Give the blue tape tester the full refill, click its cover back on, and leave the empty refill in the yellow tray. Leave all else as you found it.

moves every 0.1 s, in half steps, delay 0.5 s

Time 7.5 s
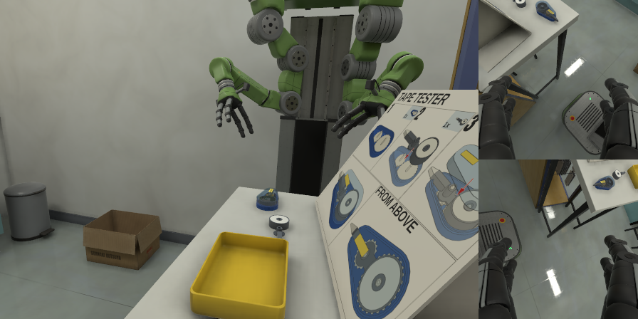C514 R498533498525580446446465423126t518426647i518574647m482574647r482426647e549513555 L587531456445579473453497588126t518574647i518426647m482426647r482574647e613520539

hold
B500499501
B500495505
B501490509
B502485514
B502481518
B502476523
B503471527
B504467531
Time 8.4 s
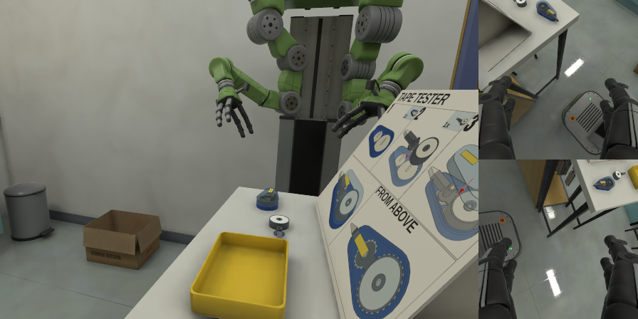C514 R498533498525580446447465423126t518426647i518574647m482574647r482426647e548513555 L587531456445579472452497587126t518574647i518426647m482426647r482574647e612520539

B505463535
B505459539
B506455543
B507452546
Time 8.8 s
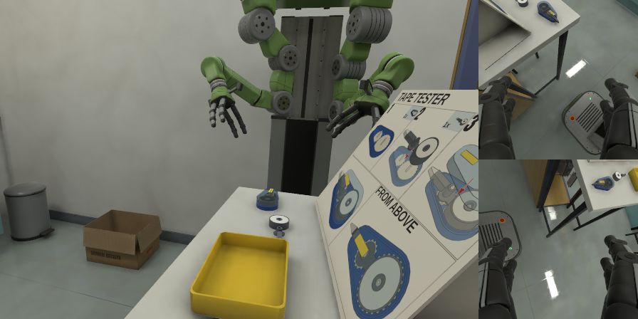C514 R492533495529580448452465420126t518426647i518574647m482574647r482426647e540513555 L583531459447579469446497584126t518574647i518426647m482426647r482574647e605520543

B507449549
B507446551
B508443554
B509440557
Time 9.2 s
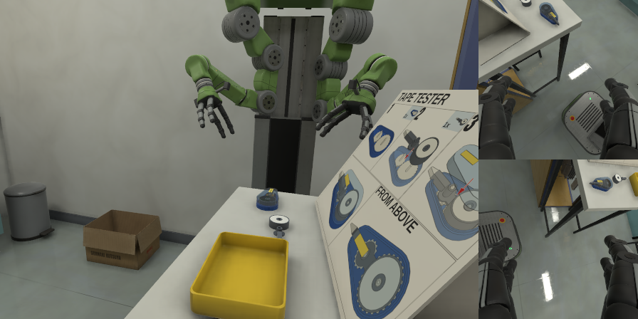C514 R481533489534580451461465415126t518426647i518574647m482574647r482426647e524513554 L576531463451579463437497578126t518574647i518426647m482426647r482574647e589520549

B509439559
B509437560
B509435562
B509433563
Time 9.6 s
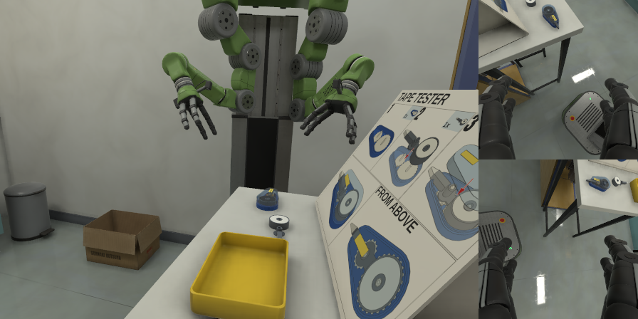C514 R467533477542580458477465409126t518426647i518574647m482574647r482426647e495513547 L565531468458579455425497566126t518574647i518426647m482426647r482574647e560520555

B510433564
B510433564
B510433565
B510433564
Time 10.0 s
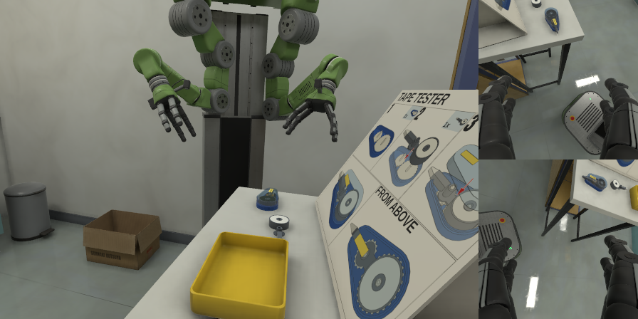C514 R454533461550580467494465407126t518426647i518574647m482574647r482426647e469513536 L552530471467579448414497550126t518574647i518426647m482426647r482574647e532520555

B510433564
B510434563
B510436561
R502500499 B509437560
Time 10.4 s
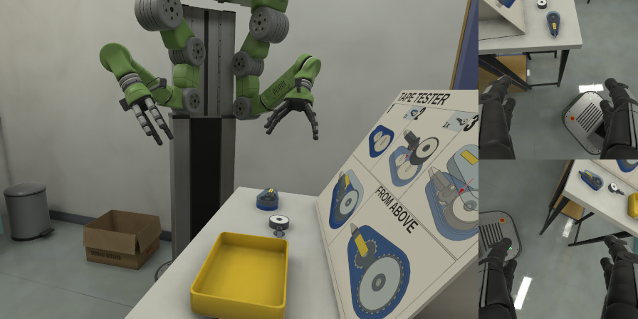C514 R444533443555580477512465407126t518426647i518574647m482574647r482426647e444513519 L538530471478579442405498532126t518574647i518426647m482426647r482574647e502520550

B508439558
B508442556
B508444554
B508446551
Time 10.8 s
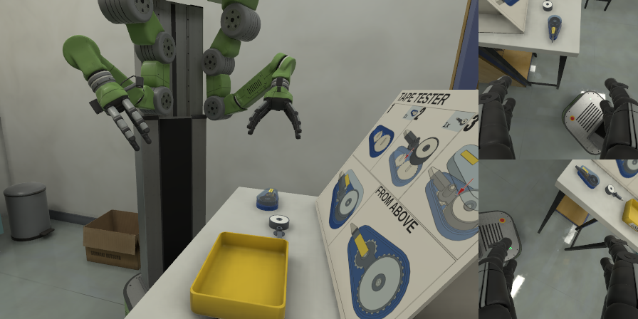C514 R438533425558580487528465411126t518426647i518574647m482574647r482426647e428513503 L526530469488579439401497516126t518574647i518426647m482426647r482574647e480520542

B507449548
B506453545
B505457541
B505460538
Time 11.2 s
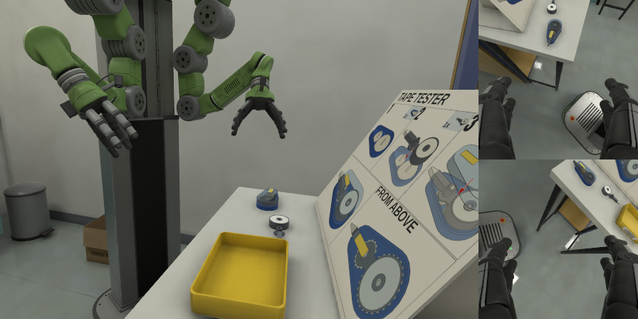C514 R436533404560580499545465418126t518426647i518574647m482574647r482426647e408513475 L513530465500579438400497496126t518574647i518426647m482426647r482574647e451520525

B504464534
B504469530
B503473525
B502478521
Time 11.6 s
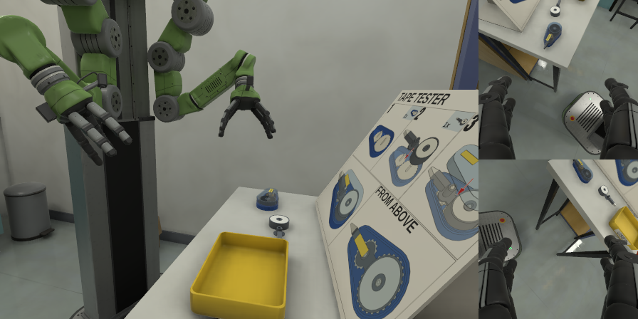C514 R436533389559580507556465425126t518426647i518574647m482574647r482426647e399513456 L505531460509579439402498482126t518574647i518426647m482426647r482574647e434520511

B502482517
B502487513
B501492508
hold
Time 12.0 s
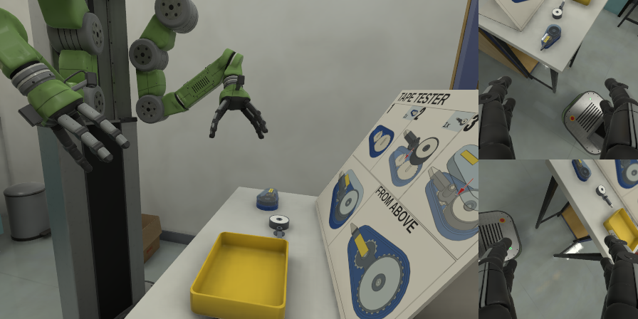C514 R438533380559580512562465430126t518426647i518574647m482574647r482426647e396513444 L500530456514579440404498474126t518574647i518426647m482426647r482574647e426520503

hold
hold
R503500503t500505500i500495500m500495500r500505500 L504502499497504500500t500495500i500505500m500505500r500495500
R503500500t500510500i500490500m500490500r500510500 L509504492497506500500t500489500i500511500m500511500r500489500
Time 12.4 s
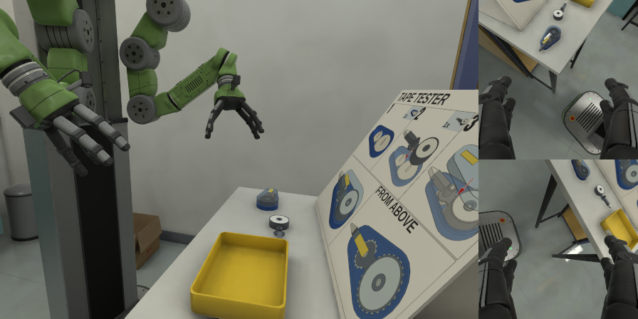C514 R439533375558580515566465433126t518426647i518574647m482574647r482426647e393513436 L497531454517579441405497469126t518574647i518426647m482426647r482574647e421520496

Rt500511500i500489500m500489500r500511500 L508502494t500489500i500512500m500512500r500488500
Rt500509500i500489500m500489500r500511500 Lt500491500i500511500m500511500r500489500
Rt500507500i500489500m500489500r500511500 Lt500494500i500511500m500511500r500489500
Rt500505500i500489500m500489500r500511500 Lt500495500i500511500m500511500r500489500
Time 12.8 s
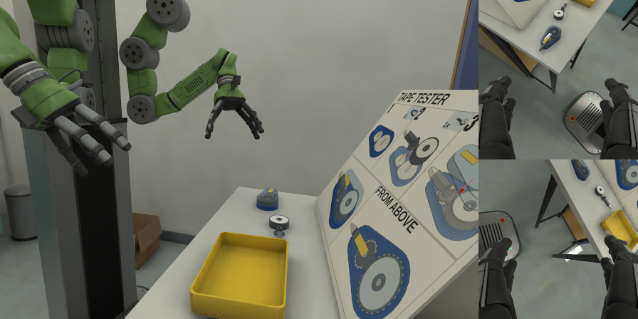C514 R440533376558580515566465433126t518428647i518572647m482572647r482428647e393513436 L498531454516578440405497470126t518572647i518428647m482428647r482572647e421520495

Rt500505500i500489500m500489500r500511500 Lt500494500i500511500m500511500r500489500
Rt500506500i500489500m500489500r500511500 Lt500493500i500511500m500511500r500489500
Rt500508500i500489500m500489500r500511500 Lt500492500i500511500m500511500r500489500
Rt500509500i500496500m500496500r500504500 Lt500492500i500512500m500512500r500488500
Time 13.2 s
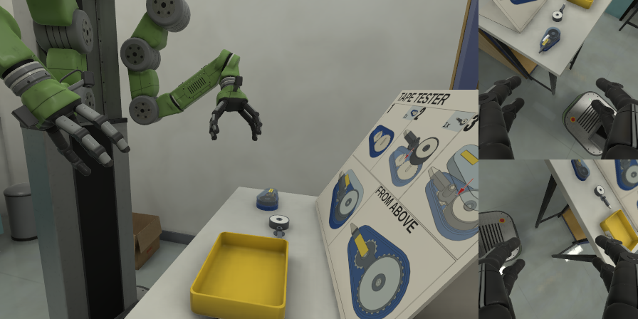C514 R440533375558580515566465433103t518440647i518559647m482559647r482441647e393513436 L499531453515578439404497472103t518560647i518441647m482441647r482559647e423521495

Rt500509500i500496500m500496500r500504500 Lt500491500i500510500m500510500r500490500
Rt500508500 Lt500491500i500505500m500505500r500495500
Ri500486498m500486498r500514498 Lt500491500i500503500m500503500r500497500
Rt500500499i500499500m500499500r500501500 Lt500498500
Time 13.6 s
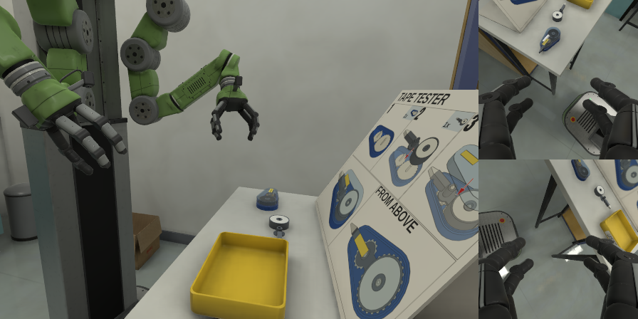C514 R440533375558580515566465433082t518447647i518545647m482545647r482455647e393513435 L499531454516578439404497472081t518552647i518455647m482455647r482545647e423521495

Rt500501500 Lt500492499i500516497m500516497r500484497
R499500498 Lt500497500i500503500m500503500r500497500
R504500486 L503502497497502500500t500495500i500503500m500503500r500497500
R511500470t500501500 L506504495497504500500t500495500
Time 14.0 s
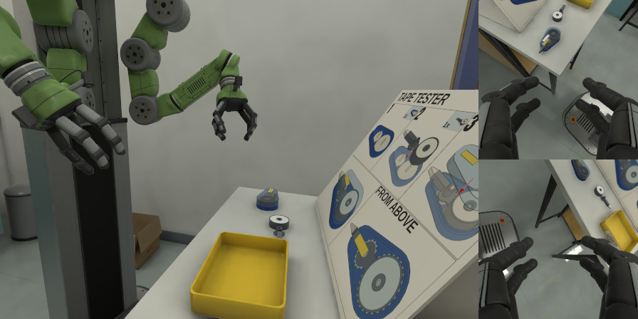C514 R440533375558580515566465433065t518458647i518540647m482540647r482460647e393513435 L499531454516578439404497472060t518541647i518465647m482465647r482535647e423521495

R532498453500498503500 L511504491497508500500t500495500
R555498444498498504500 L517506489494510499500i500504499m500504499r500496499
R579500461498496504500 L523508484494512499500t500493498i500511497m500511497r500489497
R594500485497496505500 L527512483492514499500t500499500i500499500m500499500r500501500
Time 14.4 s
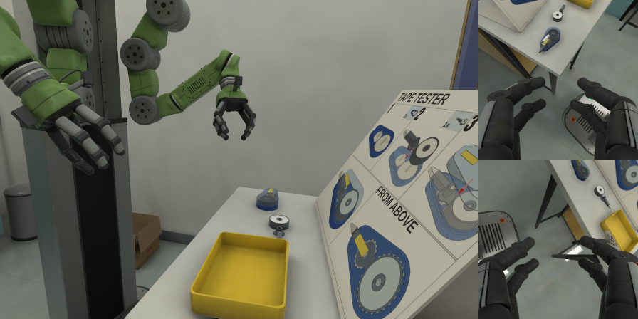C514 R440533375558580515566465433063t518460647i518539647m482539647r482461647e393513435 L499531454515578439404497472046t518534647i518473646m482473646r482527646e423521495

R600502511495496507500 L529512481492516499500
R601502528495494507500 L530512483490518498500t500502501i500494502m500494502r500506502
R596502540496492508500 L530512483490518498500
R593506547495492509500 L529512481489516499500
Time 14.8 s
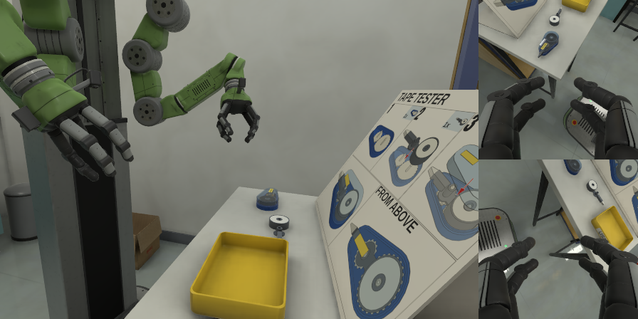C514 R452533364555582516568467435063t518460647i518539647m482539647r482461647e394520417 L503533451511575435402496479035t518528646i518476645m482476645r482524645e428522495

R590508553495492509500 L529510481489516499500
R587510555495490509500 L529512481492518499500
R585512559495490512500 L529512481492518499500
R582516562494488515500 L528512480490518498500
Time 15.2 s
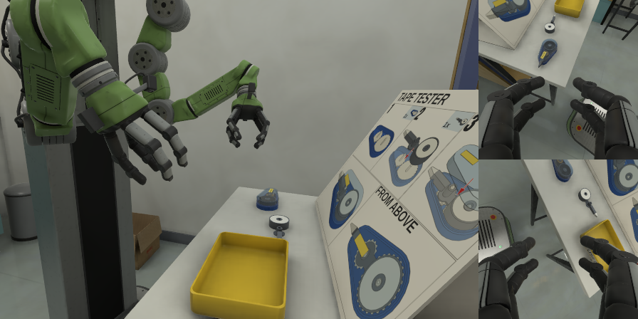C514 R474534369548586516574470439063t518460647i518539647m482539647r482461647e399523405 L509536446502571429400496493040t518528647i518472647m482472647r482528647e438523495

R579518564493486516500 L528510480490516498500
R576520567491486518500 L529510481490516498500
R570524566491484520500 L527510483490516498500
R563526564491482523500 L524510482492514499500
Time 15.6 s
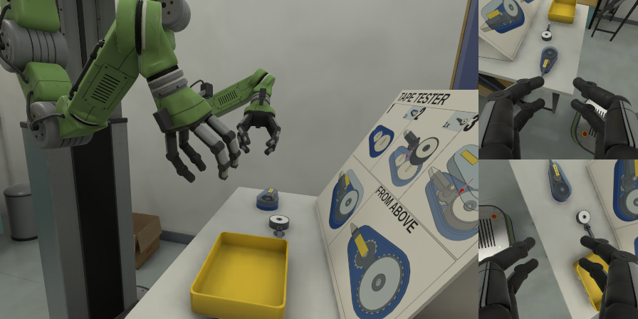C514 R491537379540590515579474445063t518460647i518539647m482539647r482461647e407522401 L515538442493566425400496505040t518528647i518472647m482472647r482528647e446524494

R551526556491482523500 L519508485493512498500
R537526545491482523500 L517506489496510498500
R519518529493486516500 L511504491496508498500
R507510515495490509500 L505502493497506500500
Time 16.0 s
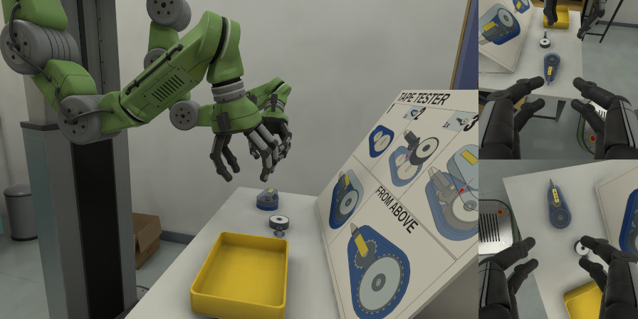C514 R509542392525596513588483455063t518460647i518539647m482539647r482461647e424518400 L521541437484560422402498519040t518528647i518472647m482472647r482528647e456523493

R499504506
hold
R496498501500500500500 L497498500
R497498500
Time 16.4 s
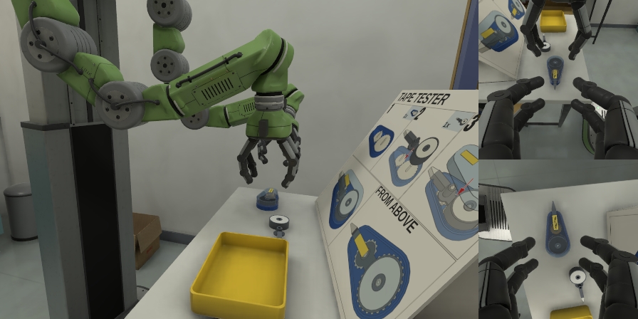C514 R519548404504600507595499469063t518460647i518539647m482539647r482461647e443510404 L526543434476556421404500529040t518528647i518472647m482472647r482528647e465522492

hold
hold
hold
hold
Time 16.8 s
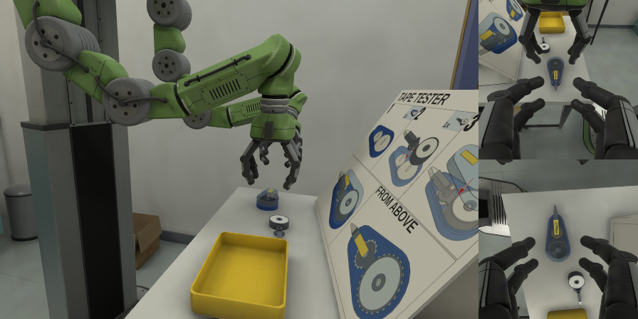C514 R519549405502600506596500471063t518460647i518539647m482539647r482461647e444509404 L526543434475556421405500530040t518528647i518472647m482472647r482528647e466522492

R496498498 L494496499
hold
hold
hold
R497514500502498499500 L494508489496498501500t500495500i500505500m500505500r500495500
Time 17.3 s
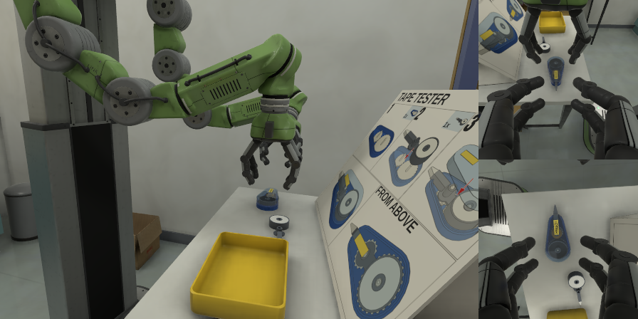C514 R520549405502600506596500471063t518460647i518539647m482539647r482461647e445509404 L527543434475556421405500530040t518528647i518472647m482472647r482528647e466522492

R496530501502494499500 L489518478491498502500
R494534499 L486528467487498503500t500495500i500505500m500505500r500495500
R496530498500498500500 L484534461484496503500t500495500i500505500m500505500r500495500
R497528500 L483528467487496503500t500495500i500505500m500505500r500495500
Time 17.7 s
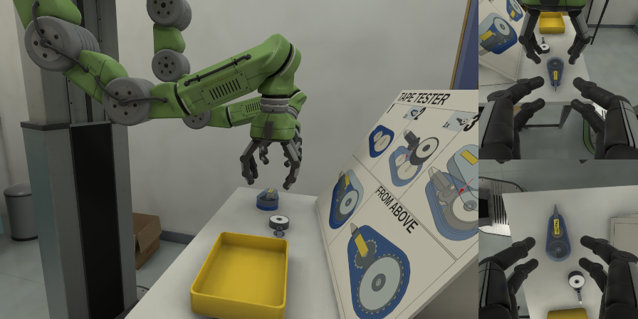C514 R519549405502600506596500471063t518460647i518539647m482539647r482461647e445509404 L526543434475556421405500530040t518528647i518472647m482472647r482528647e466522492

R497526500 L487520477490496503500t500492497i500512496m500512496r500488496
R497514500 L493510488t500498500i500502500m500502500r500498500
hold
hold
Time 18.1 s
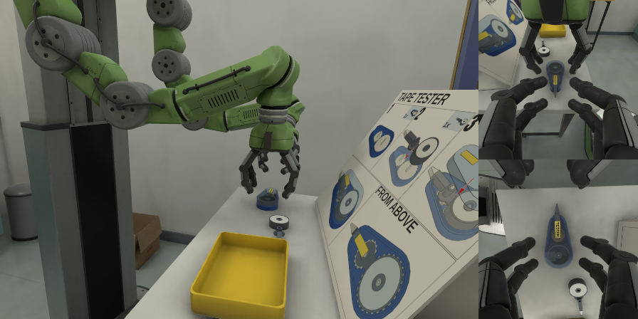C514 R519556405502600507596500474063t518460647i518539647m482539647r482461647e443511404 L524548427475548416404500528027t518521647i518478647m482478647r482522647e463524491

hold
Rt500503500i500497500m500497500r500503500 L497500497t500497500i500503500m500503500r500497500
Rt500509500i500492500m500492500r500508500 L495500494t500495500i500505500m500505500r500495500
Rt500512500i500488500m500488500r500512500 L495502491t500495500i500505500m500505500r500495500
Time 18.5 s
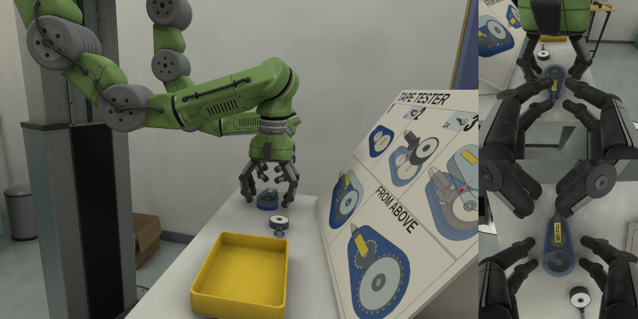C514 R519559405501600507596500474063t518460647i518539647m482539647r482461647e442512404 L523551424476544413404500526018t518517646i518483646m482483646r482517646e461524491

Rt500512500i500488500m500488500r500512500 L495502491t500495500i500505500m500505500r500495500
Rt500513500i500487500m500487500r500513500 L495502491t500495500i500505500m500505500r500495500
Rt500513499i500487499m500500499r500500499 L495502491t500495500i500505500m500505500r500495500
Rt500507498i500491497m500489497r500511497 L495504491t500495500i500505500m500505500r500495500
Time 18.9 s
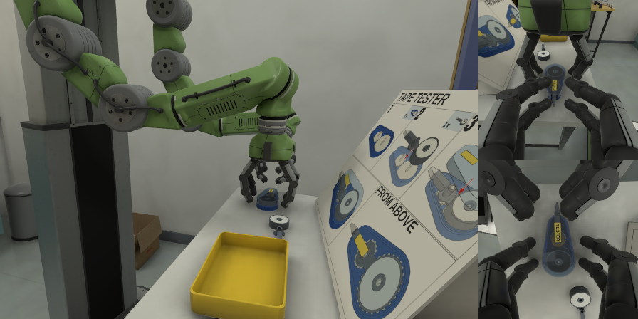C514 R519559405502600507596500474056t518464647i518537647m482537647r482463647e442512404 L522552423476544413404500526014t518515647i518484647m482484647r482516647e461524491

Rt500519492i500472488m500468488r500531488 L496504493t500496500i500505500m500505500r500495500
Rt500525488i500462481m500459482r500539483 L496502495t500496498i500507497m500507497r500493497
Rm500460483 L496502498t500485492i500522488m500522488r500478488
Ri500464483 L497504500t500490495i500515493m500514493r500486493
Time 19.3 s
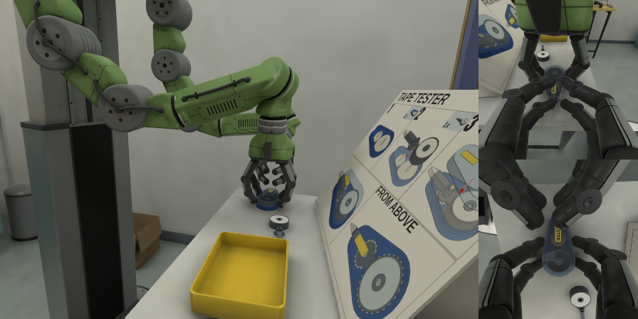C514 R519559405502600507596500474034t518476648i518526648m482531648r482470648e442512404 L522552421476544413404500526004t518509647i518490647m482490647r482510647e461524491

L497504500t500496499i500505498m500505498r500495498
Lt500497499m500504498r500496498
Li500505498m500504498r500496498
R497494500 Lt500497498i500505498
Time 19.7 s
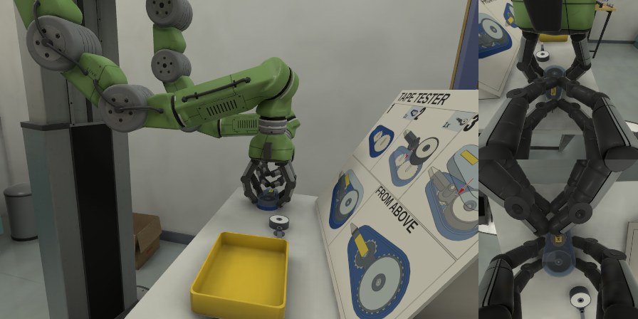C514 R519559405502600507596500474032t519477647i518525647m482529647r482472647e442512404 L521553420476544413404500526000t518505646i518494646m482494646r482506646e461525491

R497488500 Lm500504498r500496498
R497486500
R499484498 Li500504498
R499484498t500528487i500460479m500457480r500542481 Lt500497499
R498482501t500531484i500456475m500453476r500546477 L497502500502500499500m500503499
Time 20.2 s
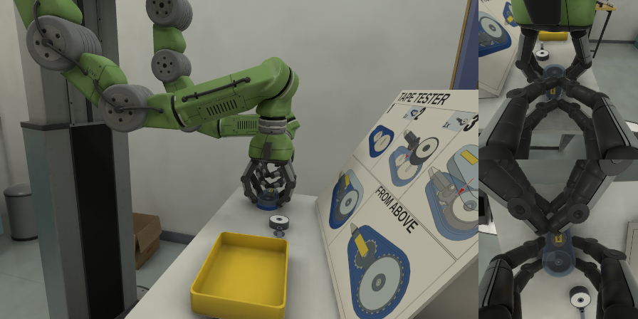C514 R519559405502600507596500474032t519477646i518525647m482530647r482472647e442512404 L521554420476544413404500526000t518506647i518493647m482494646r482506646e461525491

R497486500
R497488500t499530485
hold
Lt500498498
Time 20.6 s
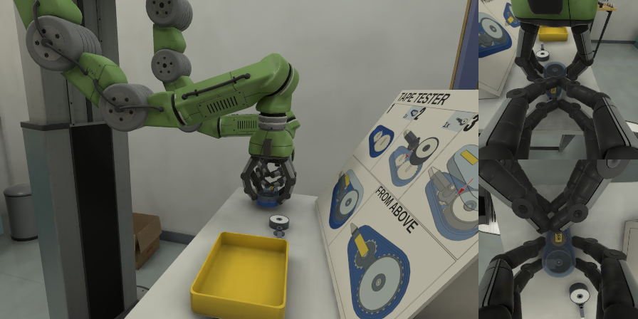C514 R519557404502600506596500474031t519477646i518525647m482530647r482472646e443511404 L521554420476544413404500526000t518506646i518493647m482494646r482507646e461525491

R497498500t499526487i500461478m500453476r500546476
Rt499521491i500467485m500460483r500540483 Lr500496498
R497498497t500520491i500468485m500461483r500539483 Lt500498499i500503498m500503498r500497498
R493496482 L497492500t500505500i500496500m500496500r500504500
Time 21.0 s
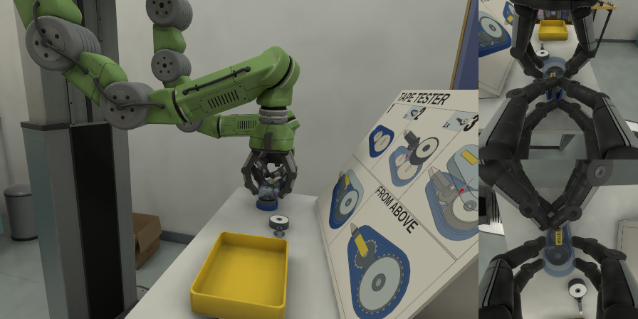C514 R519554405502600507596500474030t520478646i518524646m482530647r482471646e443511404 L521554420476544413404500526000t518506646i518493646m482494646r482507646e461525490

R486494465502500499500 L496486498t500517501i500483501m500483501r500517501
R478490438510500497500 L496484495t500525501i500475501m500475501r500525501
R471484418519500495500 L496484493m500479500
R465482404525500492500t499522490i500465483m500459481r500541481 L495484491m500488500
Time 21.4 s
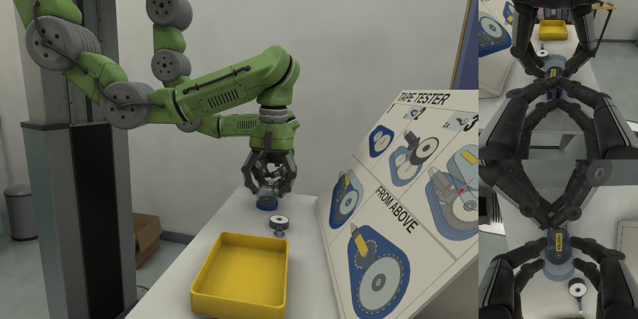C514 R519554405502600507596500474026t518480645i518522646m482529646r482472646e443511404 L521554420476544413404500526000t518506646i518493646m482494646r482507646e461525490

R464482400526500491500t499525488i500461480m500455478r500545478 L495486488
R465484401525500492500t500528486i500458476m500451474r500549474 L496488485504498499500r500501500
R467484403525500492500t500530485i500456474m500450472r500550472 L495488481507494499500
R465482401524500491500 L492492475509494498500t500499500
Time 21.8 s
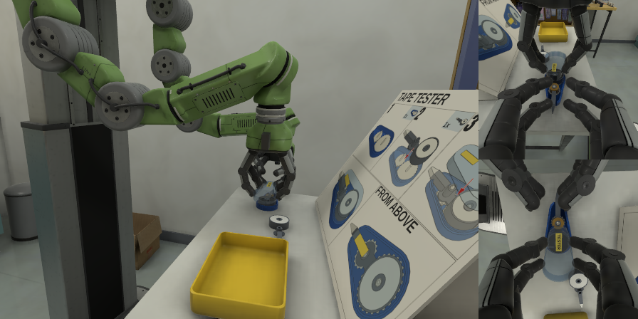C514 R517553397503599510596500474026t519480645i518522646m482529646r482471647e441511401 L521552420477544413404500526027t518523647i518480647m482480647r482521647e460525490

R464480403524500491500t500527486i500459477m500453475r500548475 L491496471510494497500i500501500m500501500r500499500
R465484407525500492500t500522491i500466484m500459482r500541482 L492496468513492497500
R470486416522500492500t500521491i500467484m500460483r500540483 L492498468513492497500
R476488437515500496500t500520491i500468485m500461483r500539483 L492498468510494497500
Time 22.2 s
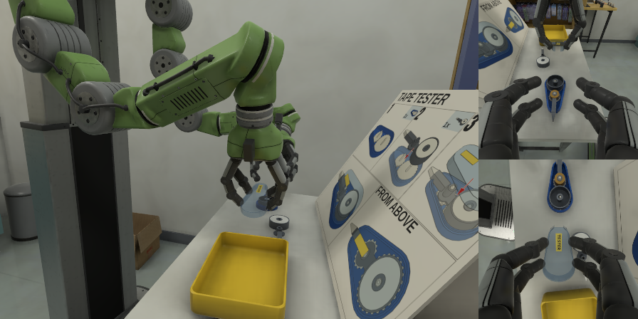C514 R509549374510594531596499474026t518480645i518522646m482529646r482472646e436510385 L521549416478546414403500525048t518532647i518468647m482468647r482532647e460524490

R483490460509500498500 L492498468510494497500
R490494482504500499500 L493498469512492498500
L494498474510492500500
L495498478507496499500
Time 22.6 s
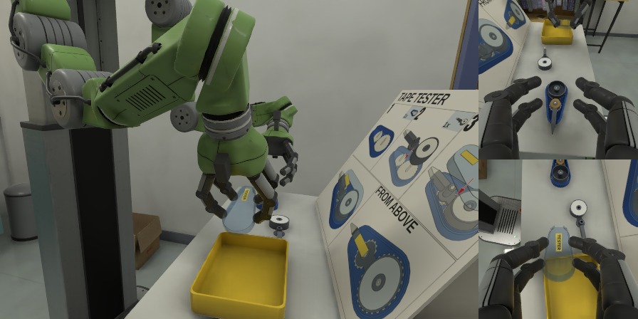C514 R502545355515587547596497473026t519480645i518522646m482529646r482471646e435506375 L520548411482553417402500521047t518532647i518468647m482469647r482531647e458524489

L496498485506498498500
L496498493
L499500498500498500500
hold
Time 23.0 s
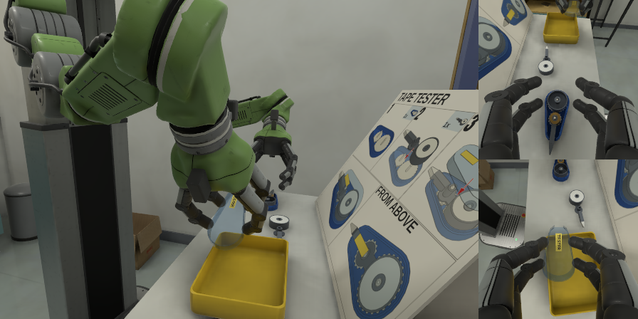C514 R499543345518582555596497473026t519480645i518522646m482529646r482471647e435502367 L518549402488561422401500515047t518532647i518469647m482469647r482531647e458524486

hold
hold
hold
R500498503 L498498504
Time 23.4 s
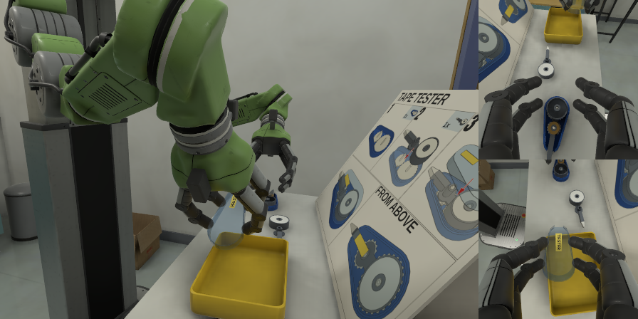C514 R499543345518582554596497473026t519480645i518522646m482529646r482471647e435502367 L518549399490564424401500513047t518532647i518469647m482469647r482531647e458524485

L499498506
R498496504
hold
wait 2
L500516500
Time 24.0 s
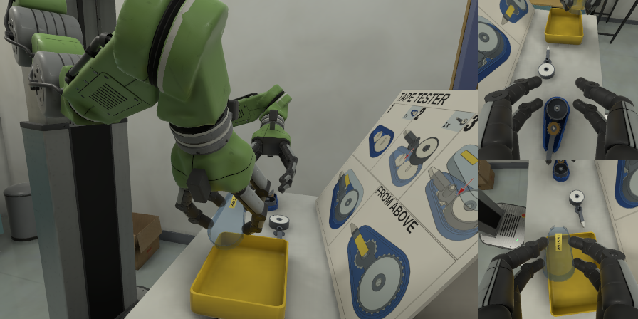C514 R499543345518582554596497473026t519480645i518522646m482529646r482471647e435502367 L518549399490564424401500513047t518532647i518469647m482469647r482531647e458524485

L500532500
L500534500
L500528503502500499500
L500516503
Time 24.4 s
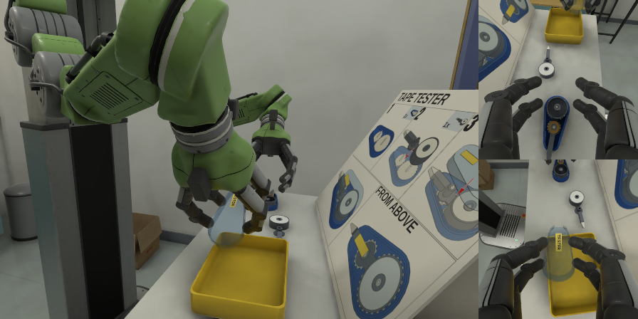C514 R499543345518582554596497473026t519480645i518522646m482529646r482471647e435502367 L518549400490564424401500513047t518532647i518469647m482469647r482531647e458524486

hold
hold
hold
Lt500495500i500506500m500505500r500495500
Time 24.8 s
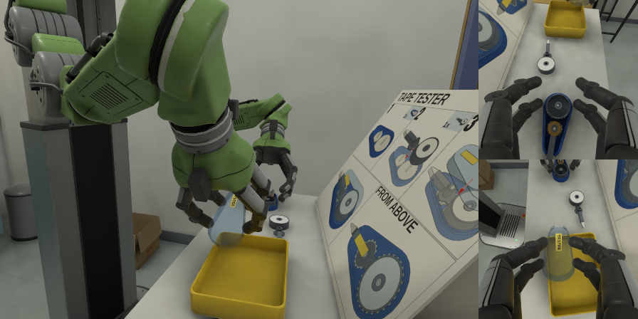C514 R499543345518582554596497473026t519480645i518522646m482529646r482471647e435502367 L518555399490564424401500513047t518532647i518469647m482469647r482531647e458524486

hold
Lt500495500i500506500m500505500r500495500
Lt500495500i500505500m500500499r500500499
L497500503t500492498i500512497m500513497r500487497
Lt500483494i500525490m500528490r500472490
Lt500478490i500532484m500537484r500463484
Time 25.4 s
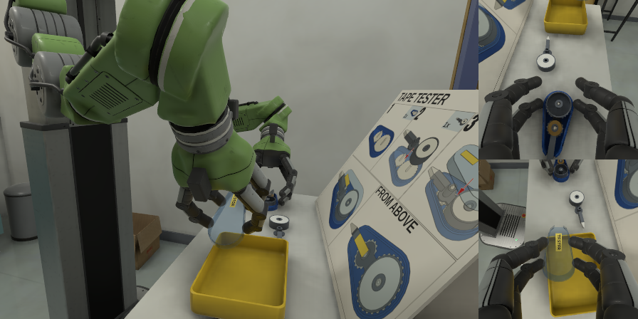C514 R499543345518582554596497473026t519480645i518522646m482529646r482471647e435502367 L518556399490565424401500513044t518530647i518470647m482470647r482530647e458524486

Lt500506502i500491503m500503500r500497500
R496496498 L498494501i500480508m500504501r500497501
R492492494500502497500 L498484501r500496501
R486488486499504496500e489490496 L498470501m500505500r500495500e503500497
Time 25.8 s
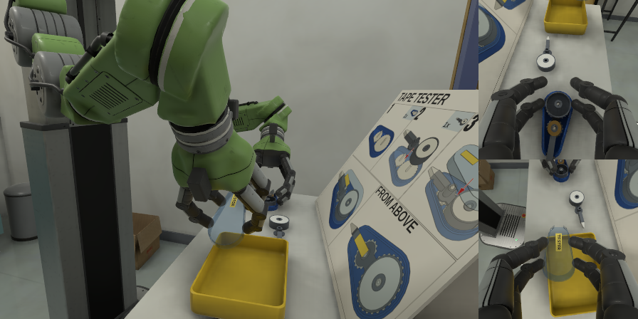C514 R499543345518582554596497473026t519480645i518522646m482529646r482471647e435502367 L518556399490564424401500513022t518520645i518482645m482475646r482525646e458524486

R479482478496504495500e486482496 L498456501m500506499r500494499e509502495
R471476472496504495500 L497454490500496500500r500494499
R466470465496504493500 L493458469500490500500m500507498
R464468460496504493500e479476487 L487472443500480500500r500493498e504498492
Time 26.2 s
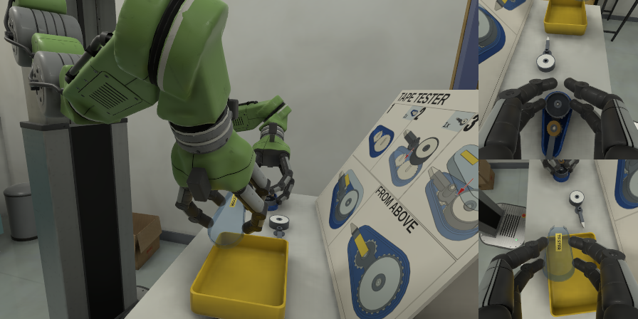C514 R499543345518582554596497473026t519480645i518522646m482529646r482471647e435502367 L518555399490565424401500513022t518521646i518482645m482474647r482526647e458524486

R462468457496506493500e477470488 L484488417503472500500m500508498e497498477
R463468458496506493500e479474487 L481498402503466500500r500492498
R464470460495506494500t499520492i501468485m501461483r501540482e480478485 L482500396502464499500m500508498r500491498e496496483
R468474464495506494500e483480488 L481502399502464499500m500509497e503494451
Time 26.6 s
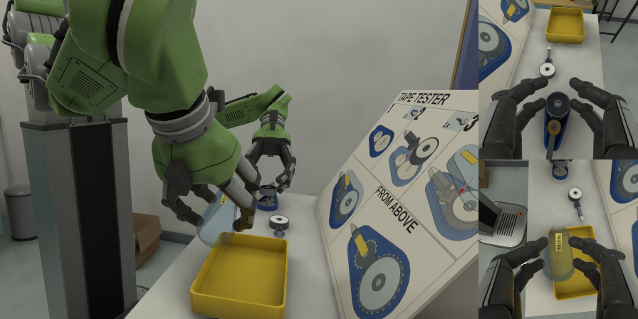C514 R495540340522582552595493470026t519480645i518522646m482529646r482471647e432499366 L518548398492565424401500511029t518523646i518478646m482475648r482525648e459524485

R473476470496504495500e485480489 L481502399501464502500r500491497e506490438
R479480478497502497500e490482490 L480500397501462502500m500510497r500490497e506480428
R486486486497502497500e494488492 L480502397502462499500e504472419
R491492495 L480500400502464499500m500511497r500489497e502464411
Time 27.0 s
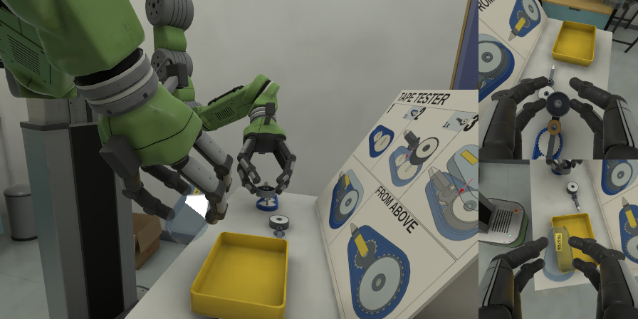C514 R486532329530582548593486466026t519480645i518522646m482529646r482471647e425493363 L515544378508566426401499488029t518523646i518478646m482475647r482525647e458523478

R494494499 L481500404502466499500e501456406
L484498420502472499500e497454417
L487498443500480500500m500512497r500488497e498460437
L491498471500488500500
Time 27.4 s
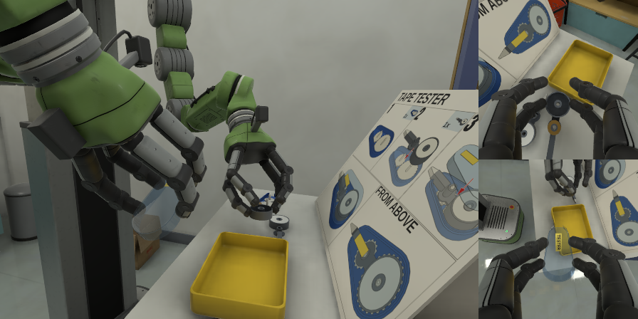C514 R481528323535582545591481464026t518479646i518522646m482529646r482471647e422489361 L511545355527568432408499462029t518523646i518478646m482475647r482525647e459519462

R499498506 L496498493m500513496r500487496
hold
Lr500486496
Lm500514496
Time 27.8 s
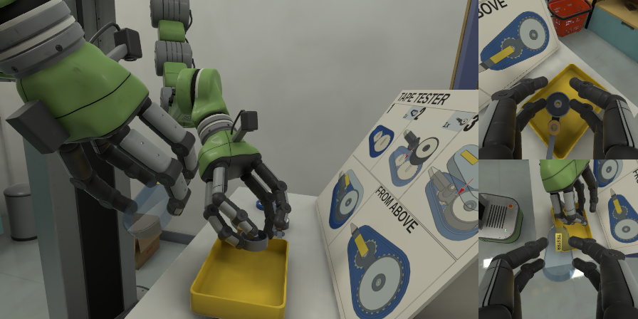C514 R480527322535582545591481463026t518479646i518522646m482529646r482471647e422489361 L509546337541569440418500443029t518523646i518478646m482475647r482525647e458512448

hold
Lm500515496
L505502503500496500500r500485495
L512508505500492500500
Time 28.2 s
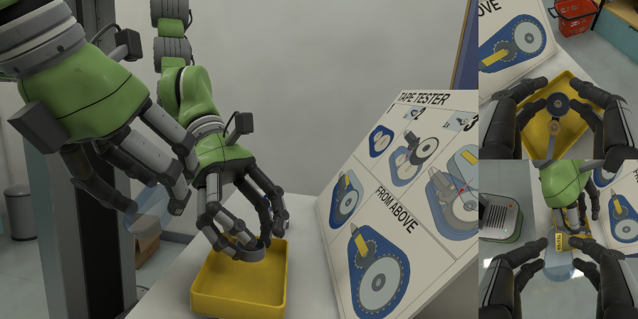C514 R480527322535582545591481463026t518479646i518522646m482529646r482471647e422489361 L508546333544569442421500439029t518523646i518478646m482475647r482525647e458509444

L514518507m500516495r500484495
L508524506
L503526503m500517495
L500528503r500484495
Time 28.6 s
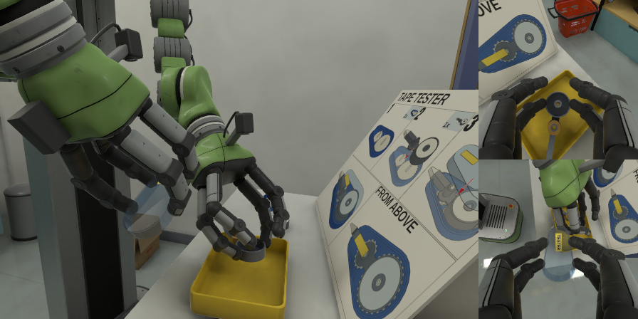C514 R480527322535582545591481463026t518479646i518522646m482529646r482471647e422489361 L508546333544569442421500439029t518523646i518478646m482475647r482525647e458509444

L498526504r500483495
L498522504m500518495
L500510503
Lm500519494
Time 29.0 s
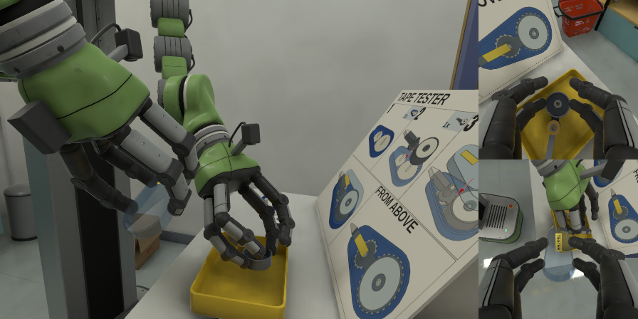C514 R480527322535582545591481463026t518479646i518522646m482529646r482471647e422489361 L510550334546569444423500436029t518523646i518478646m482475647r482524647e459508443

Lr500482494
Lm500519494
Lt500503500i500497500m500516494r500485495
Lt500509500i500491500m500510495r500491496
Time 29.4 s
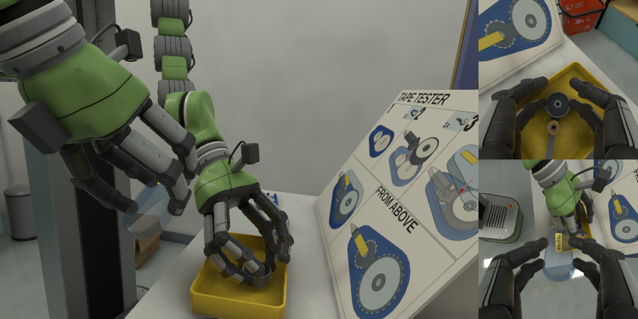C514 R480527322535582545591481463026t518479646i518522646m482529646r482471647e422489361 L510556334546569444423500436029t518523646i518478646m482475647r482524647e459509443

Lt500512500i500487500m500504496r500497497
Li500490500m500502497r500499497
Lm500500499r500500498
Lm500498500r500502499
Lm500496500r500503500
Lm500495501r500504501
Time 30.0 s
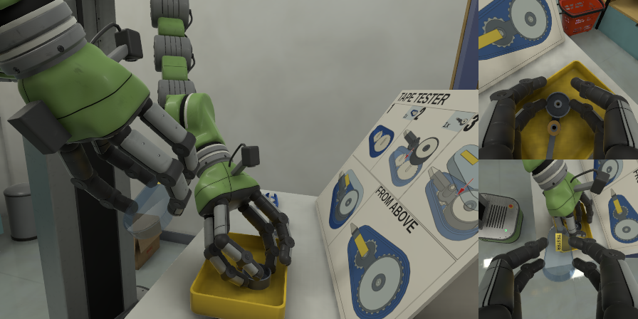C514 R480527322535582545591481463026t518479646i518522646m482529646r482471647e422489361 L510556334546569444423500436041t518529646i518472647m482475646r482525646e459509443

L498496504m500493502r500506502
L498482504m500493502r500506502
L500466503r500505501
L501452507
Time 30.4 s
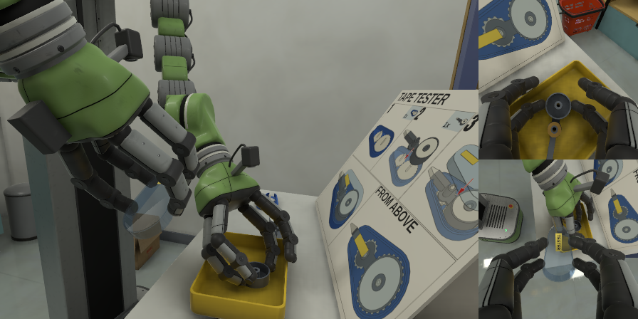C514 R480527322535582545591481463026t518479646i518522646m482529646r482471647e422489361 L510556334546569444423500436054t518535646i518465646m482474644r482527644e459509443

L503446513
L507460521507508502500
L509480529517518504500
L511490538521524506500
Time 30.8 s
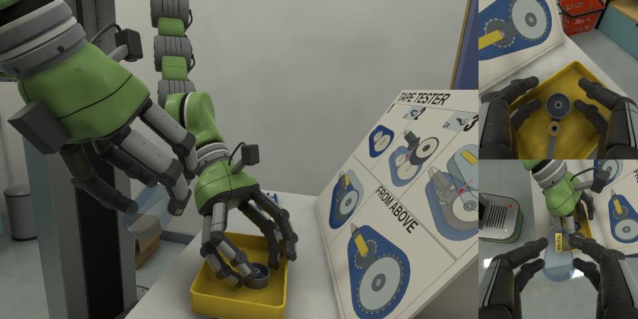C514 R480527322535582545591481463026t518479646i518522646m482529646r482471647e422489361 L510555334546569444423500436055t518535646i518465646m482467646r482533646e459509443

L514498545522526508500
L514500548522526508500
L513498547522526508500
L512500549524528507500
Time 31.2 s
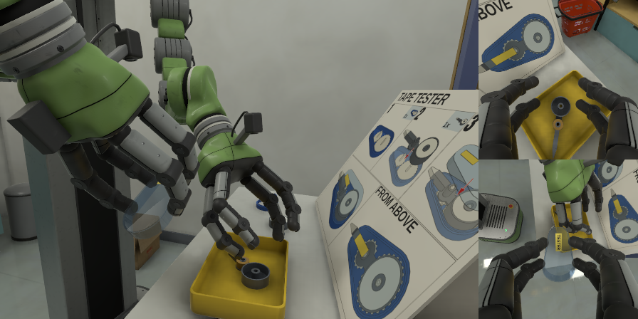C514 R480527322535582545591481463026t518479646i518522646m482529646r482471647e422489361 L511546336544570444421501438055t518535646i518465646m482465647r482536646e459509445

L514500548524528507500
L514502548524526507500
L513500547522526508500
L514500548523526509500
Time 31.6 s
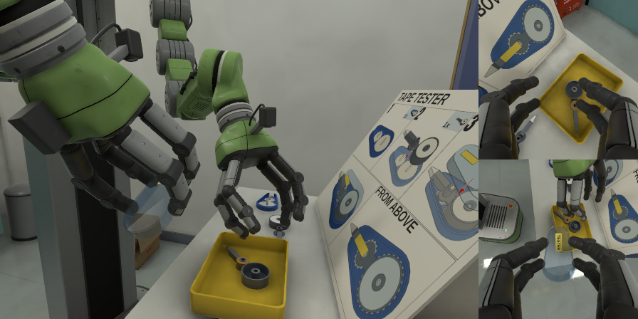C514 R480527322535582545591481463026t518479646i518522646m482529646r482471647e422489361 L514545345531580449411505455055t518535646i518465646m482465647r482536646e464509447

L514502548525526508500
L513500547524526507500
L513502547524526507500
L512504540522524508500
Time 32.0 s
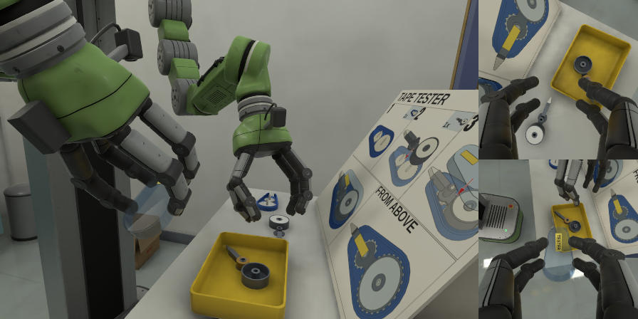C514 R480527322535582545591481463026t518479646i518522646m482529646r482471647e422489361 L516546356518589459403508475055t518535646i518465646m482465647r482536646e469507448

L508506532521522506500
L505516525514514504500
L502524519
L502516512
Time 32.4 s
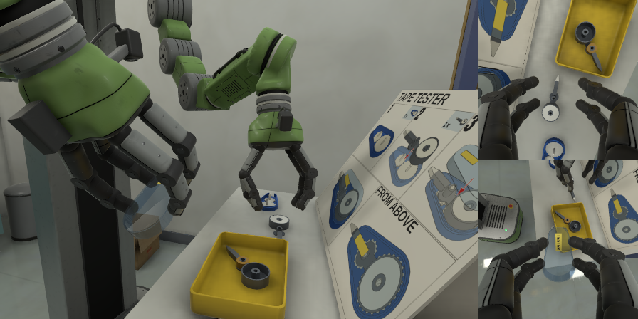C514 R480527322535582545591481463026t518479646i518522646m482529646r482471647e422489361 L519546366506596472400505496055t518535646i518465646m482465647r482536646e474503447

hold
hold
hold
Rt501520493 L500510503t500496500i500504500m500504500r500495500
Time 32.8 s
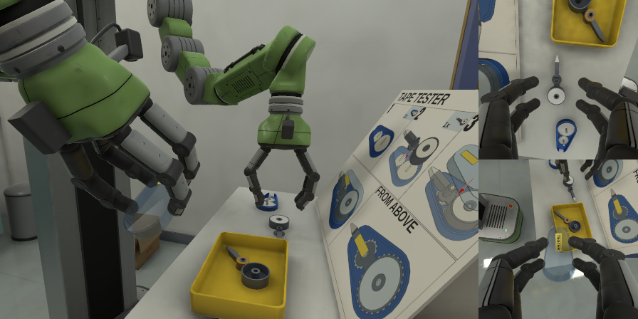C514 R480527322535582545591481463026t518479646i518522646m482529646r482471647e422489361 L521549373498599486401500512055t518535646i518465646m482465647r482536646e478500445

L501522504t500492499i500512498m500512498r500488498
L501530504t500499500i500502500m500502500r500499500
L501532504t500494499i500508499m500508499r500492499
L501526504499498498500t500501501i500497501m500497501r500503501
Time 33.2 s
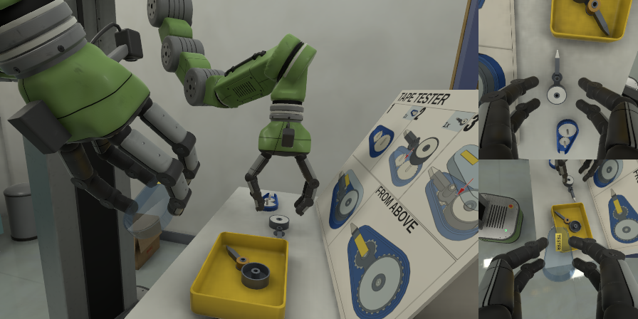C514 R480527322535582545591481463026t518479646i518522646m482529646r482471647e422489361 L521551374498599486401500512055t518535646i518465646m482465647r482536646e478500446

L498520504r500502501
hold
L500502503
L500500503
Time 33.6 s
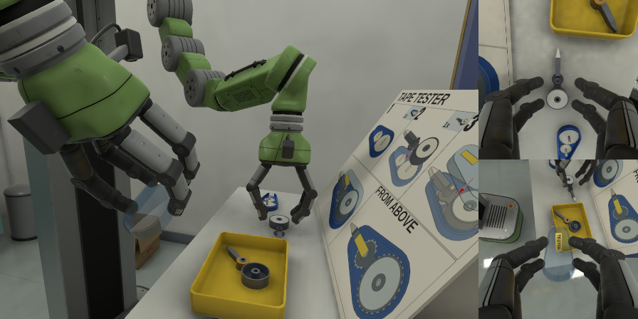C514 R480527322535582545591481463026t519480646i518522646m482529646r482471647e422489361 L522557374498599486401500512043t518530646i518471646m482471646r482529646e478501446

hold
Lt500497500i500503500m500503500r500497500
Lt500495500i500505500m500505500r500495500
Lt500495500i500505500
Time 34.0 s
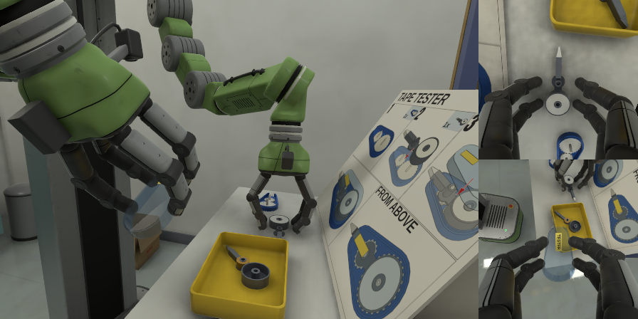C514 R480527322535582545591481463026t519480646i518522646m482529646r482471647e422489361 L522560374499599486401500511046t518531647i518469647m482469647r482531647e477502446

Lt500495500i500505500m500505500r500495500
Lt500496500i500504500m500505500r500495500
Lt500497499i500504499m500504499r500496499
Lt500492497i500513496m500514496r500486496
Lt500486495i500521492m500523492r500477492
Lt500488495m500523492r500477492
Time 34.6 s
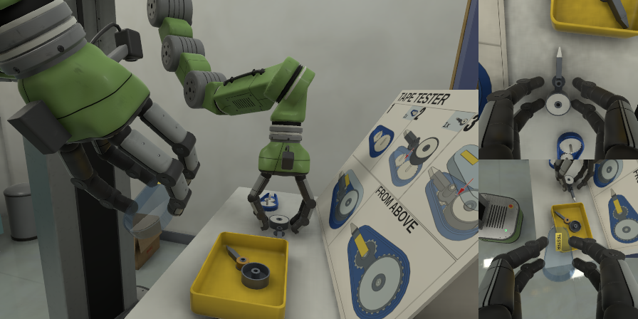C514 R480527322535582545591481463026t519480646i518522646m482529646r482471647e422489361 L522560374499599486401500511037t518526647i518473647m482473647r482528647e477502446

Lt500507503i500490504m500502501r500497501
L497496503i500483507
L497484503m500503500r500496500
L500472503500502500500i500495501r500495499
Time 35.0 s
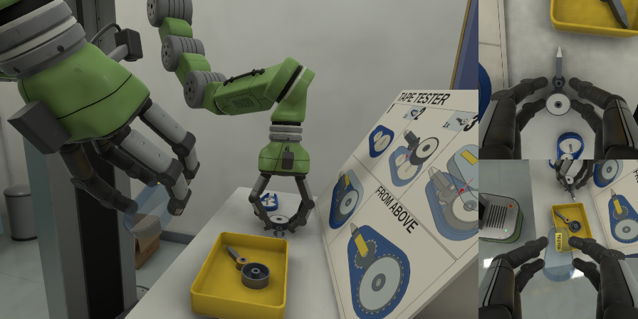C514 R480527322535582545591481463026t519480646i518522646m482529646r482471647e422489361 L522560374499599486401500511019t518518645i518483644m482475646r482525646e477502446

L501458507499508498500m500505499r500494499
L499454514499516498500m500506499
L498466517499534496500r500493499
L498482517499554493500m500507498r500493498
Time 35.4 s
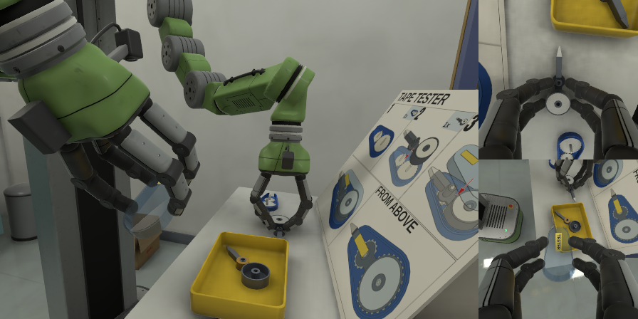C514 R480527322535582545591481463026t519480646i518522646m482529646r482471647e422489361 L522560374499599486401500511021t518519646i518482646m482474647r482526647e477502446

L498490520498562491500m500508498r500492498
L498490520498562491500
L498492523498564491500m500509498r500492498
L496494524498564491500m500509497r500491497
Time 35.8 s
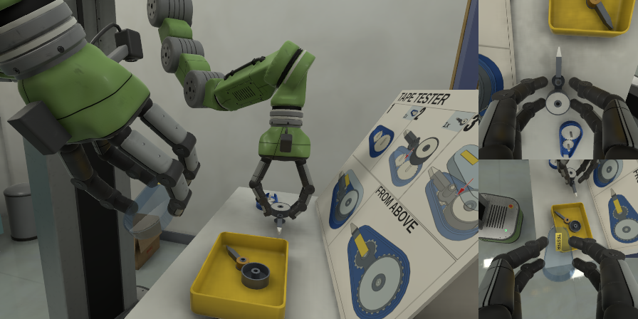C514 R480527322535582545591481463026t519480646i518522646m482529646r482471647e422489361 L522551376499599485402502521029t518522647i518478647m482474648r482525648e477502448

L498494523496562493500m500510497
L498494523496562493500
L498492523498562491500m500511497r500490497
L498494525500564490500
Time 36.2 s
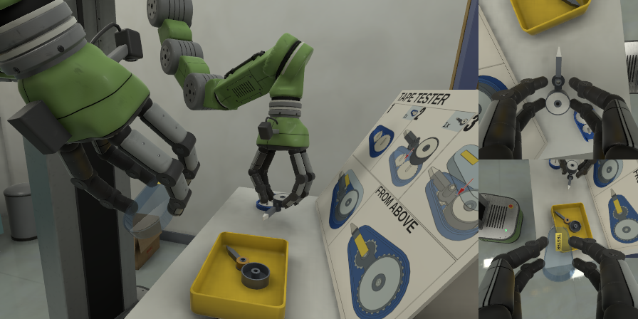C514 R480527322535582545591481463026t519480646i518522646m482529646r482471647e422489361 L521549380498599485422509563029t518522647i518478647m482474647r482525647e476504450

L498494523501562489500m500512497r500489497
Rt499520491i500469486r500540481 L497494521503562485500
L495494522504560483500m500513497r500488497
L496496524504560483500
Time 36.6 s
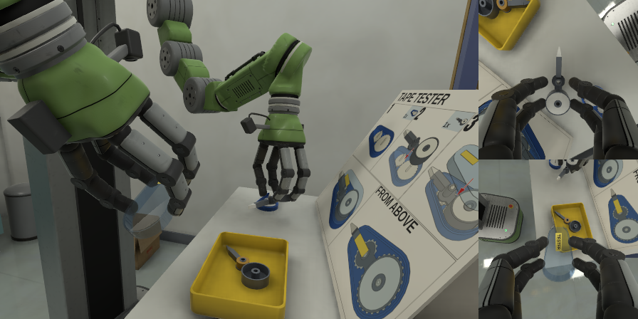C514 R480527322535582545591481463026t519480646i518522646m482529646r482471647e422489361 L521548384497599483456514588029t518522647i518478647m482475647r482525647e476506453

Re502498499 L496496524504560483500m500513496r500487497e489520509
L496496524503562482500m500514496r500487496
L497496521503562482500r500486496
L497496521504560483500m500514496
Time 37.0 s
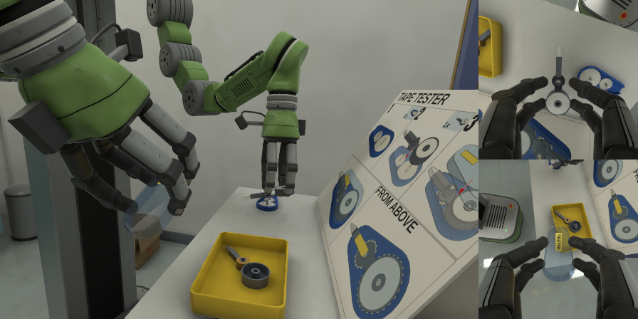C514 R480527322535582545591481463026t519480646i518522646m482529646r482471647e422489361 L521547388499599485503515599029t518522647i518477647m482475647r482525647e475508455

L497498521506560482500m500515496r500485496
L497500521506560482500
L497500521511560491500m500515495
L498502523520558499500m500516495r500484495
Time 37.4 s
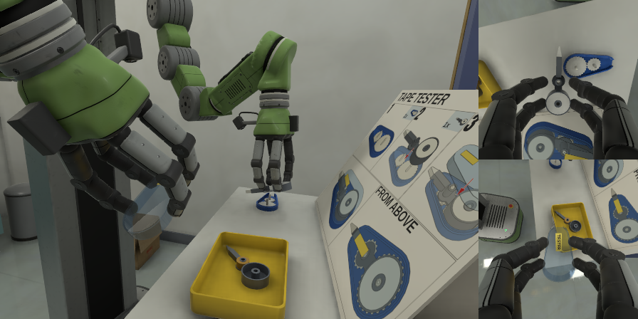C514 R480527322535582545591481463026t518480646i518522646m482529646r482471647e422489361 L520546394507599486555508583029t518522647i518477647m482475647r482525647e471513459

L499502521527556504500
L500504518529554507500m500516495r500483495
L498506517530554509500
L497508515530554509500m500517495r500482495
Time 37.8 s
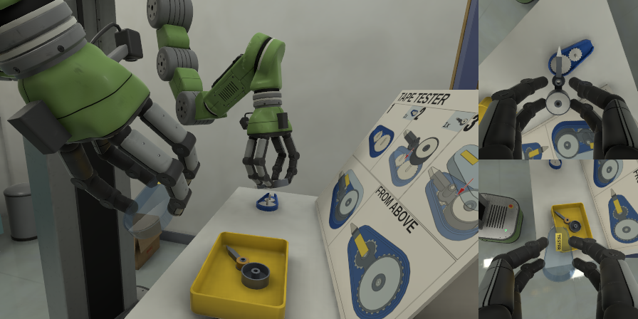C514 R480527322535582545591481463026t518480646i518522646m482529646r482471647e422489361 L520546397513598486583497555029t518522647i518477647m482475647r482525647e468516462

L497508513528548506500
L498508510522538505500m500518494r500482494
L496516511513522503500r500481494
L498524510e495502504
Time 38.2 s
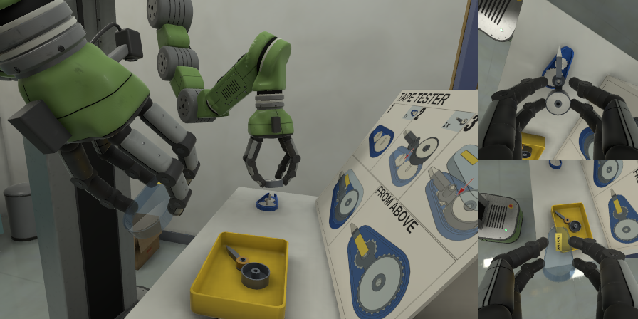C514 R480527322535582545591481463026t518480646i518522646m482529646r482471647e422489361 L520547402506600502599494508029t518522647i518477647m482476647r482525647e472512457

L499516508
L499504506m500519494r500480494
hold
Lr500480493
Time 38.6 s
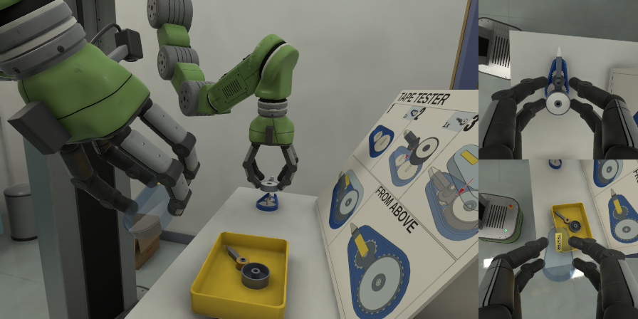C514 R480527322535582545591481463026t518480646i518522646m482529646r482471647e422489361 L519549404505598518597500476029t518522647i518477647m482476647r482525647e472508454

L498498501m500520493r500479493
L499504498
L499508496
L499512498m500521493
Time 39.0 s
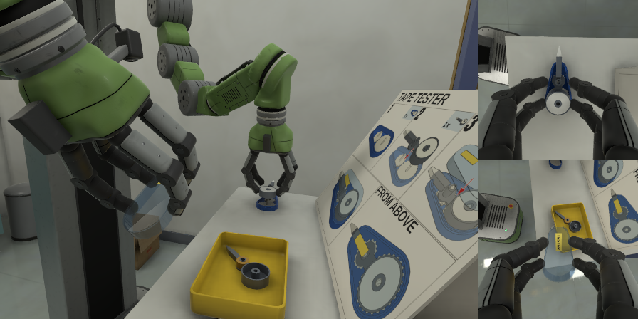C514 R480527322535582545591481463026t518480646i518522646m482529646r482471647e422488361 L519553406505598520596500473029t518522647i518477647m482476647r482525647e472508455

L500512503497500500500r500478492
L498514504
L498514504m500522492
L498508501r500477492
hold
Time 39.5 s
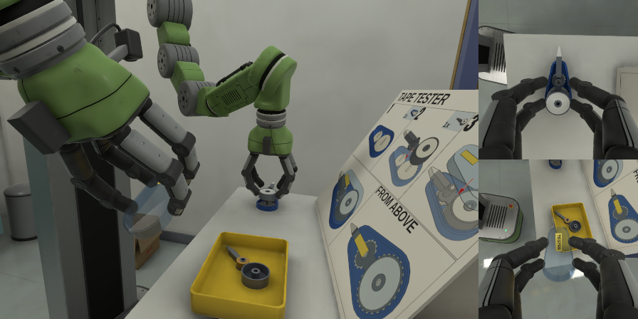C514 R480527322535582545591481463026t518480646i518522646m482529646r482471647e422488361 L519554404505598520596500473029t518522647i518477647m482476647r482524647e472508454

Lm500523492
hold
L500498503r500476492
hold
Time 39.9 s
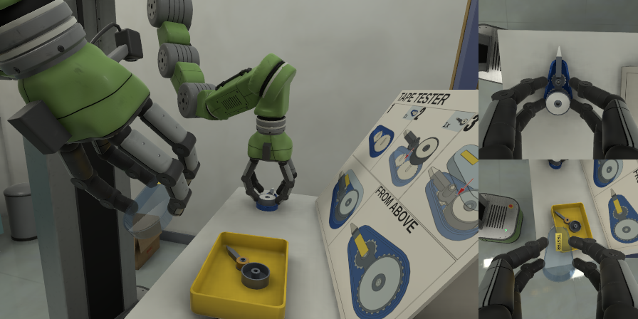C514 R480527322535582545591481463026t518480646i518522646m482529646r482471647e422488361 L519557405505598519596500473029t518522647i518477647m482475647r482524647e471510455

Lm500524492r500476491
hold
Lt500502500i500498500m500523492r500477491
Lt500508500i500493500m500517493r500483493
Lt500513500i500488500m500510495r500489495
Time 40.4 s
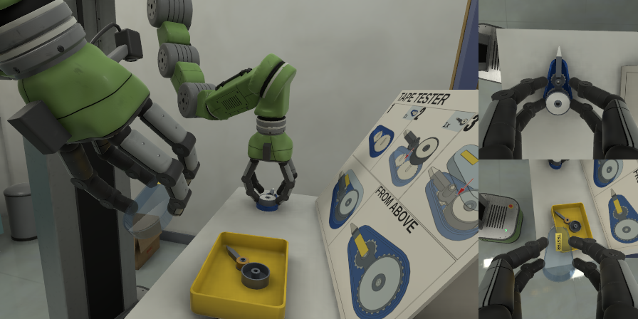C514 R480527322535582545591481463026t518480646i518522646m482529646r482471647e422488361 L519557404505598519596500473029t518522647i518477647m482476647r482524647e472509455

Li500489500m500508495r500492495
Lm500506496r500494496
Lm500504497r500496497
Lm500502499r500498499
Lm500501500r500499500
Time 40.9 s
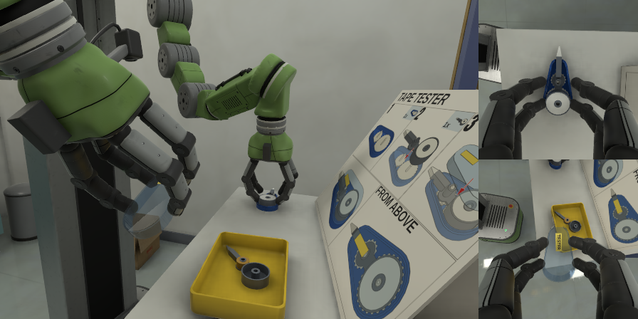C514 R480527322535582545591481463026t518480646i518522646m482529646r482471647e422488361 L519557404505598519596500473038t518527647i518473647m482475646r482524646e472510455

Lm500499501r500501501
Lm500497501r500503501
Lm500496501r500504501
Lm500494502r500507502
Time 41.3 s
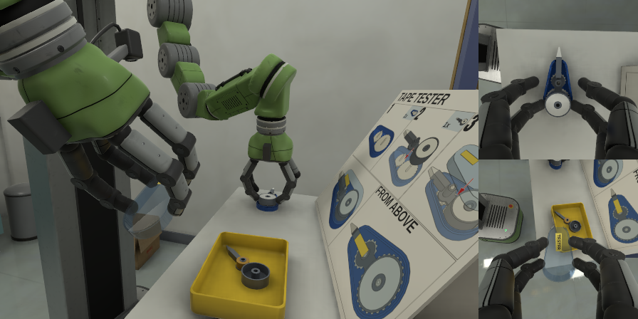C514 R480527322535582545591481463026t518480646i518522646m482529646r482471647e422488361 L519557404505598519596500473055t518535647i518465647m482474644r482525644e472510455

Lm500493501r500507501
Lm500495501r500505501
hold
R506500516498500501500 L497488503
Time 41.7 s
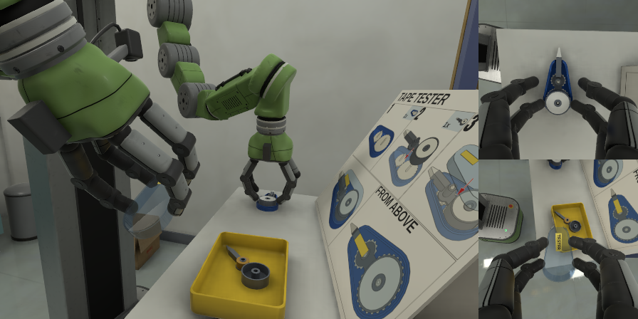C514 R480527322535582545591481463026t518480646i518522646m482529646r482471647e422488361 L519557404505598519596500473055t518535647i518465647m482472645r482527645e472510455

R513504531495500504500 L498474504r500501500
R522510555491498505500 L500464510
R531516575488498507500 L503462516494500499500
R538518588486498511500 L505470525486500501500
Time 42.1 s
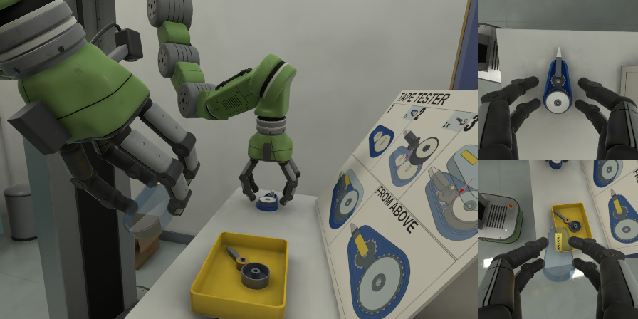C514 R480527322535582545591481463026t518480646i518522646m482529646r482471647e422488361 L519557404505598519596500473055t518535647i518465647m482465646r482535646e472510455

R541520593485496513500 L508480532477502501500
R541522593483496511500 L511488538470502501500
R541522593485498510500 L512492542467502501500
R541520593485498510500 L513492547467502501500
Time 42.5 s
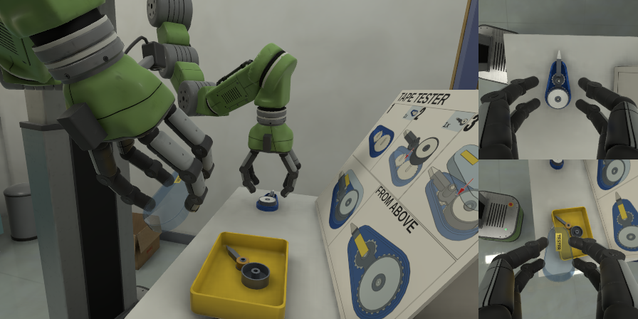C514 R484529330532585541592482465026t518480646i518522646m482529646r482471647e422492366 L520552405506598518596499473055t518535647i518464647m482465647r482535647e472508455

R541520593486498511500 L513492547466502502500
R541522593486498511500e517508543 L513492547464500501500
R541522593485496510500 L513494547466500500500
R541522593485496510500t501522490i499467485m499459481r499542479 L513494547467502501500
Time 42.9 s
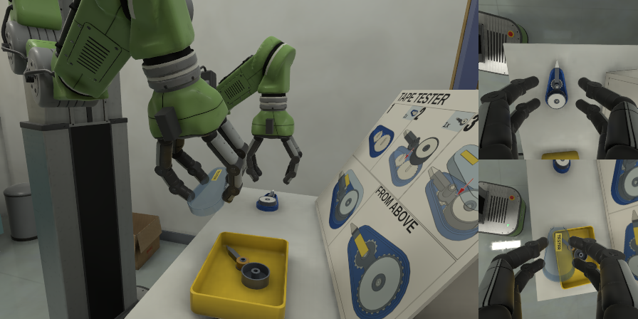C514 R493534350523592530594486469026t518480646i518522646m482529646r482471647e425499379 L522548411505600499596495473055t518535647i518464647m482465647r482536647e470512464

R541520591485498510500t501525488i499463481m499455477r499546475 L514492545467502501500
R539522592485498510500t500528486i499459478m499451474r499549471 L514494545466502502500
R539520592485498510500t500529485i499457475m500450471r500551469 L511494545466502502500
R535520583486498509500m500450472 L512494542469502500500
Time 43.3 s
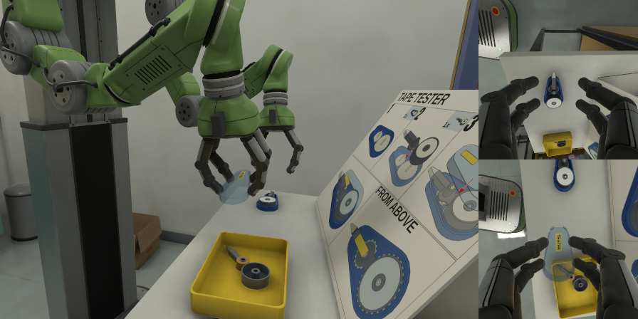C514 R502540370514597520596492472026t518480646i518522646m482529646r482471647e428503390 L525546421504596473596488474055t518535647i518464647m482465647r482536647e466519477

R531520573488498507500r500550471e520500518 L509496539470500499500e479494522
R522522555493498504500e529496523 L507496531476500499500
R515524540e520500515 L504496520484500500500
R509526526500500500500e510504510 L499498508491500502500
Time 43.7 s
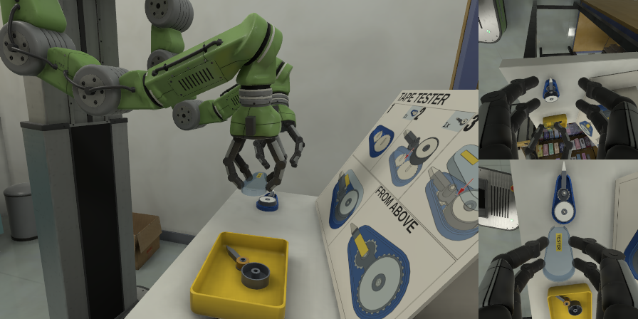C514 R512545390506600508597497474026t519480646i518522646m482529646r482472646e434504398 L528545430502586449596483476055t518535647i518464647m482465647r482536647e461522487

R507520518 L498498501497500500500
R502514509t499524489i500462481m500455477r500545476
R500504503t499519492i500469486m500461483r500538482
Rr500540481
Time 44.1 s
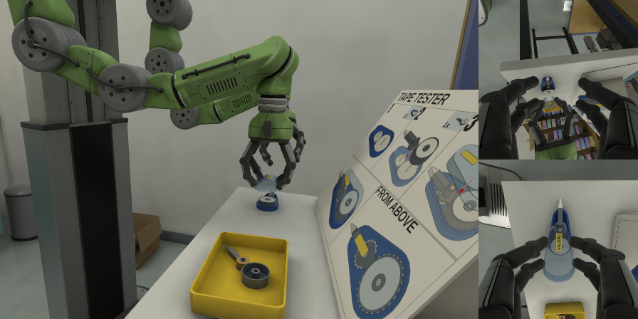C514 R518550404500600500597500476026t519481645i518522646m482529646r482472646e442503405 L530543437502574432595478479055t518535647i518464647m482465647r482536647e457522492

hold
hold
hold
R497498497 L496498498
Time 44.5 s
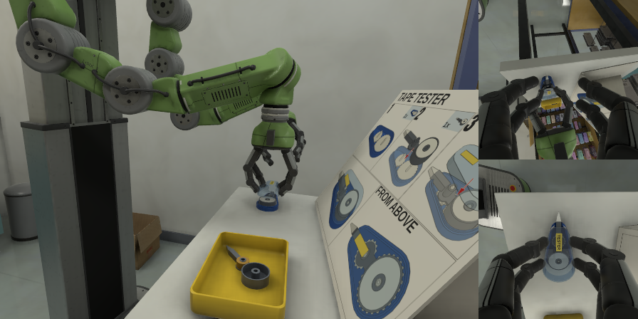C514 R520554408500600500597500476026t519480646i518522646m482529646r482472646e444503407 L531543438502572431595478480055t518535647i518464647m482465647r482536647e457523492

R496500495 L496498495
hold
L497500500
hold
hold
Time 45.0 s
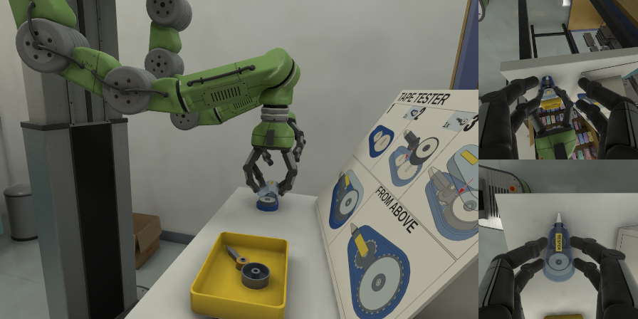C514 R520554408500600500597500476026t518480646i518522646m482529646r482472646e443504407 L531543438502572431595478480055t518535647i518464647m482465647r482536647e457523492

R499506498
R499512498
R497514500
R497512500
hold
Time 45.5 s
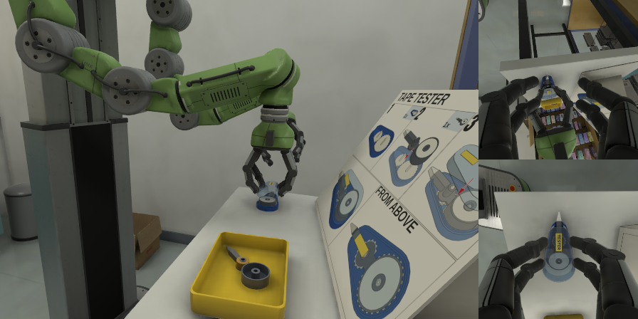C514 R520554407500600500597500476026t518480646i518522646m482529646r482472646e443504407 L530543438502572431595478480055t518535647i518464647m482465647r482536647e457523492

hold
hold
R497500500502502499500
R497502500
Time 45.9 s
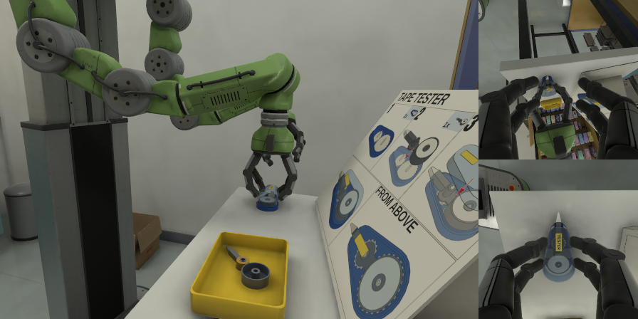C514 R520557407500600500597500476026t518480646i518522646m482529646r482472646e443504407 L530543438502572431595478480055t518535647i518464647m482465647r482536647e457523492

R496504498
R496504498
R497504500500496500500
R497502500499494498500
R497502500499504498500
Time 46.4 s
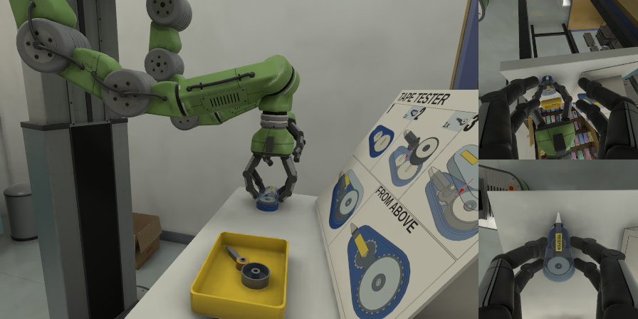C514 R520558407500600500597500475026t518480646i518522646m482529646r482472646e443505407 L530543438502572431595478480055t518535647i518464647m482465647r482536647e457523492

R497502500500512500500
R499504498500504500500t500523490i500464483m500457479r500544477
R499506498500494500500t500526488i500460480m500453476r500547474
R497510500t500529486i500457476m500450472r500551470
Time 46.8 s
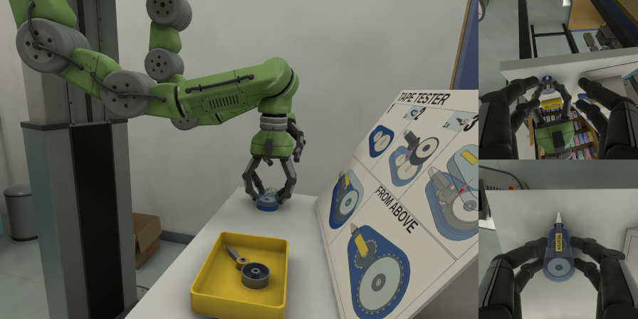C514 R520559407500600500597500477026t518480646i518522646m482529646r482472646e442506407 L530543438502572431595478480055t518535647i518464647m482465647r482536647e457523492

R497516500500500500500
R497520500r500550471
R496524498
R497526500t500530484i500456474m500451474r500549474
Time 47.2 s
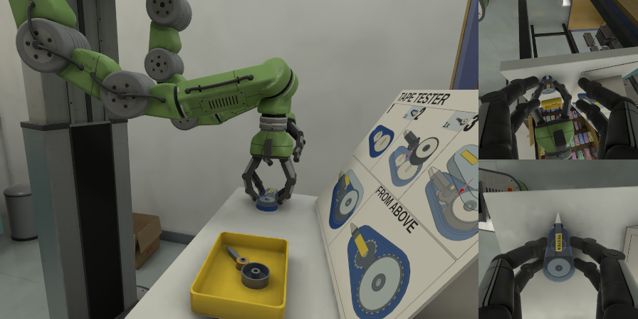C514 R520559407501600500596499473026t518480646i518522646m482529646r482472646e443506407 L530543438502572431595478480055t518535647i518464647m482465647r482536647e457523492

R497528500 L502500499
hold
R496526498
R496516498
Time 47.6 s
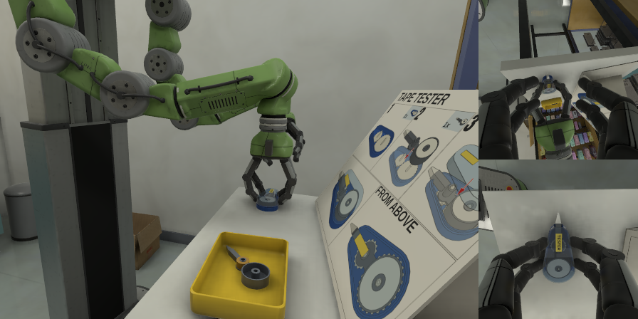C514 R520560407502600500597498475026t519480646i518522646m482529646r482472646e443506407 L530543438502572431595478480055t518535647i518464647m482465647r482536647e457523492

R497506500
R497498500
R497490500
R497486500
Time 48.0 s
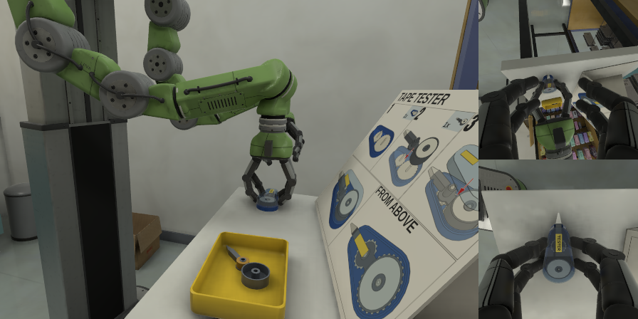C514 R520560407502600500597498475025t519480645i518522645m482529646r482472646e443506407 L530543438502572431595478480055t518535647i518464647m482465647r482536647e457523492

R497484500t500525488i500462480m500457480r500543480
R494490499t500521491i500468485m500463485r500537485
hold
Rr500538484
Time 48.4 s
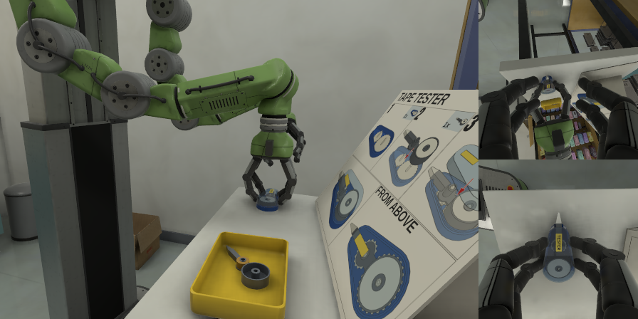C514 R520559407501600500597499475026t519480645i518522645m482529646r482472646e443506407 L531544438502572431596478480055t518535647i518464647m482465647r482536647e457523492

hold
hold
R497502500
R497508500
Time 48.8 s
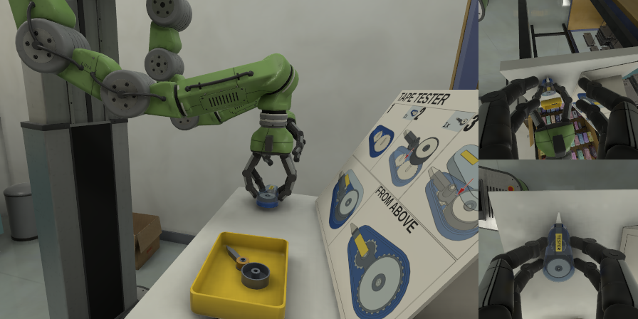C514 R520557407501600500597499475026t519480645i518522646m482529646r482471646e442505407 L530543438502572431595478480055t518535647i518464647m482465647r482536647e457523492

R497510500
R497508500
R497504500
hold
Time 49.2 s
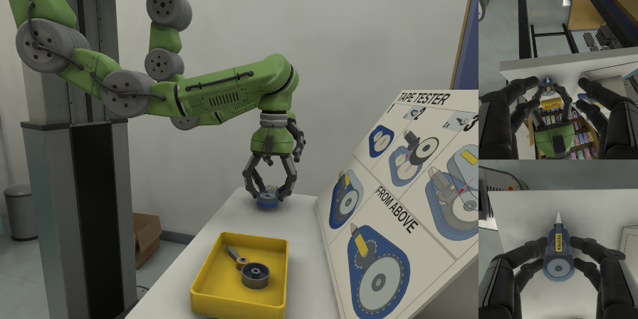C514 R520557407501600500597499475026t519480645i518522646m482529646r482471646e442505407 L531543438502572431595478480055t518535647i518464647m482465647r482536647e457523492

hold
Rt500511496i500483494m500480494r500521494
Rt500499500i500499500m500499500r500501500
Ri500501500m500501500r500499500
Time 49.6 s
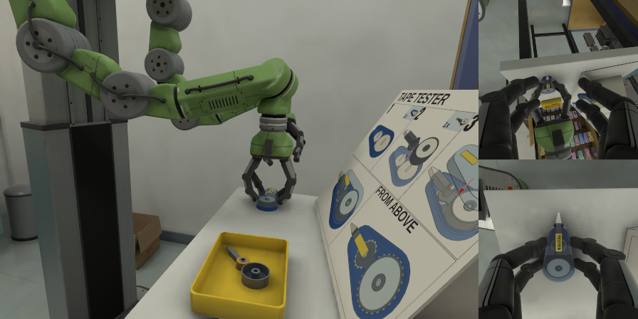C514 R520559407501600500597499475026t519480645i518522646m482529646r482471646e442506407 L530543438502572431595478480055t518535647i518464647m482465647r482536647e457523492

Rt500499500i500501500m500501500r500499500
Rt500499500i500501500m500501500r500499500
Rt500498500i500502500m500502500r500498500
Rt500488500i500510500m500508500r500492500
Rt500484501i500514501m500512500r500489500
Rm500508500r500492500
Rm500502500r500498500
Rm500498500
Rm500498500
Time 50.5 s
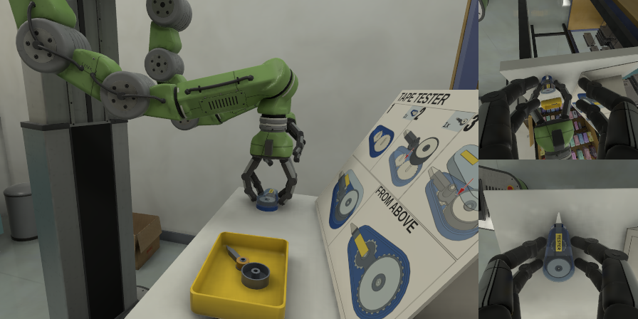C514 R520559407501600500597499475038t519473646i518528646m482534647r482466647e442506407 L530543438502572431595478480055t518535647i518464647m482465647r482536647e457523492

R499490498
R499474498
R495460497
R488456492496500498500
R478456477486502496500
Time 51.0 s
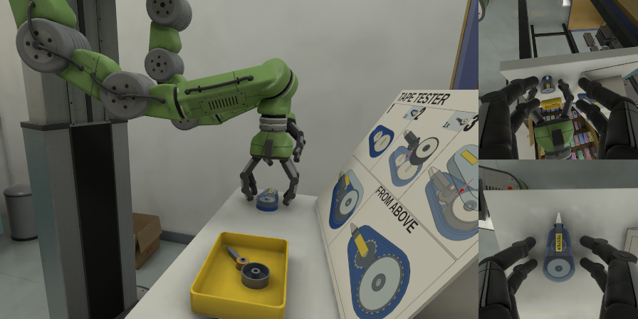C514 R520559407501600500597499475062t519461647i518539647m482540647r482460647e442506407 L530543438502572431595478480055t518535647i518464647m482465647r482536647e457523492

R464458460476502493500
R454460450470500489500
R449462444466500487500
R447462442464500488500
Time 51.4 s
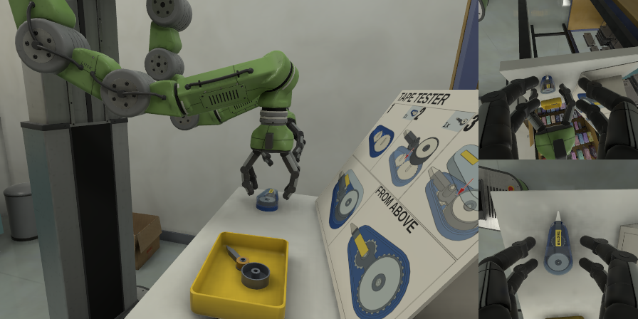C514 R519553406502600500597498475062t519461647i518539647m482540647r482460647e442504407 L531543438502572431595478480055t518535647i518464647m482465647r482536647e457523492

R449462441463500489500
R448462440463502489500
R448462440464502488500e436510498
R449462441464502488500e436510498
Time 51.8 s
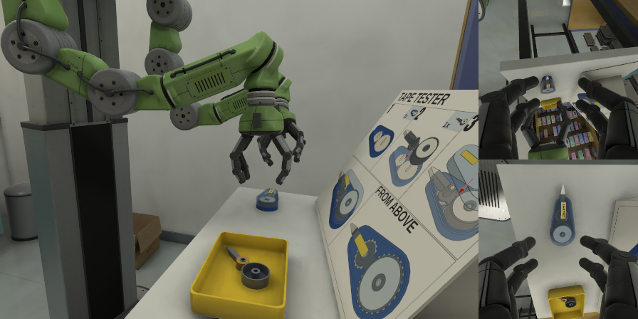C514 R513545399508599485596489475062t519461647i518539647m482540647r482460647e434505407 L530543438502572431595478480055t518535647i518464647m482465647r482536647e457523492

R451466444465502490500e439512496
R458470452471500490500e446510498
R469478466478500492500
R482488481486502496500
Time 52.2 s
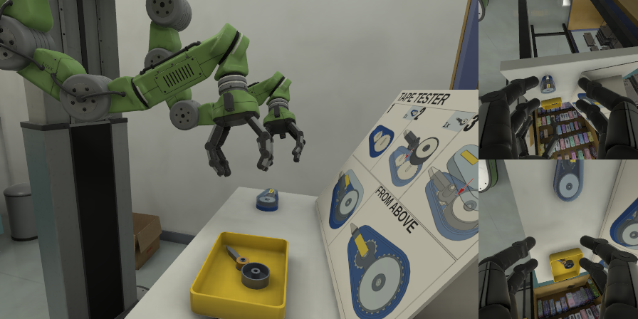C514 R502537385517590460594473480062t519461647i518539647m482540647r482460647e420509408 L530543438502572431595478480055t518535647i518464647m482465647r482536647e457523492

R494496492
hold
hold
hold
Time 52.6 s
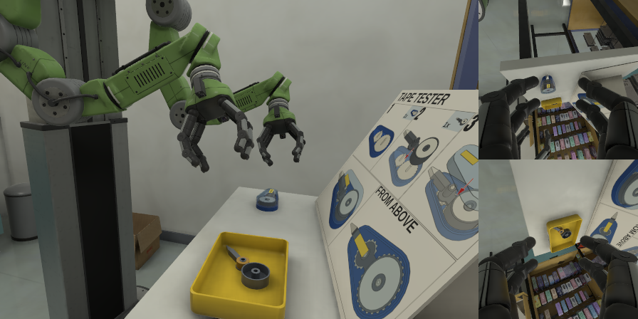C514 R492529373524576440591461487062t519461647i518539647m482540647r482460647e406511407 L530543438502572431595478480055t518535647i518464647m482465647r482536647e457523492

hold
hold
R496500501
hold
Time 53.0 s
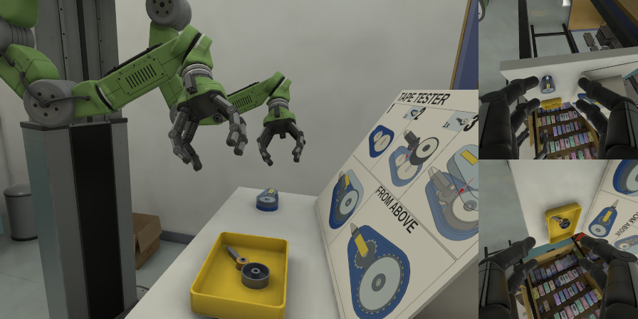C514 R490527370525572436591459489062t519461647i518539647m482540647r482460647e403511407 L530543438502572431595478480055t518535647i518464647m482465647r482536647e457523492

R498498501
R498498501
hold
hold
hold
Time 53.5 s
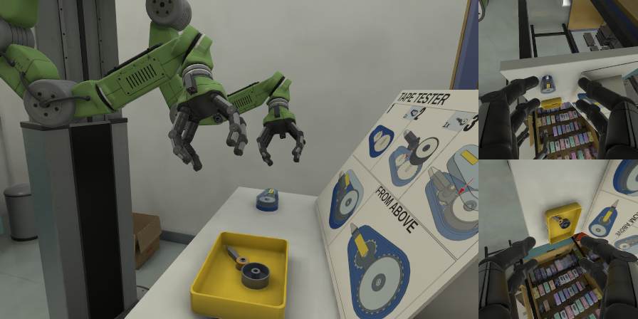C514 R490527370525572435591459489062t519461647i518539647m482540647r482460647e403511407 L530543438502572431595478480055t518535647i518464647m482465647r482536647e457523492

hold
hold
hold
hold
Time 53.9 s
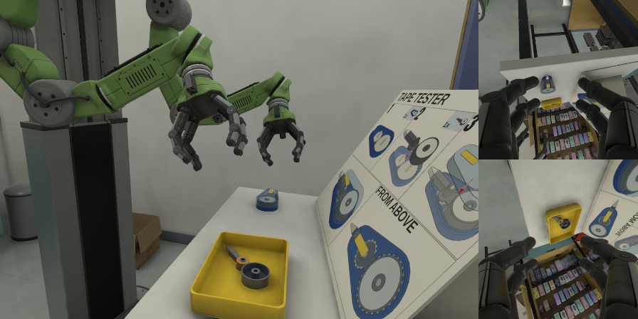C514 R490527370525572435591459489062t519461647i518539647m482540647r482460647e403511407 L530543438502572431595478480055t518535647i518464647m482465647r482536647e457523492

hold
hold
hold
hold
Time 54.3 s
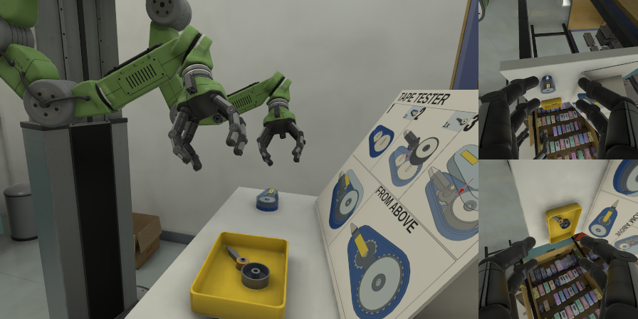C514 R490527370525572435591459489062t519461647i518539647m482540647r482460647e403511407 L530543438502572431595478480055t518535647i518464647m482465647r482536647e457523492

done
